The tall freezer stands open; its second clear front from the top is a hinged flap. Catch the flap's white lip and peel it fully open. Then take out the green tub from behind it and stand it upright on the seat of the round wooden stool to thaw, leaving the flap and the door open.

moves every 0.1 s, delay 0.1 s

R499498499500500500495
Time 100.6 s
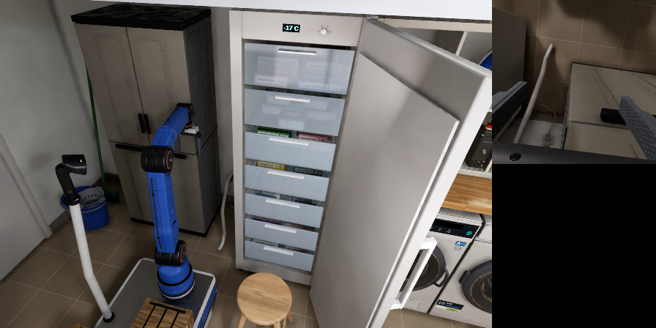C536 R413772659500600500403500526128

R501495496501501501500
R505491491502502502477
R512483483505505503500
R518476474508507505462
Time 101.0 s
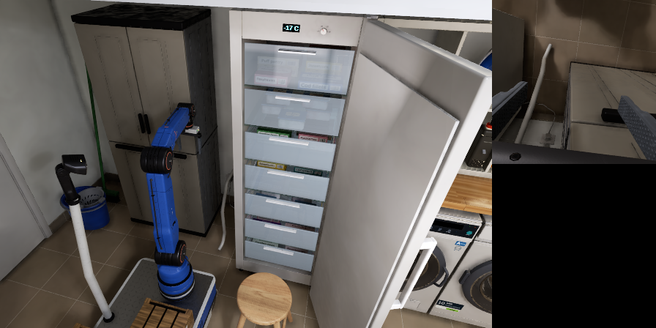C536 R415769656497600503404496529105

R522469466511509507500
R525467463511511508482
R525465463511512508500
R525465463511512508483
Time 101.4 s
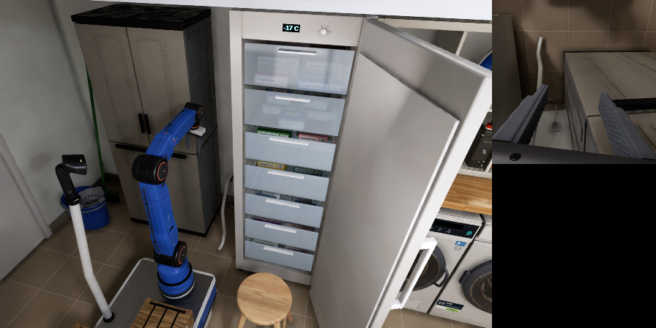C536 R424758644489598517410483539070

R525464462511511507500
R526464462511512507487
R526464462510512507500
R526464462510512506500
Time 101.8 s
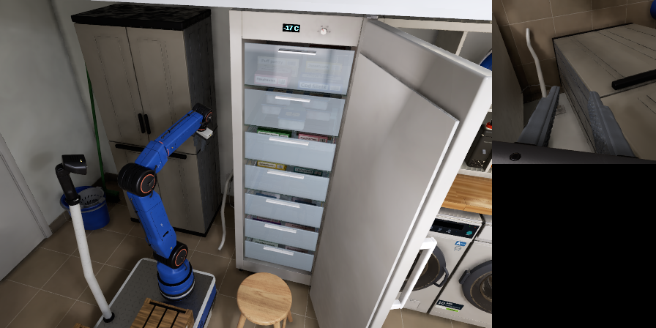C536 R434744629482592535420465549040

R525465463509512506500
R524465463509513506500
R525466464509513505500
R524465465509512504500
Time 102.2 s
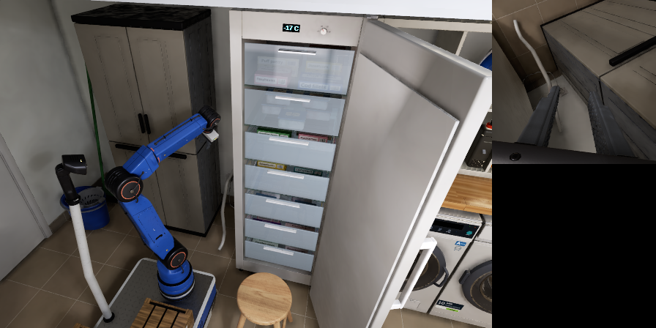C536 R445730614481584551433451556040

R524466466509512505500
R525465467509512505500
R527465468509513504500
R529465469509513504500
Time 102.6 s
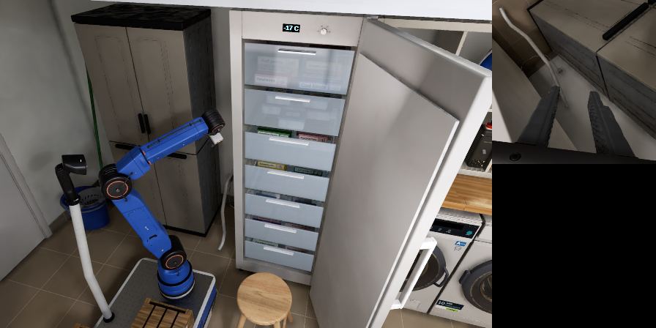C536 R455717601485575565447439559040

R530465469509513504500
R533464470510513504500
R536463470511513504500
R540464471511514504500
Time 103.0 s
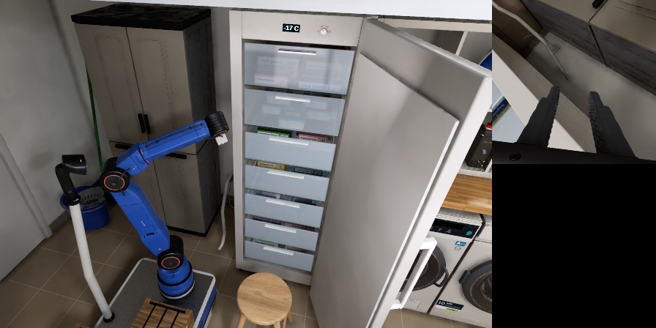C536 R468702589494564576462428558040

R542465472511514504500
R545465475512513504500
R548467476512513504500
R550468477512513504500
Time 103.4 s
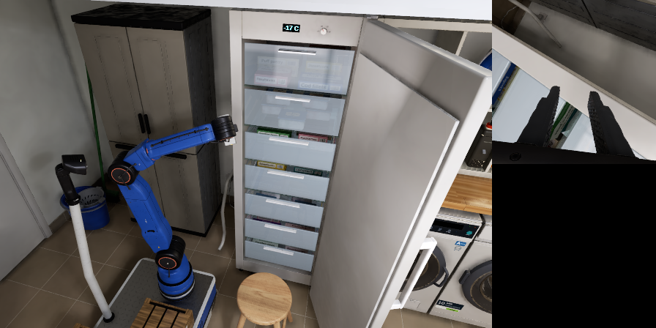C536 R486688578506551586477417551040

R550469479513512504500
R552470481513512504500
R553471482513512504500
R554471483513512504500
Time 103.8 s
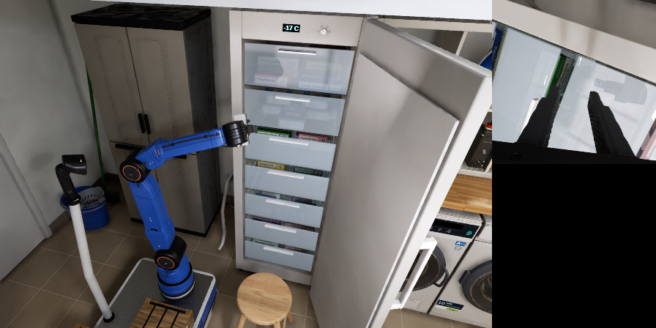C536 R506677570519537591490409539040

R554471484514512504500
R553472485514512504500
R549473485513512503500
R538479488510510502500
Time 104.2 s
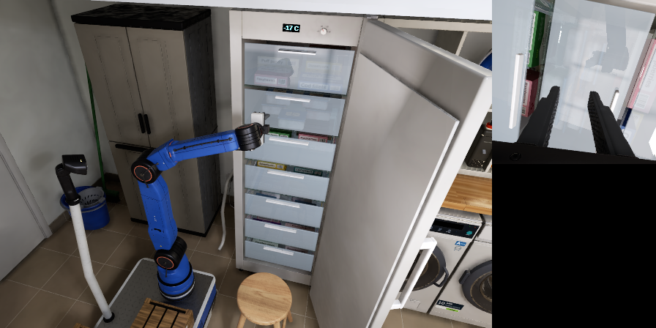C536 R528666564532522592501403523040

R525485492507507502500
R512491496
hold
hold
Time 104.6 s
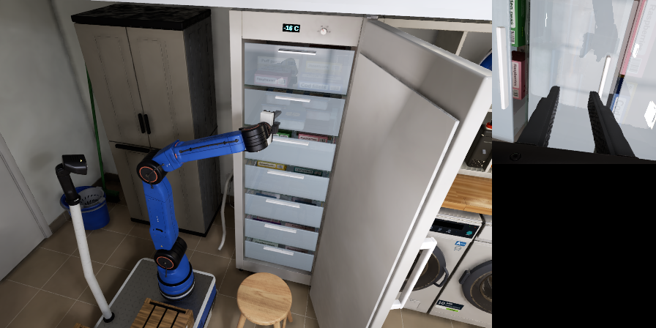C536 R538661561538516591505401515040

hold
hold
hold
R497497499
R497496499
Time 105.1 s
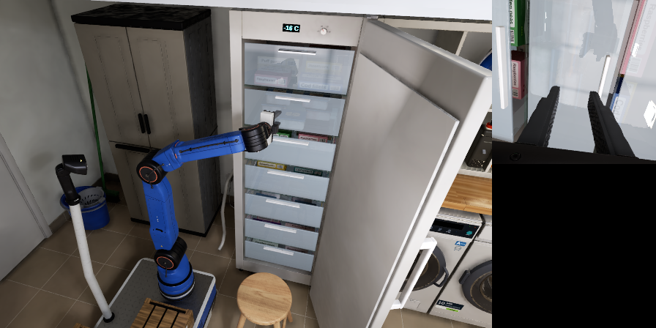C536 R538661561539516591504401515040

hold
R498498499
hold
hold
R503495505501501499500
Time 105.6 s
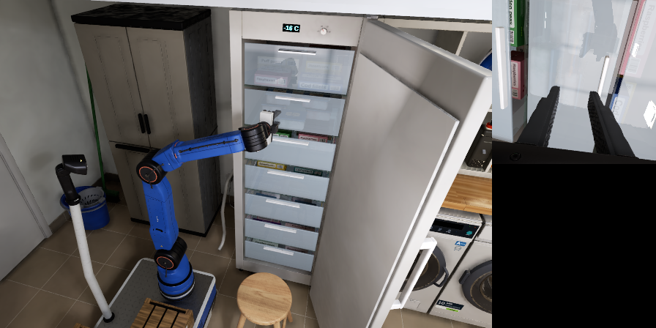C536 R537660561539516591504401515040

R509491513503501499500
R518485524506501498500
R526480533508500497500
R528479538509500497500
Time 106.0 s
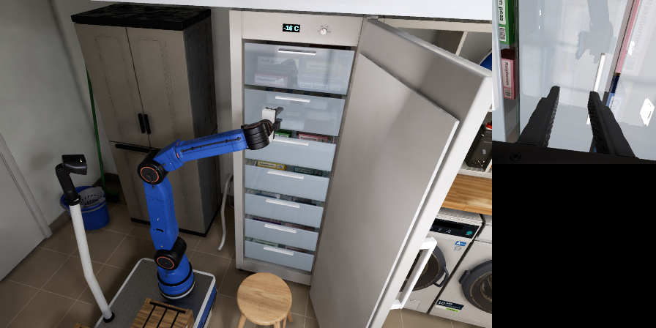C536 R541658566540512591503401511040

R528482538509501498500
R521486534506501498500
R515492528
R508495519
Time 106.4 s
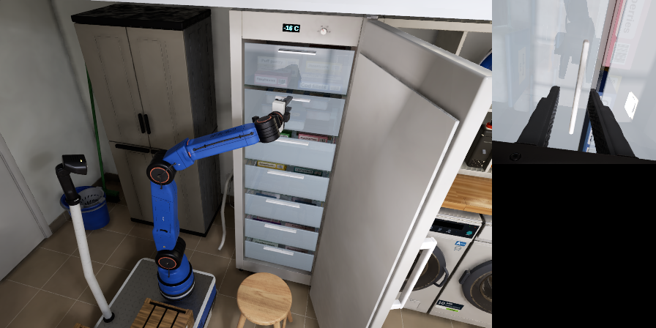C536 R552651582540501592501400501040

R504497511
R501498505
R499498501501500500500
hold
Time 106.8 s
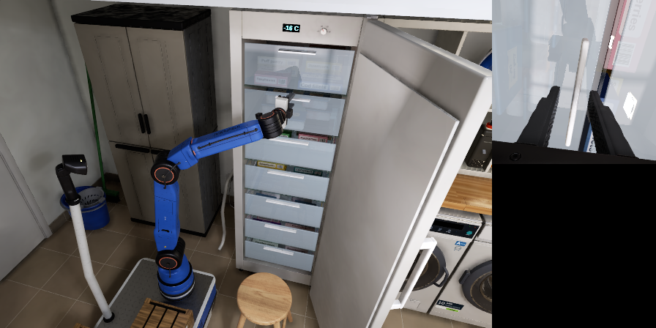C536 R555651588540501592500400501040

R498497498501500500460
hold
R499498499
hold
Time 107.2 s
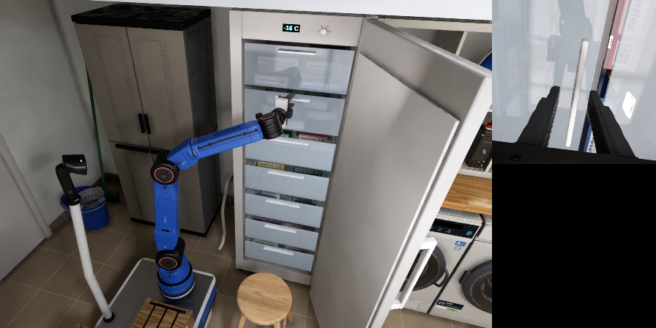C536 R555651588540500592500400499022

hold
R499500500500500500500
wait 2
R498500497502500499500
R497500493504500499500
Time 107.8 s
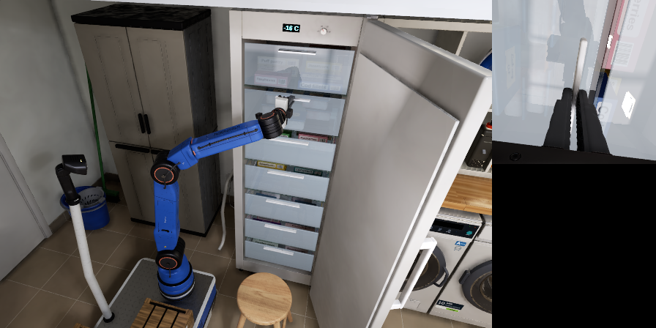C536 R555650588540499591500400499008

R495501488508500498500
R494502482511500497500
R492503479514500496500
R491505475516500495500
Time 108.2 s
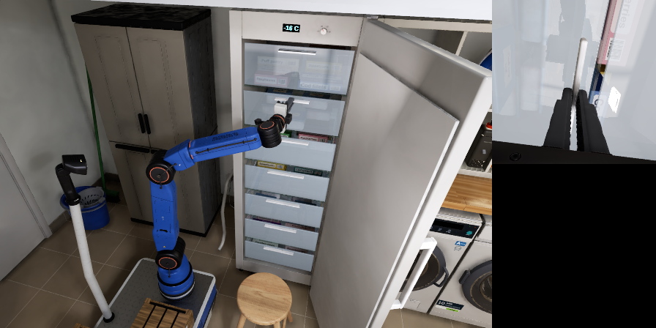C536 R554651583540487591496401487007

R490507473517501495500
R490510472516501495500
R490513471516501495500
R489516471515501495500
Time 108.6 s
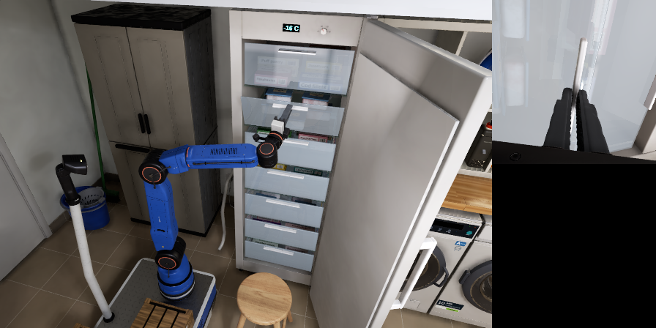C536 R551654571538461584490408462007

R489520471514501496500
R489524471512501496500
R489528472512501496500
R489531474512501496500
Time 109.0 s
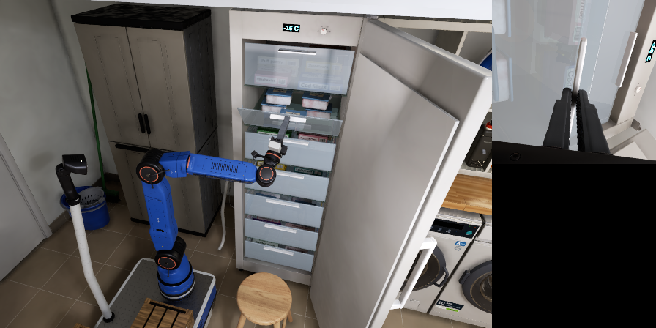C536 R548663560535439571484422440009

R490534478512501496500
R491536481511501496500
R492536486510501496500
R493536490509501496500
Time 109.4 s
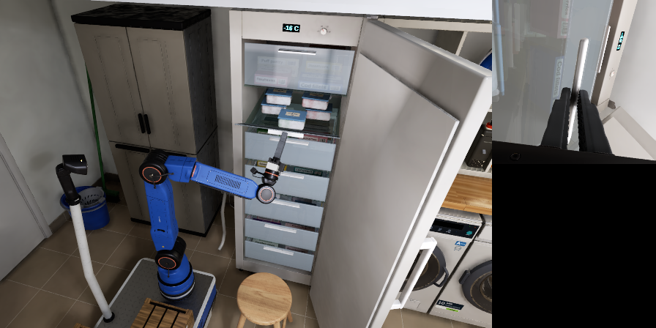C536 R545677551531422555480438424011

R494533494508501496500
R495529497506501497500
R496524500503501497500
R496519501502501498500
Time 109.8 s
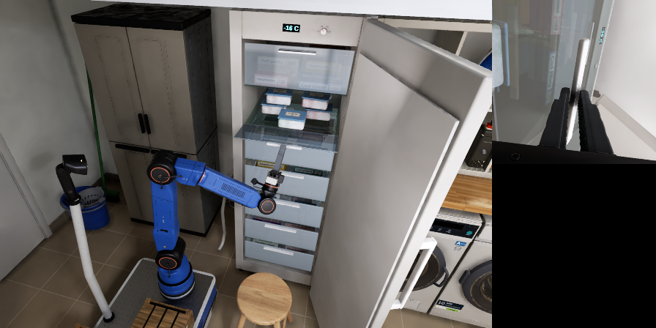C536 R545691548527413541477453415013

R496514502500501498500
R496510502499501499521
R496505502498501499500
hold
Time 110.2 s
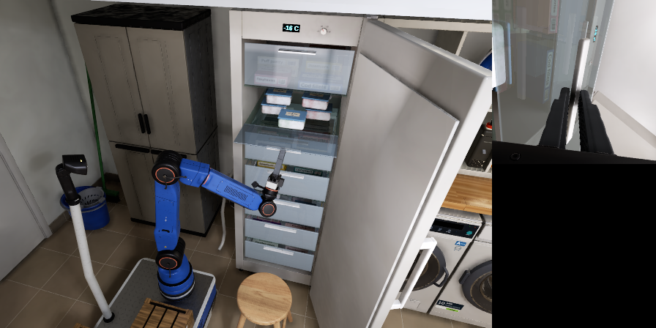C536 R545695548526410536477458412013

hold
hold
R498501500
hold
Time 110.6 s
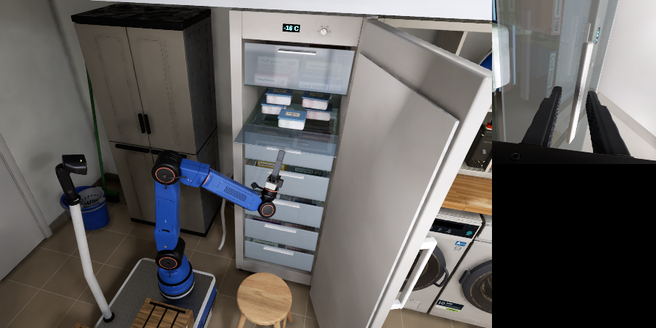C536 R544697549526411538476456413034

hold
hold
hold
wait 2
R499497499
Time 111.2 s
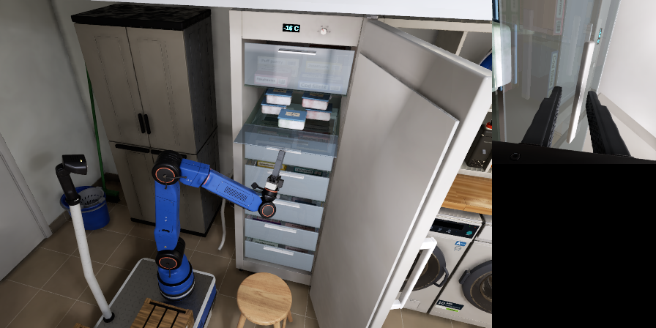C536 R544697549526412539476455414034

hold
hold
hold
R498500496500499502500
R498503493500499506500
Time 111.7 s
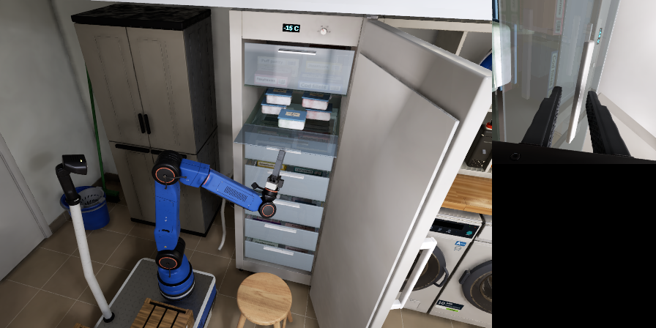C536 R544696549526412539476455414034

R497505487499498511500
R496507482499496515500
R495506476499495517500
R495504475499496519500
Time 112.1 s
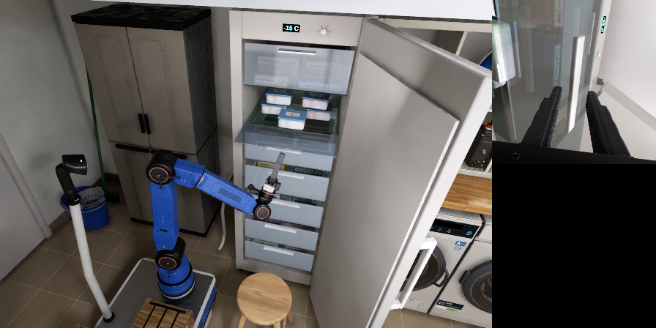C536 R544699544536416541485451414034

R495499476499496520500
R494495478500496520500
R495491481500496519500
R495488483499496519500
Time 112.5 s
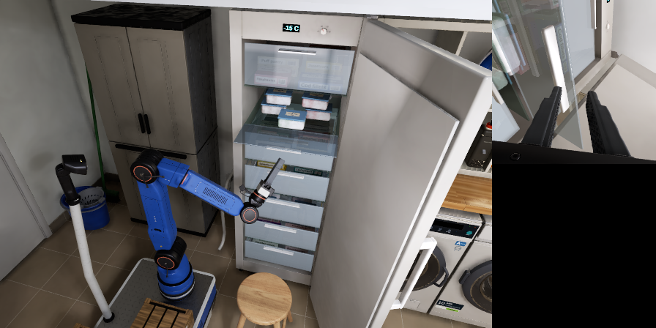C536 R542700534556431546507449414034

R496484487499496520500
R496481490499496520503
R497479493499496520500
R498478495499496520510
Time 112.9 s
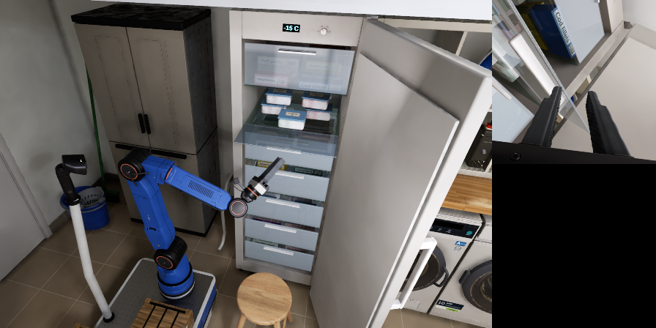C536 R541694530569449551526452417034

R497476499500496519500
R497476502500496519519
R498476506499495519500
R499478510499495520520
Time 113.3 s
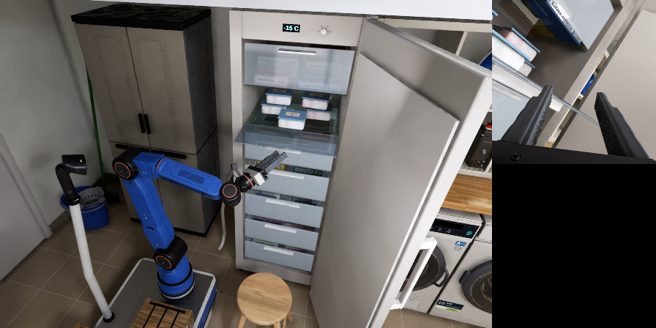C536 R540685530577470557544460419063

R500481513499496520500
R499482517499496519524
R500485523499496519500
R501489528500495519520
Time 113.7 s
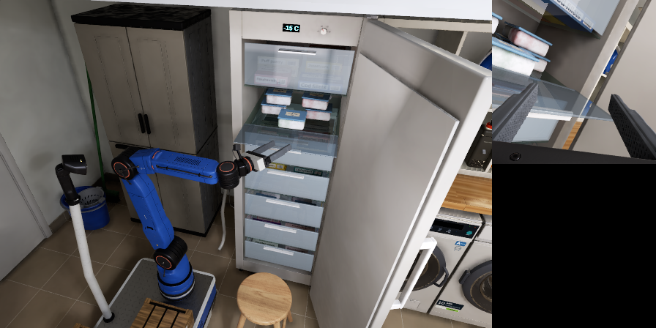C536 R541679535578490561557471423107

R500493534500495519500
R499497539499495519500
R497502545499495518500
R496507548500496517500
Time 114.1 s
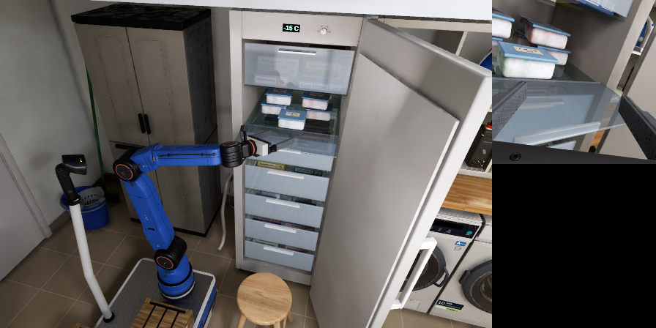C536 R541676549574512566567487427127

R494509550500497512500
R494510547500498507500
R495509537500498503500
R497506524
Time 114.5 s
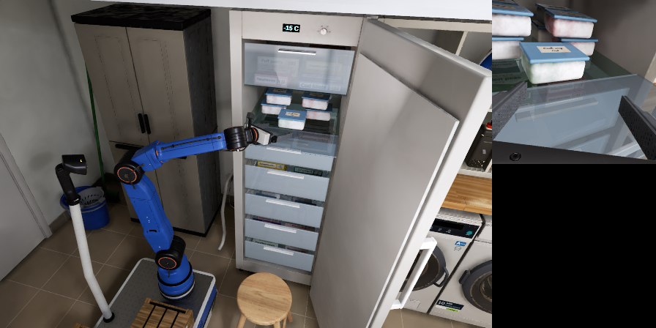C536 R540681569568525569571499430127

R498502511
R498499503500500500500
hold
R498498499
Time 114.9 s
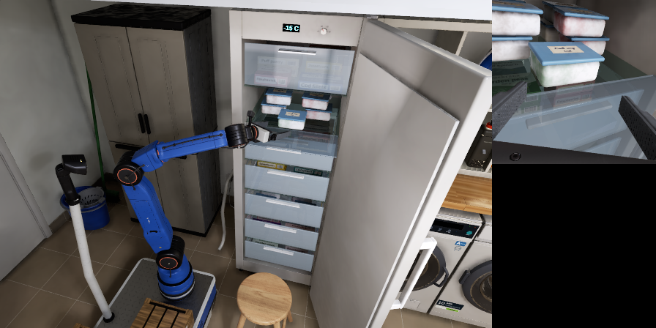C536 R540683575567526569572500431127

R499499500
R501499505
R504500513
R509502524
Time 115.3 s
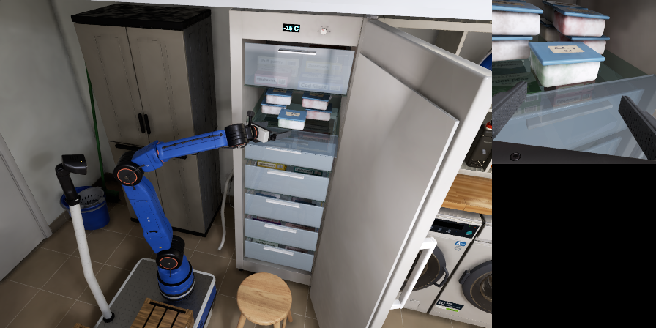C536 R540683576567526569572500430127

R514504532501501500500
R517505536
R516503532
R515502518
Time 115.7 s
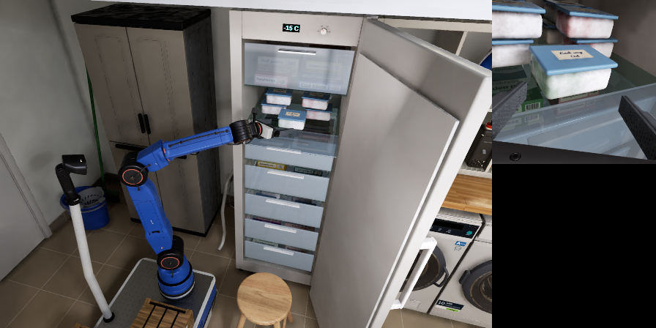C536 R545685588568526569571500430127

R514500503501501500500
R514498491
R515498484500501500500
R518498480500501499500
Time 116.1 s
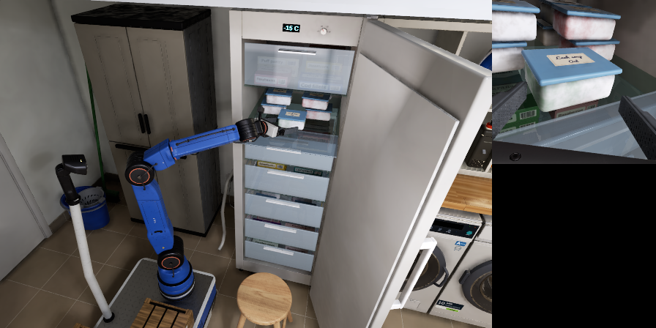C536 R552686592568526568571501429127

R520497480500502499500
R523498482500503500500
R525499484500503500500
R526498486500503500500
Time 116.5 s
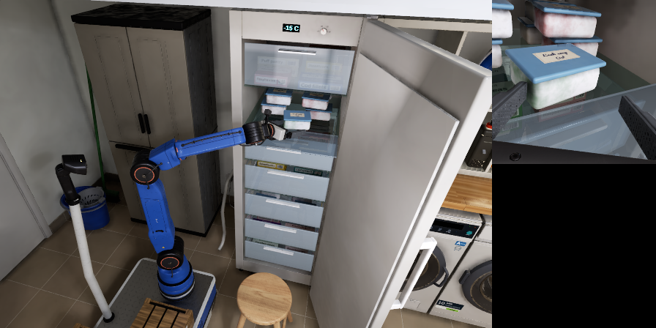C536 R560686585570526567569501428127

R527498488500503500500
R528497491500503499500
R528498493500503499500
R526498496
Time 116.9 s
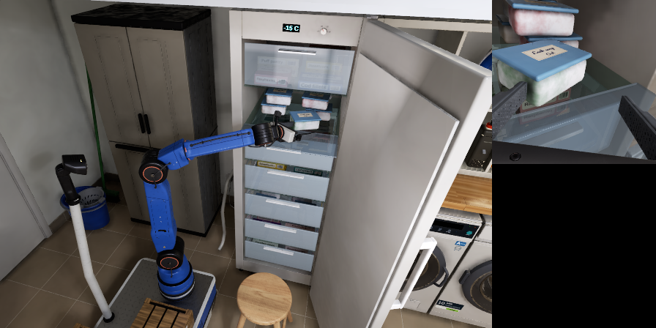C536 R572686580572526564567500425127

R522498499501503500500
R510497501501504500500
R495497504500505499500
R479496511500507498500
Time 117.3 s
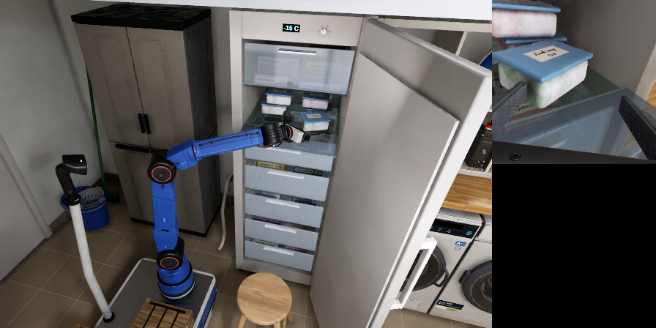C536 R581686580574526562564501423127

R470496520501509499500
R466496525501511499500
R467496527501511499500
R473495523501508498500
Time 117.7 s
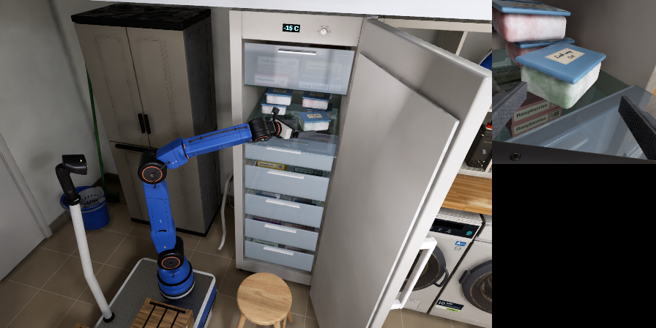C536 R571686586581524553554501416127

R481496515500505499500
R491498506
R496498502500501500500
hold
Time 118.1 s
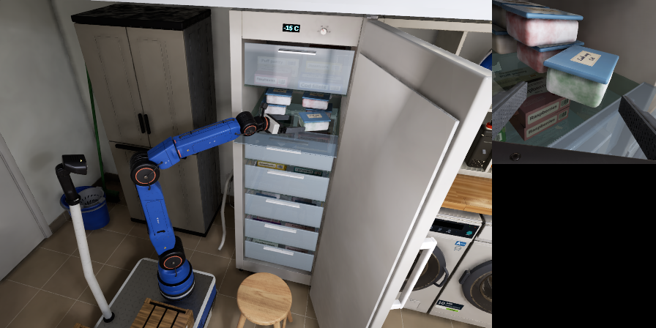C536 R563685593586523546547500412127

hold
R505497501
R512496503
R521497506500501500500
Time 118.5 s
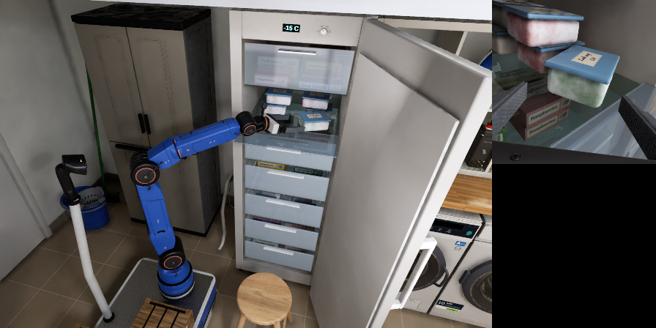C536 R564685594586522546547500412127

R526496508
R529498511
R527498512
R523498511
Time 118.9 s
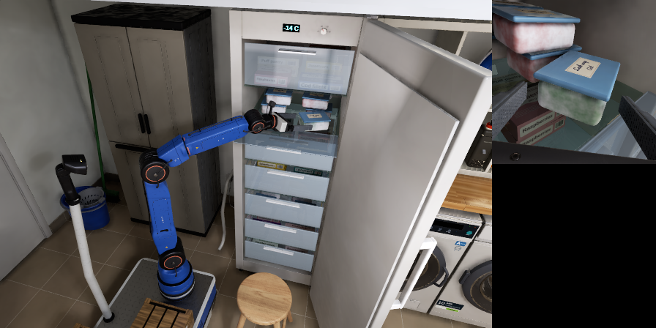C536 R575685597586523545546500411127

R519497510
R513497507
R508498504
hold
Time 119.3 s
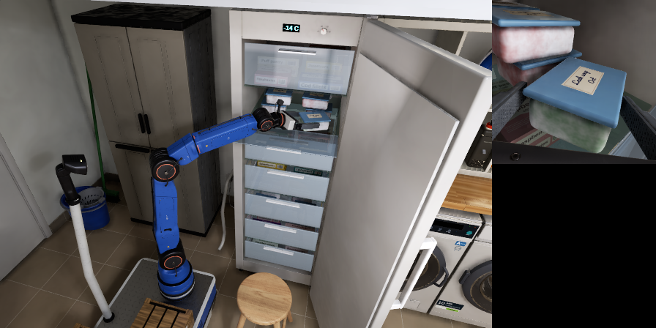C536 R583685602586523545546500411127

hold
hold
R499497499500500500493
hold
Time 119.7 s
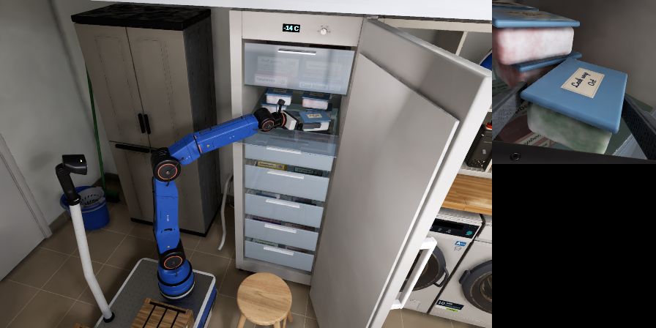C536 R584685602587523545546500411127

hold
hold
hold
R499498501500500499493
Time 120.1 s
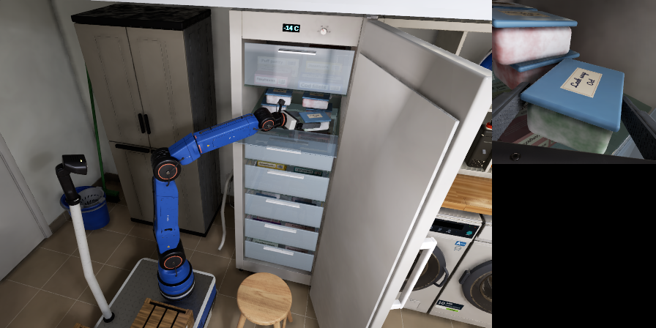C536 R584685602587523544545500411121

hold
R498498500500499500493
R498497499
R498496500500499500493
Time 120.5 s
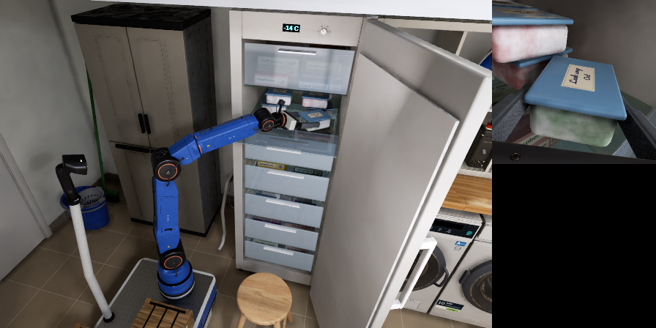C536 R584685602587523544545500411108

hold
hold
R498497499
R497497496500500500493
R497497493500500500504
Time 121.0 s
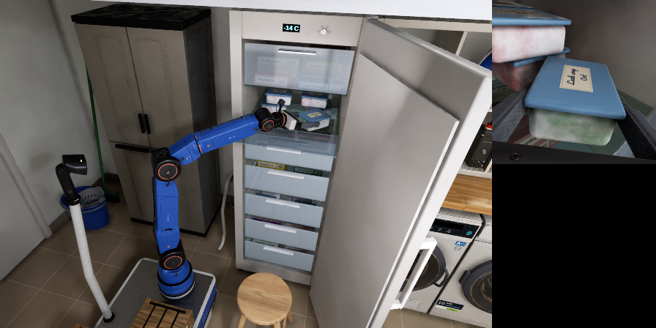C536 R584685602587523545546500411106

R496497491
R496497492
hold
R498497497
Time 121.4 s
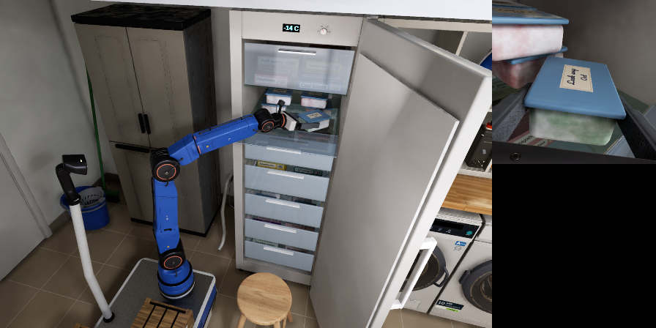C536 R584685600586523545546500411106

hold
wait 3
R498497499500500499514
hold
hold
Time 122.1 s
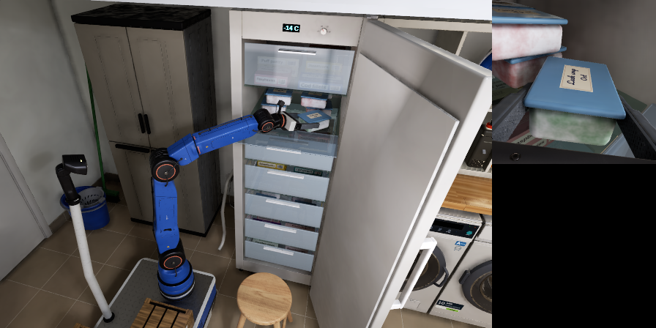C536 R584685600587522545546500411106

hold
hold
hold
R501498500
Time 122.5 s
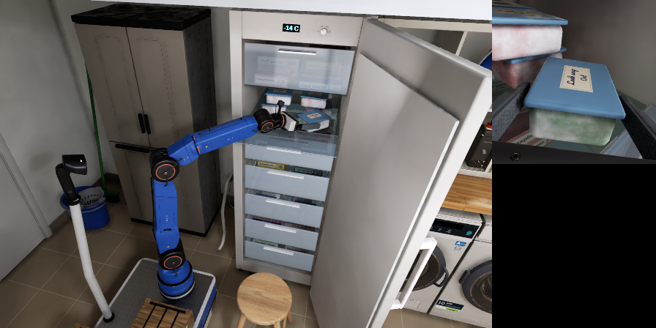C536 R583685600587522545546500411120

R506498502500501500500
R512497506
R517497509
R516497508
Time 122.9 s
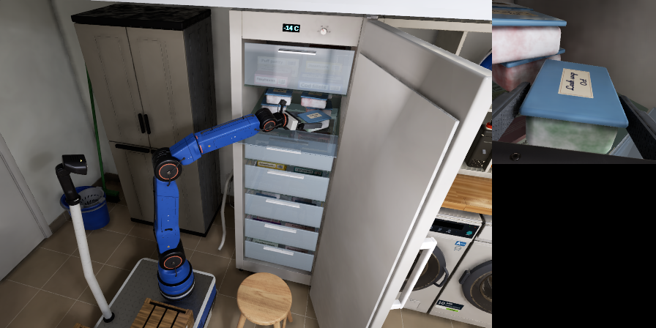C536 R587685601587522544545500411120

R511497505
R505497503
hold
hold
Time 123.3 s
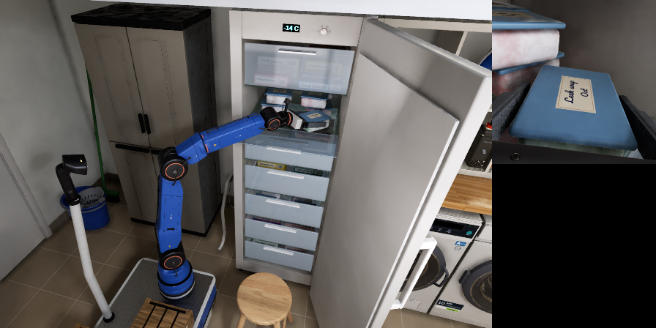C536 R592685604587522544545500411120

R499497499501500500493
hold
hold
hold
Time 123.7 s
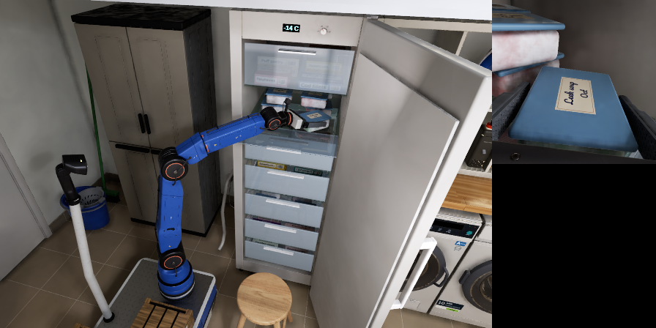C536 R592684604587522544545501411119

R499498499500500500493
hold
R499498499500500500493
hold
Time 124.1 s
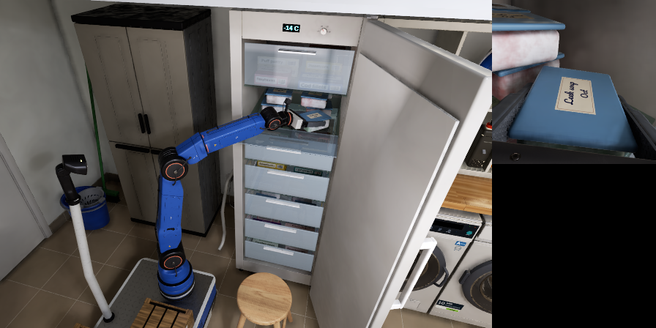C536 R592684604587522544545501411106

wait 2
R498494499
R498490499
R497485496
R496483492
R493484483
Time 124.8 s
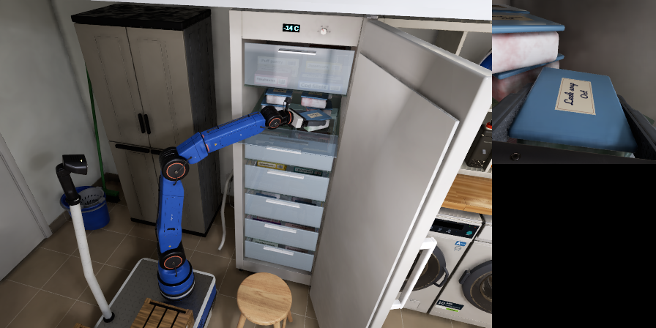C536 R592683604587523544545501411106

R490488475499500499504
R488491466
R488493462
R490495461
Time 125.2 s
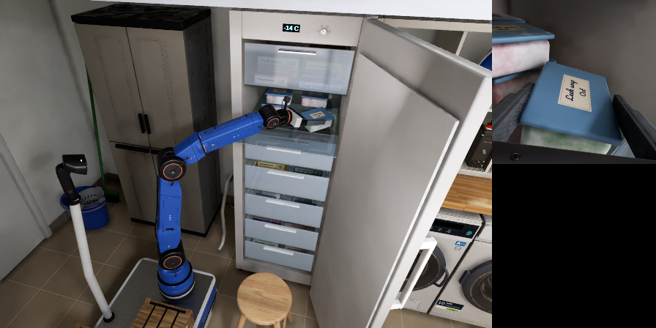C536 R589678596587521545545503411106

R491496469
R495497479
hold
R501503493499503500504
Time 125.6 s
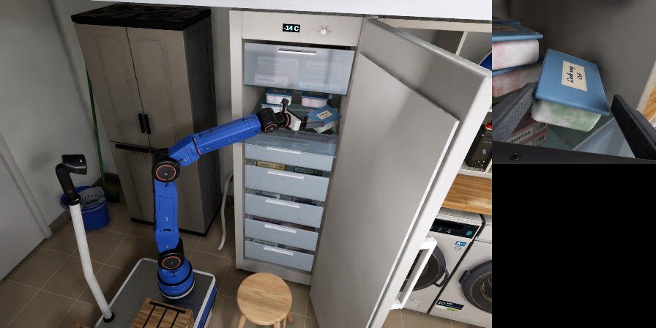C536 R586676587586521547547501412101

R499499498500501499504
hold
R499498500500500500500
R499498499500500500493
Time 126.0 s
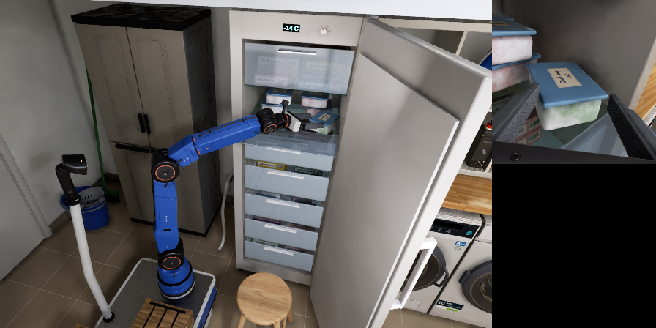C536 R587678586587522544545500411094

R498497499
R498497499500500500493
hold
R499498499500500500493
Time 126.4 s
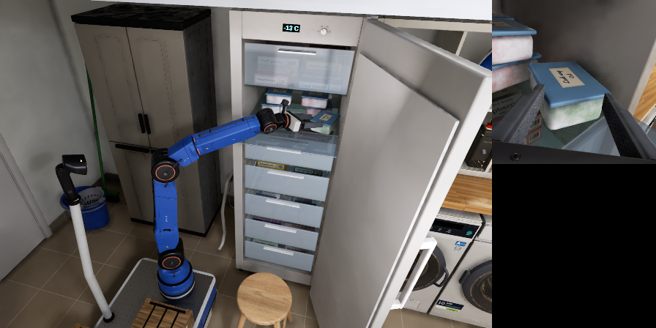C536 R587678586587522544545500411080

hold
R498497499500500499493
hold
R498498499500500500493
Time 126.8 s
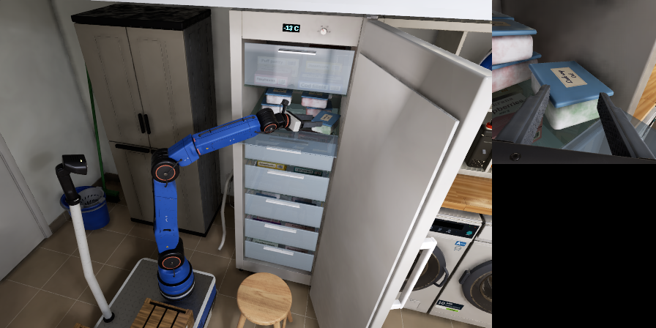C536 R587678586587522544545500411066

R499498499
R499498499500500500493
hold
R498497499500500500493
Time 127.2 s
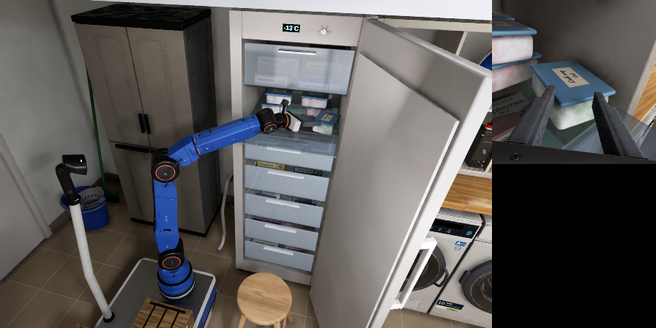C536 R587678586587522544545500411052

hold
R499498499500500500493
hold
R499498499501500500493
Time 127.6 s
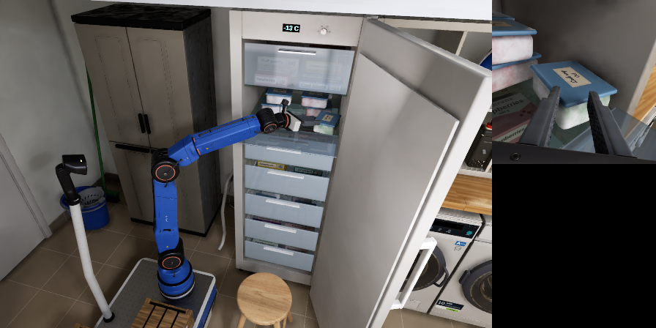C536 R587678586587522544545500411038

hold
R498497499500500500493
hold
R498497500500500499493
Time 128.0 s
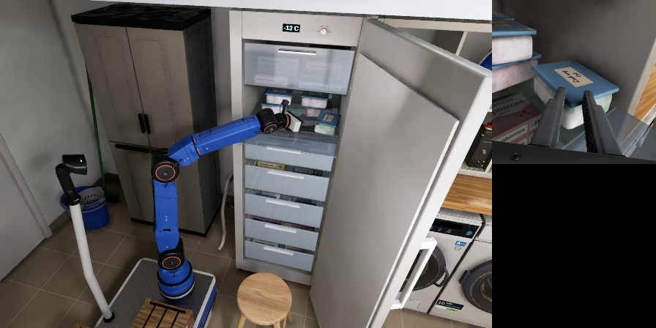C536 R587678586587522544545500411024

hold
R499498499500500500493
hold
R499498499500500500497
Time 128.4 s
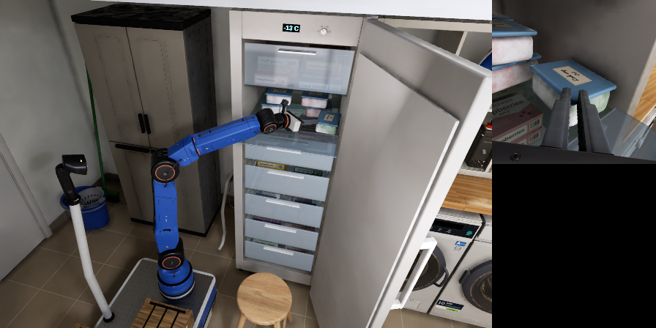C536 R587678586587521544545500411010

hold
R499498499500500500497
R499498497500499500516
R499500491500496501500
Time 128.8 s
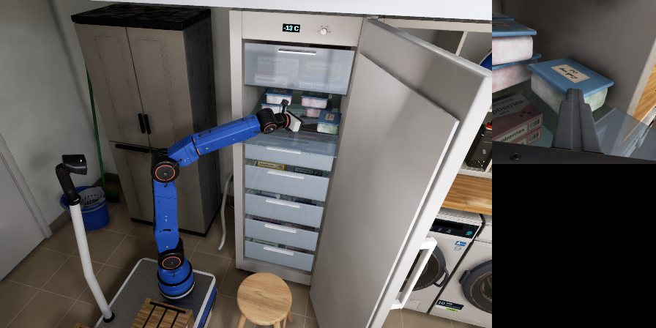C536 R587678586587522544545500411000

R500501484499492502535
R505504480499487503500
R511506480498483503540
R516509483498481502516
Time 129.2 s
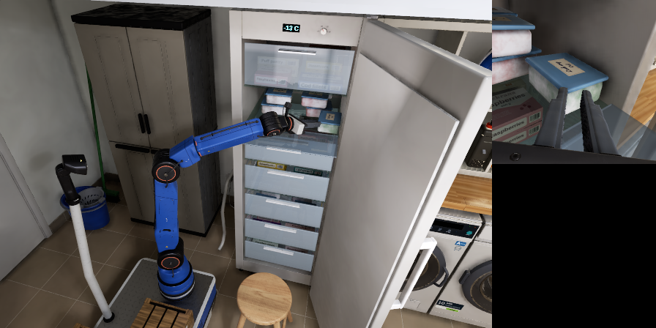C536 R589680580580525555557501418043

R518510488498480502500
R518512493499481502500
R515511499499484501500
R508507507500489500500
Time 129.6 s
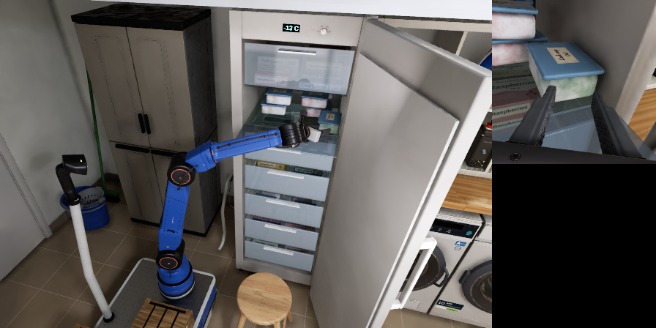C536 R595684576564529571575500433049

R502503512500494500500
R497500513
R496498512
R495497510
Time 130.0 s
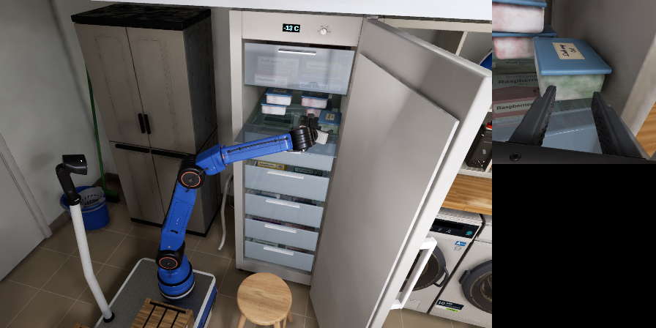C536 R598687580556529578581500442049

R496498508
R497498505
R497498501
R494498495
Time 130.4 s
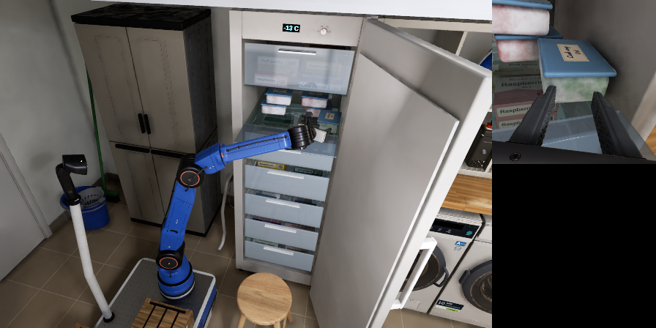C536 R597687583556529578581500442049

R491498492500500500540
R488497493500500500540
R489498496500500500540
R491497498500500500540
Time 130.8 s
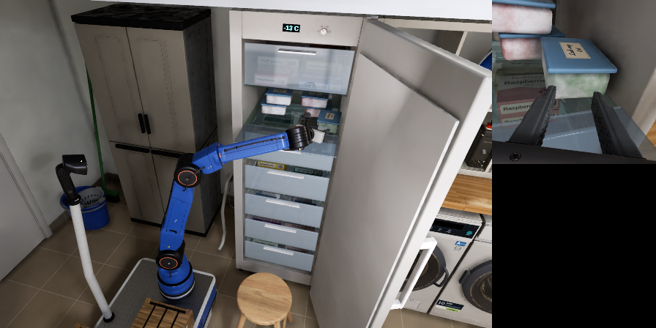C536 R594687581556529578581500442049

R496498498500500500540
R498498499500500500538
hold
hold
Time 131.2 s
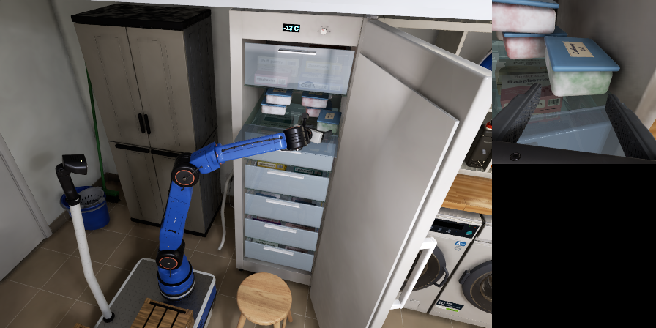C536 R592687581556529578581500442089

hold
hold
hold
R501497502500501500500
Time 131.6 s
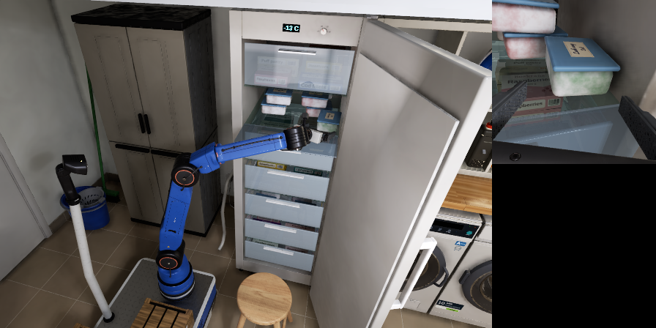C536 R592687581556529578581500442127

R504497505500502500500
R508497509500504500500
R510497511499505500500
R510497514499506500500
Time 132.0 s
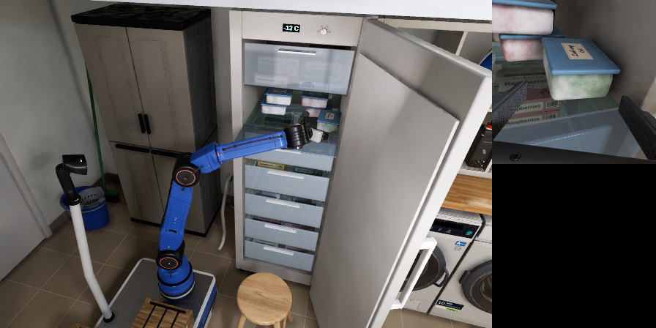C536 R594687583558529576579501439127

R510497513500506500500
R508496510500505500500
R506497507500503500500
R503497503500502500500
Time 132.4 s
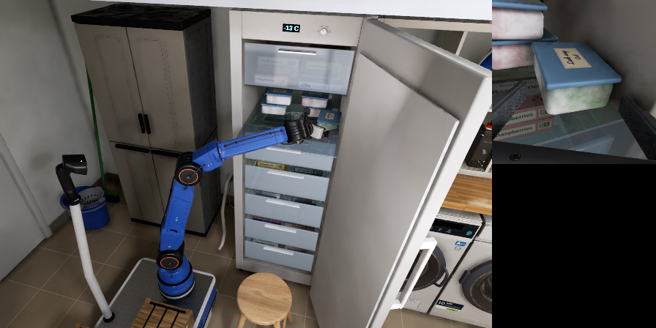C536 R599687588563531571575500433127

hold
hold
hold
R500498503
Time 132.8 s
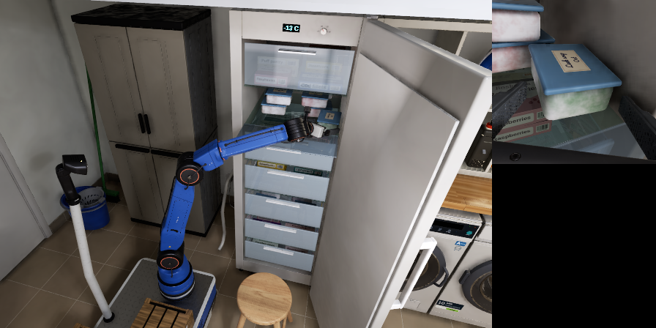C536 R600686589565531570573500432127

R501499507
R502499509
R501498508
R499497507
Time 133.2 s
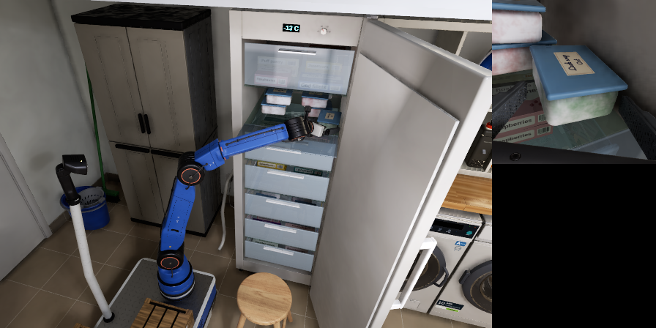C536 R601687592564531570573501432128

R495497506
R491497504
R489497504
R488497504
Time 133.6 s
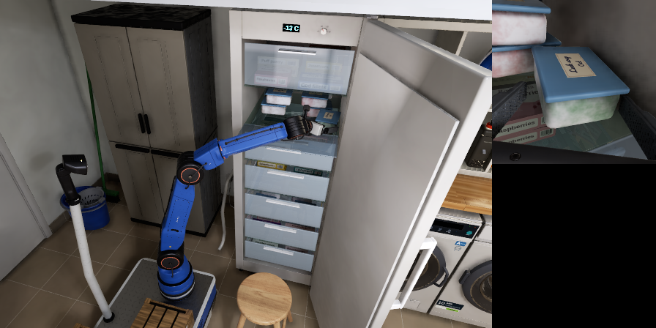C536 R599687595565531570573500432128

R487498503
R486497501
R487497501
R492497500
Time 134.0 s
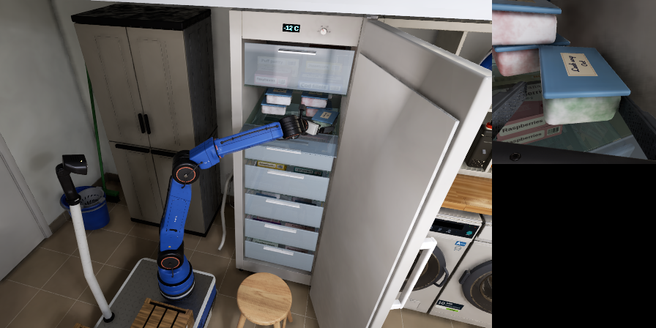C536 R595687596565531570573500432128

hold
R498498499
hold
R498498499500499500500
R499497498500496500500
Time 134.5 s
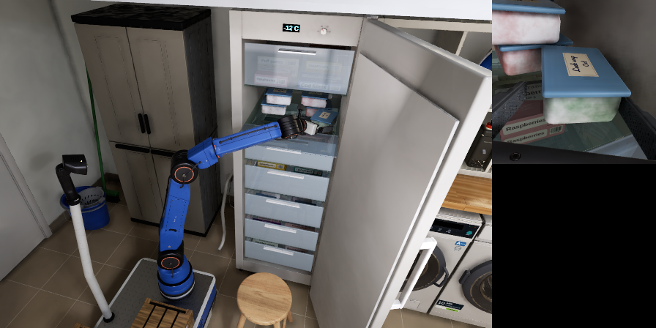C536 R593687596565531570573500432128

R499497497500492499500
R501496499501488499500
R503494505501485499500
R509492514501487499500
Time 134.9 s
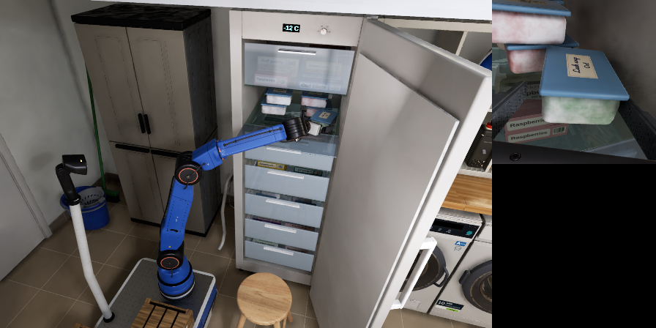C536 R594686596556530578581500442127

R512491522501492499500
R512492526501496500500
R511494522
R508496515
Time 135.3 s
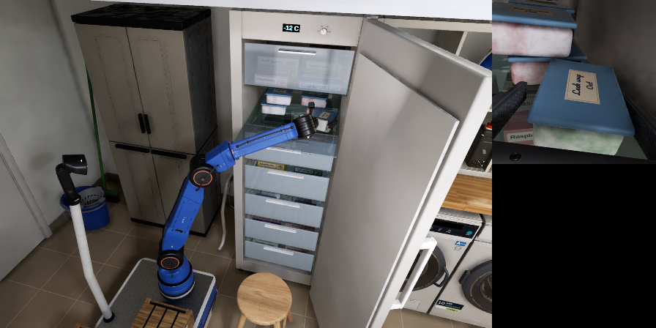C536 R599684605547529583587500451127

R504497509
R501497504
hold
hold
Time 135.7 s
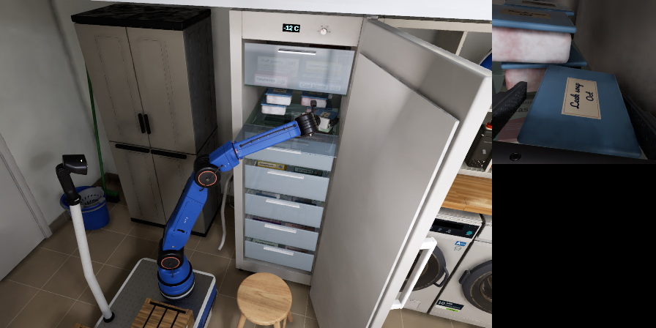C536 R601684609547529583587500451127

R499497499500500500492
hold
hold
R498498499500500499492
hold
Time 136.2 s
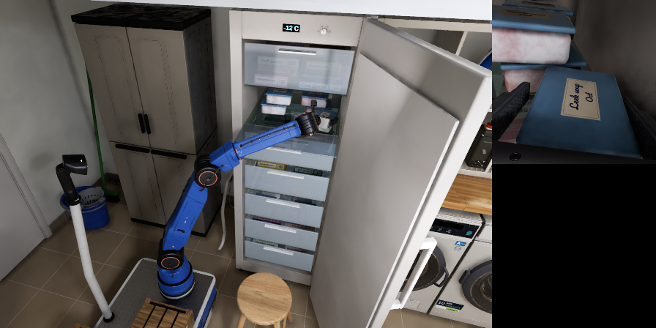C536 R601684609547529583587500451111

R498497499500500500492
hold
R499497499500500500492
hold
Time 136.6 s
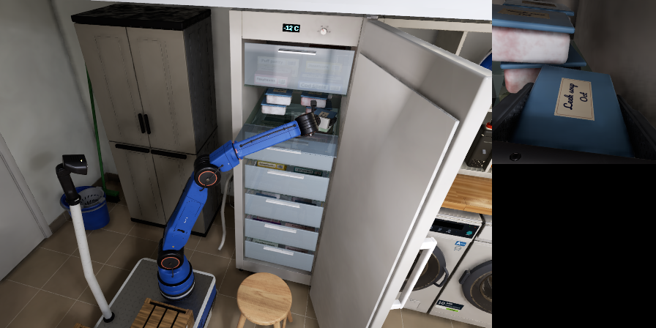C536 R601684609547529583587500451106

hold
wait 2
R496497497500499500500
R493497495500498500500
R489497492500496500500
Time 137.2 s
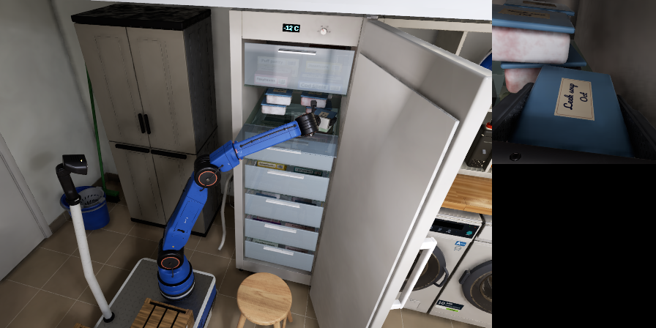C536 R601684608546529584587500452106

R487496491500495500500
R487494492500495500500
R489491495500496500500
R492485497
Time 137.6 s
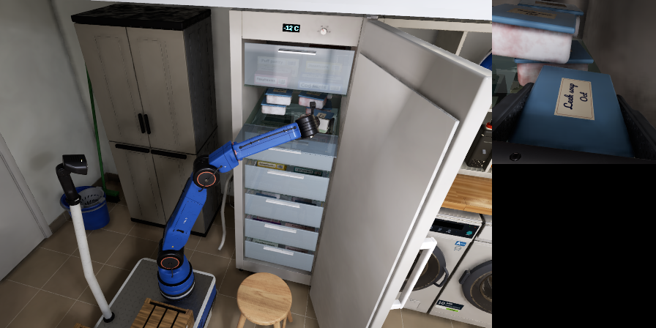C536 R596683605541530586591500457106

R495481498501499499500
R497481499
R497483498
hold
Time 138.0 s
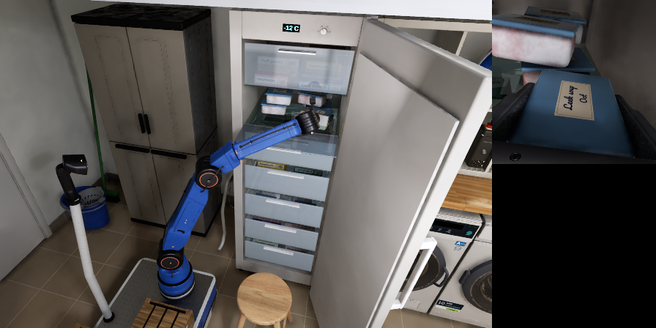C536 R595678605540530587591499458106

R497492499
hold
R499497499
R498497498
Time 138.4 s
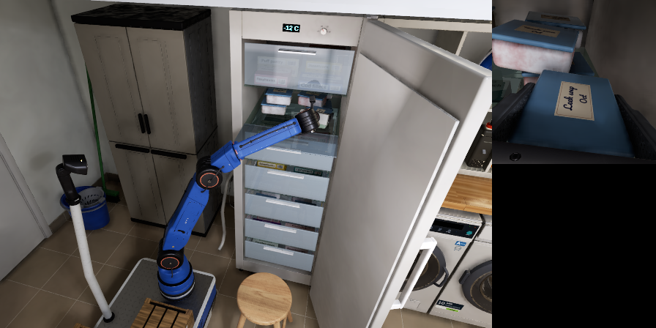C536 R595677605540529587591500458106

R497496494
R494494489
R489492478
R484490469
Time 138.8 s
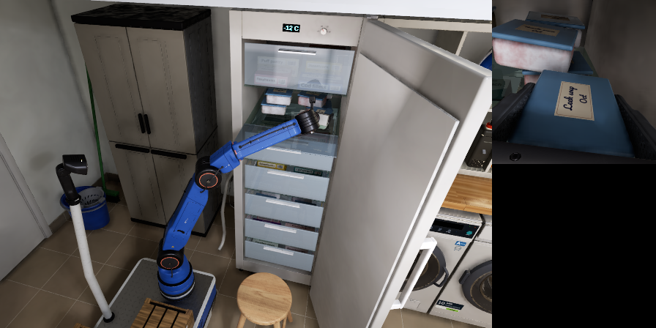C536 R593676601540529587591500458106

R479490459501500500500
R477492454
R473494450
R471495449
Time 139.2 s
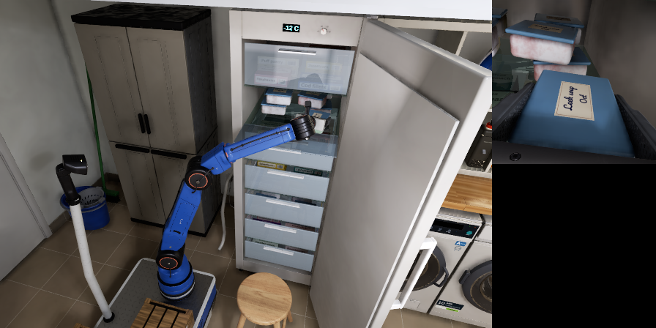C536 R586674586540528587591500458106

R469496448500500500500
R469497448
R469497449
R469497450500500500500
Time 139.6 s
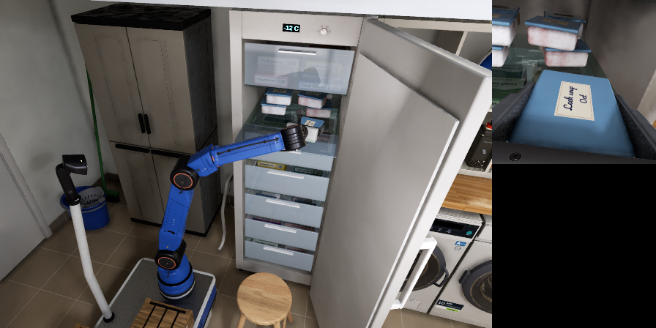C536 R574673565540528587591500458106

R469498449
R468498449501500500500
R469498449
R469498450
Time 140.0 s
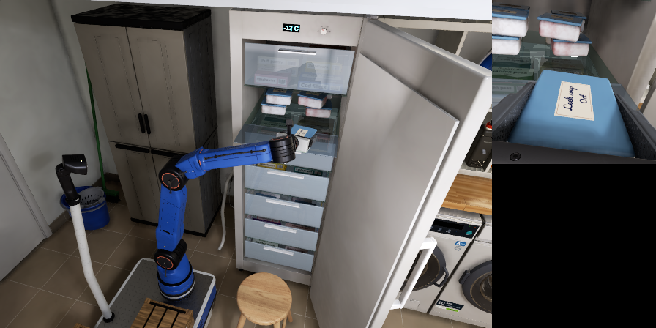C536 R562674545540526588591501458106

R470503450500499500500
R471509452
R473518454
R475526457500500500500
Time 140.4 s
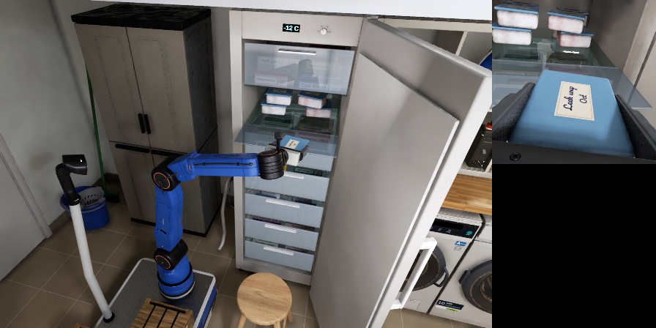C536 R551676525540526588591501458106

R478534459
R480538463500500500500
R483542465
R484545468
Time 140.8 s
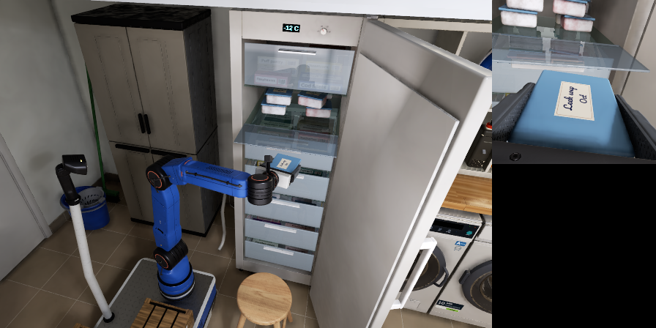C536 R542691509541525588591500458106

R486548472500499500500
R488550478
R491552485
R493554490500500501500
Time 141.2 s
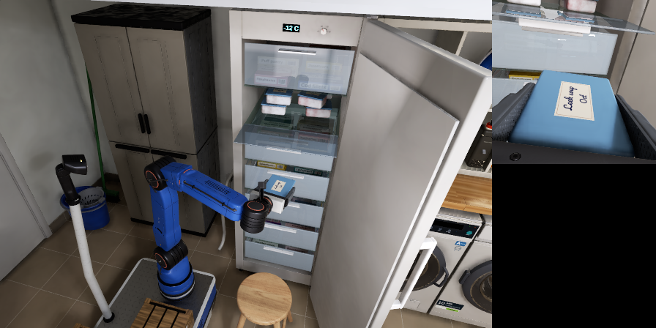C536 R538711499540524588591500458106

R494555494
R494556495
R494555495
R494555494500500500500
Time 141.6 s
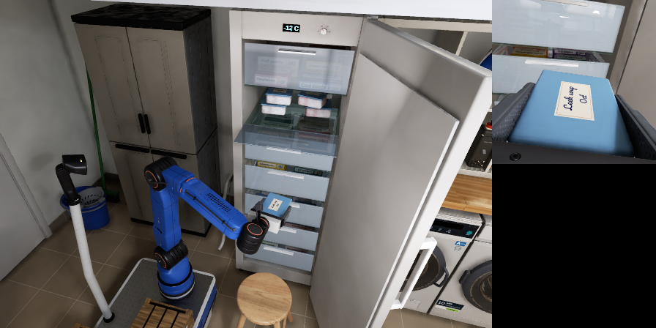C536 R536735497540524588591501458106

R494555495
R494555495
R495555495
R495555495
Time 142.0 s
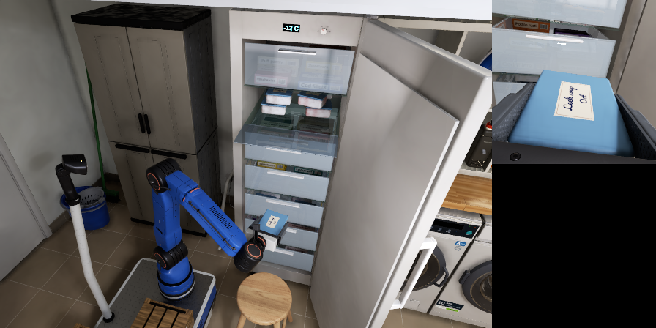C536 R534758495541523588591501458106

R494555495
R494555495
R494555495
R494555495500499500500
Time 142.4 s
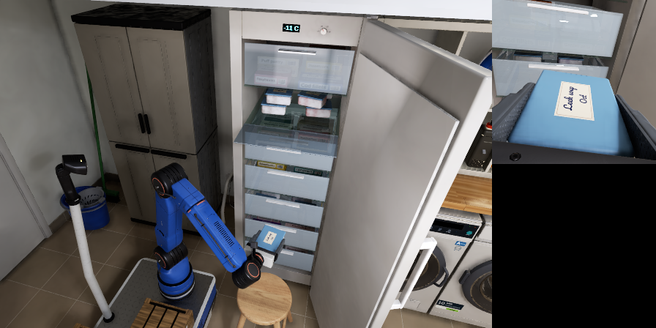C536 R532782493541523588591501458106

R494555495
R494555495
R495555495500500500500
R494555495
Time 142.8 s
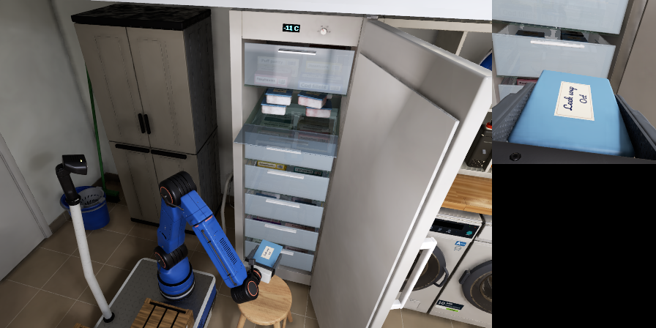C536 R530806491540523589591501459106

R494555495
R494554495
R495555496
R496555497501500500500
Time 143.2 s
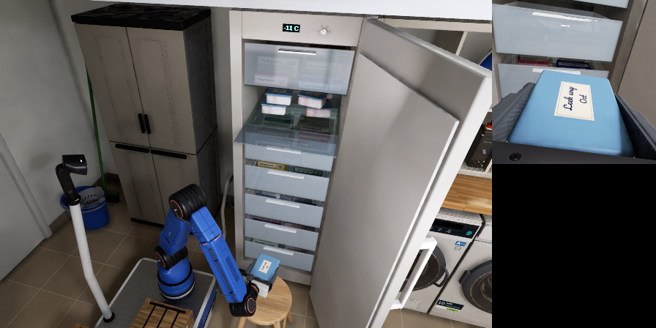C536 R529829490540523589591501458106

R497555498
R498554498
R499552499
R499548499
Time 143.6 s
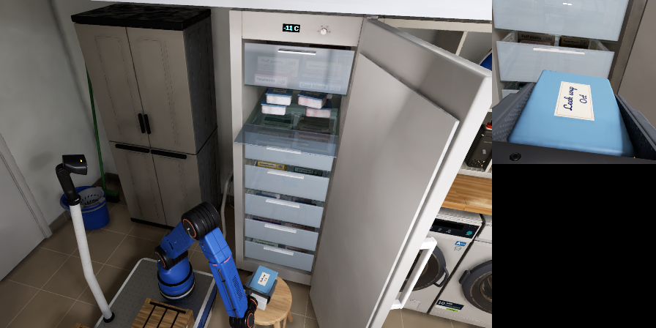C536 R528853489540522589591501458106

R499540500
R499530500
R499520500
R499513499
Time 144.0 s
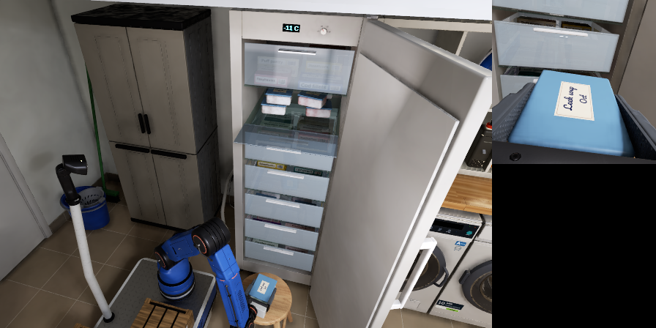C536 R528869489540522589591501458106

R499507499
R499503500
R499502500
hold
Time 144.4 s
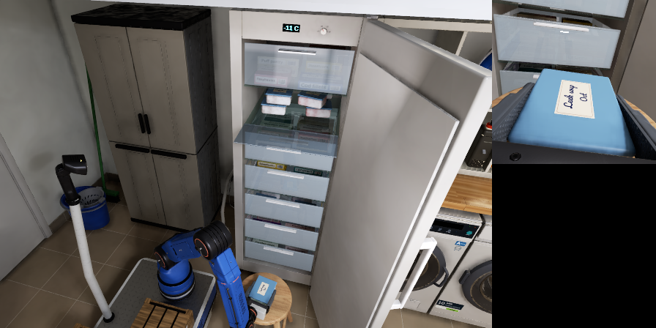C536 R528872489540522589591500458106

hold
R500501500501500501522
hold
hold
hold
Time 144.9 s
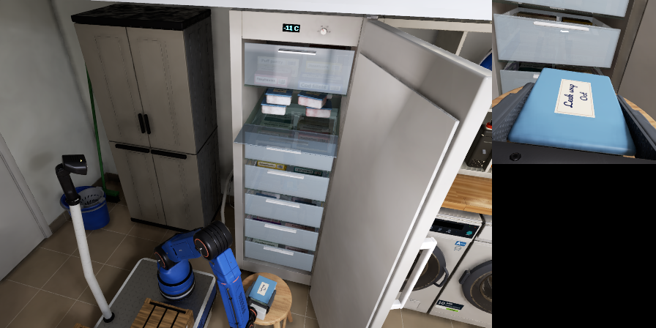C536 R528872489540522589591501458106

hold
hold
R498495499
R498489498
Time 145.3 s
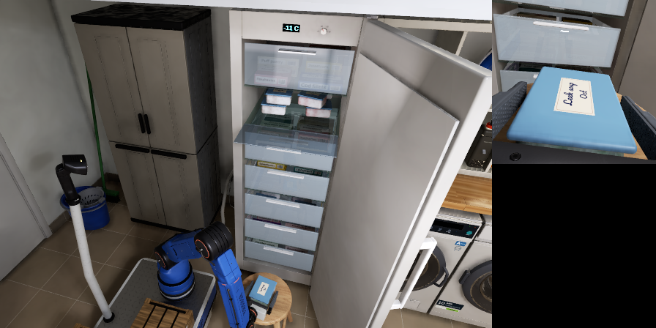C536 R528873489540522589591501458128

R497479495
R496468492
R494458487
R492453483
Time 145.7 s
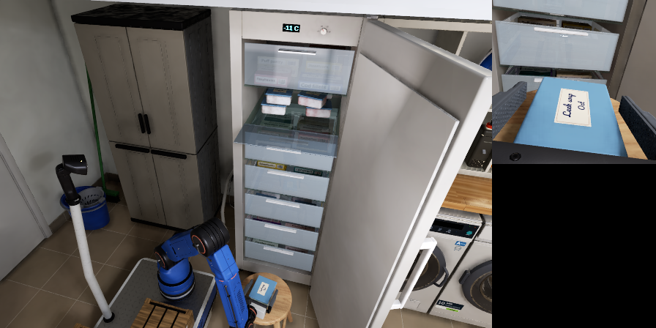C536 R527866487540522589591502458128

R490451480
R489450478
R490456481
R493467485
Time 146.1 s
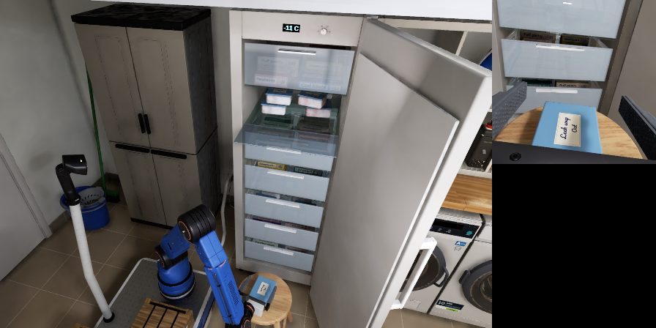C536 R523847479540523589591502458128

R496481492
R498491497
hold
R500498499
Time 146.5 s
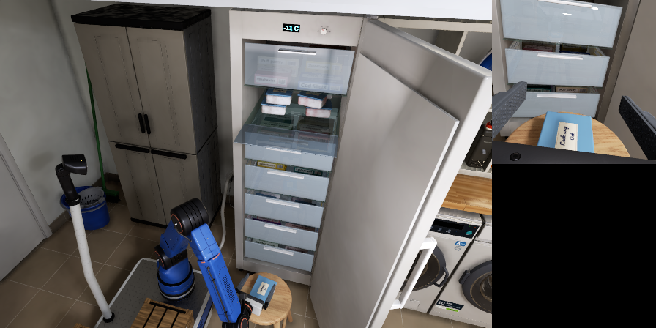C536 R521838475540522589591502459128

hold
hold
hold
hold
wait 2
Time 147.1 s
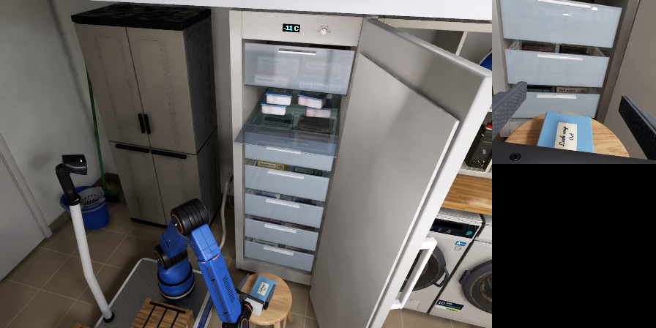C536 R522838475540522589591502459128

hold
hold
hold
hold
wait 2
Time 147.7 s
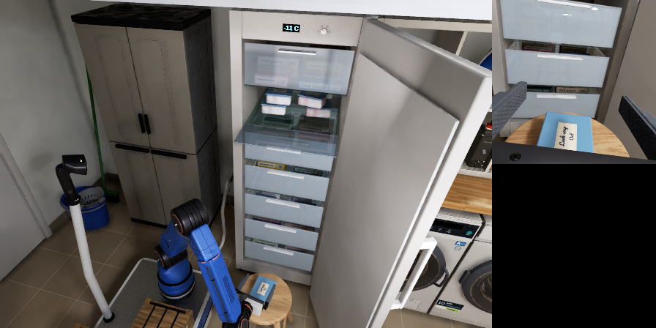C536 R522838475540522589591502459128

hold
hold
hold
hold
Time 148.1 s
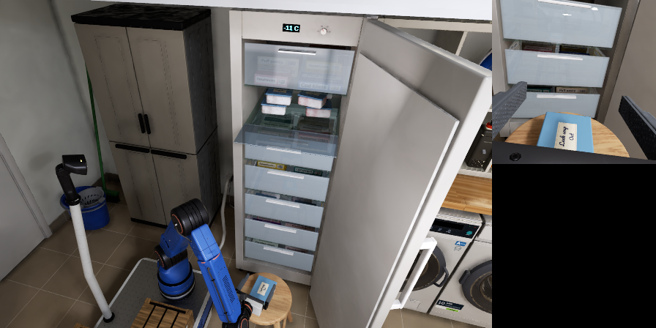C536 R522838475540522589591502459128

done
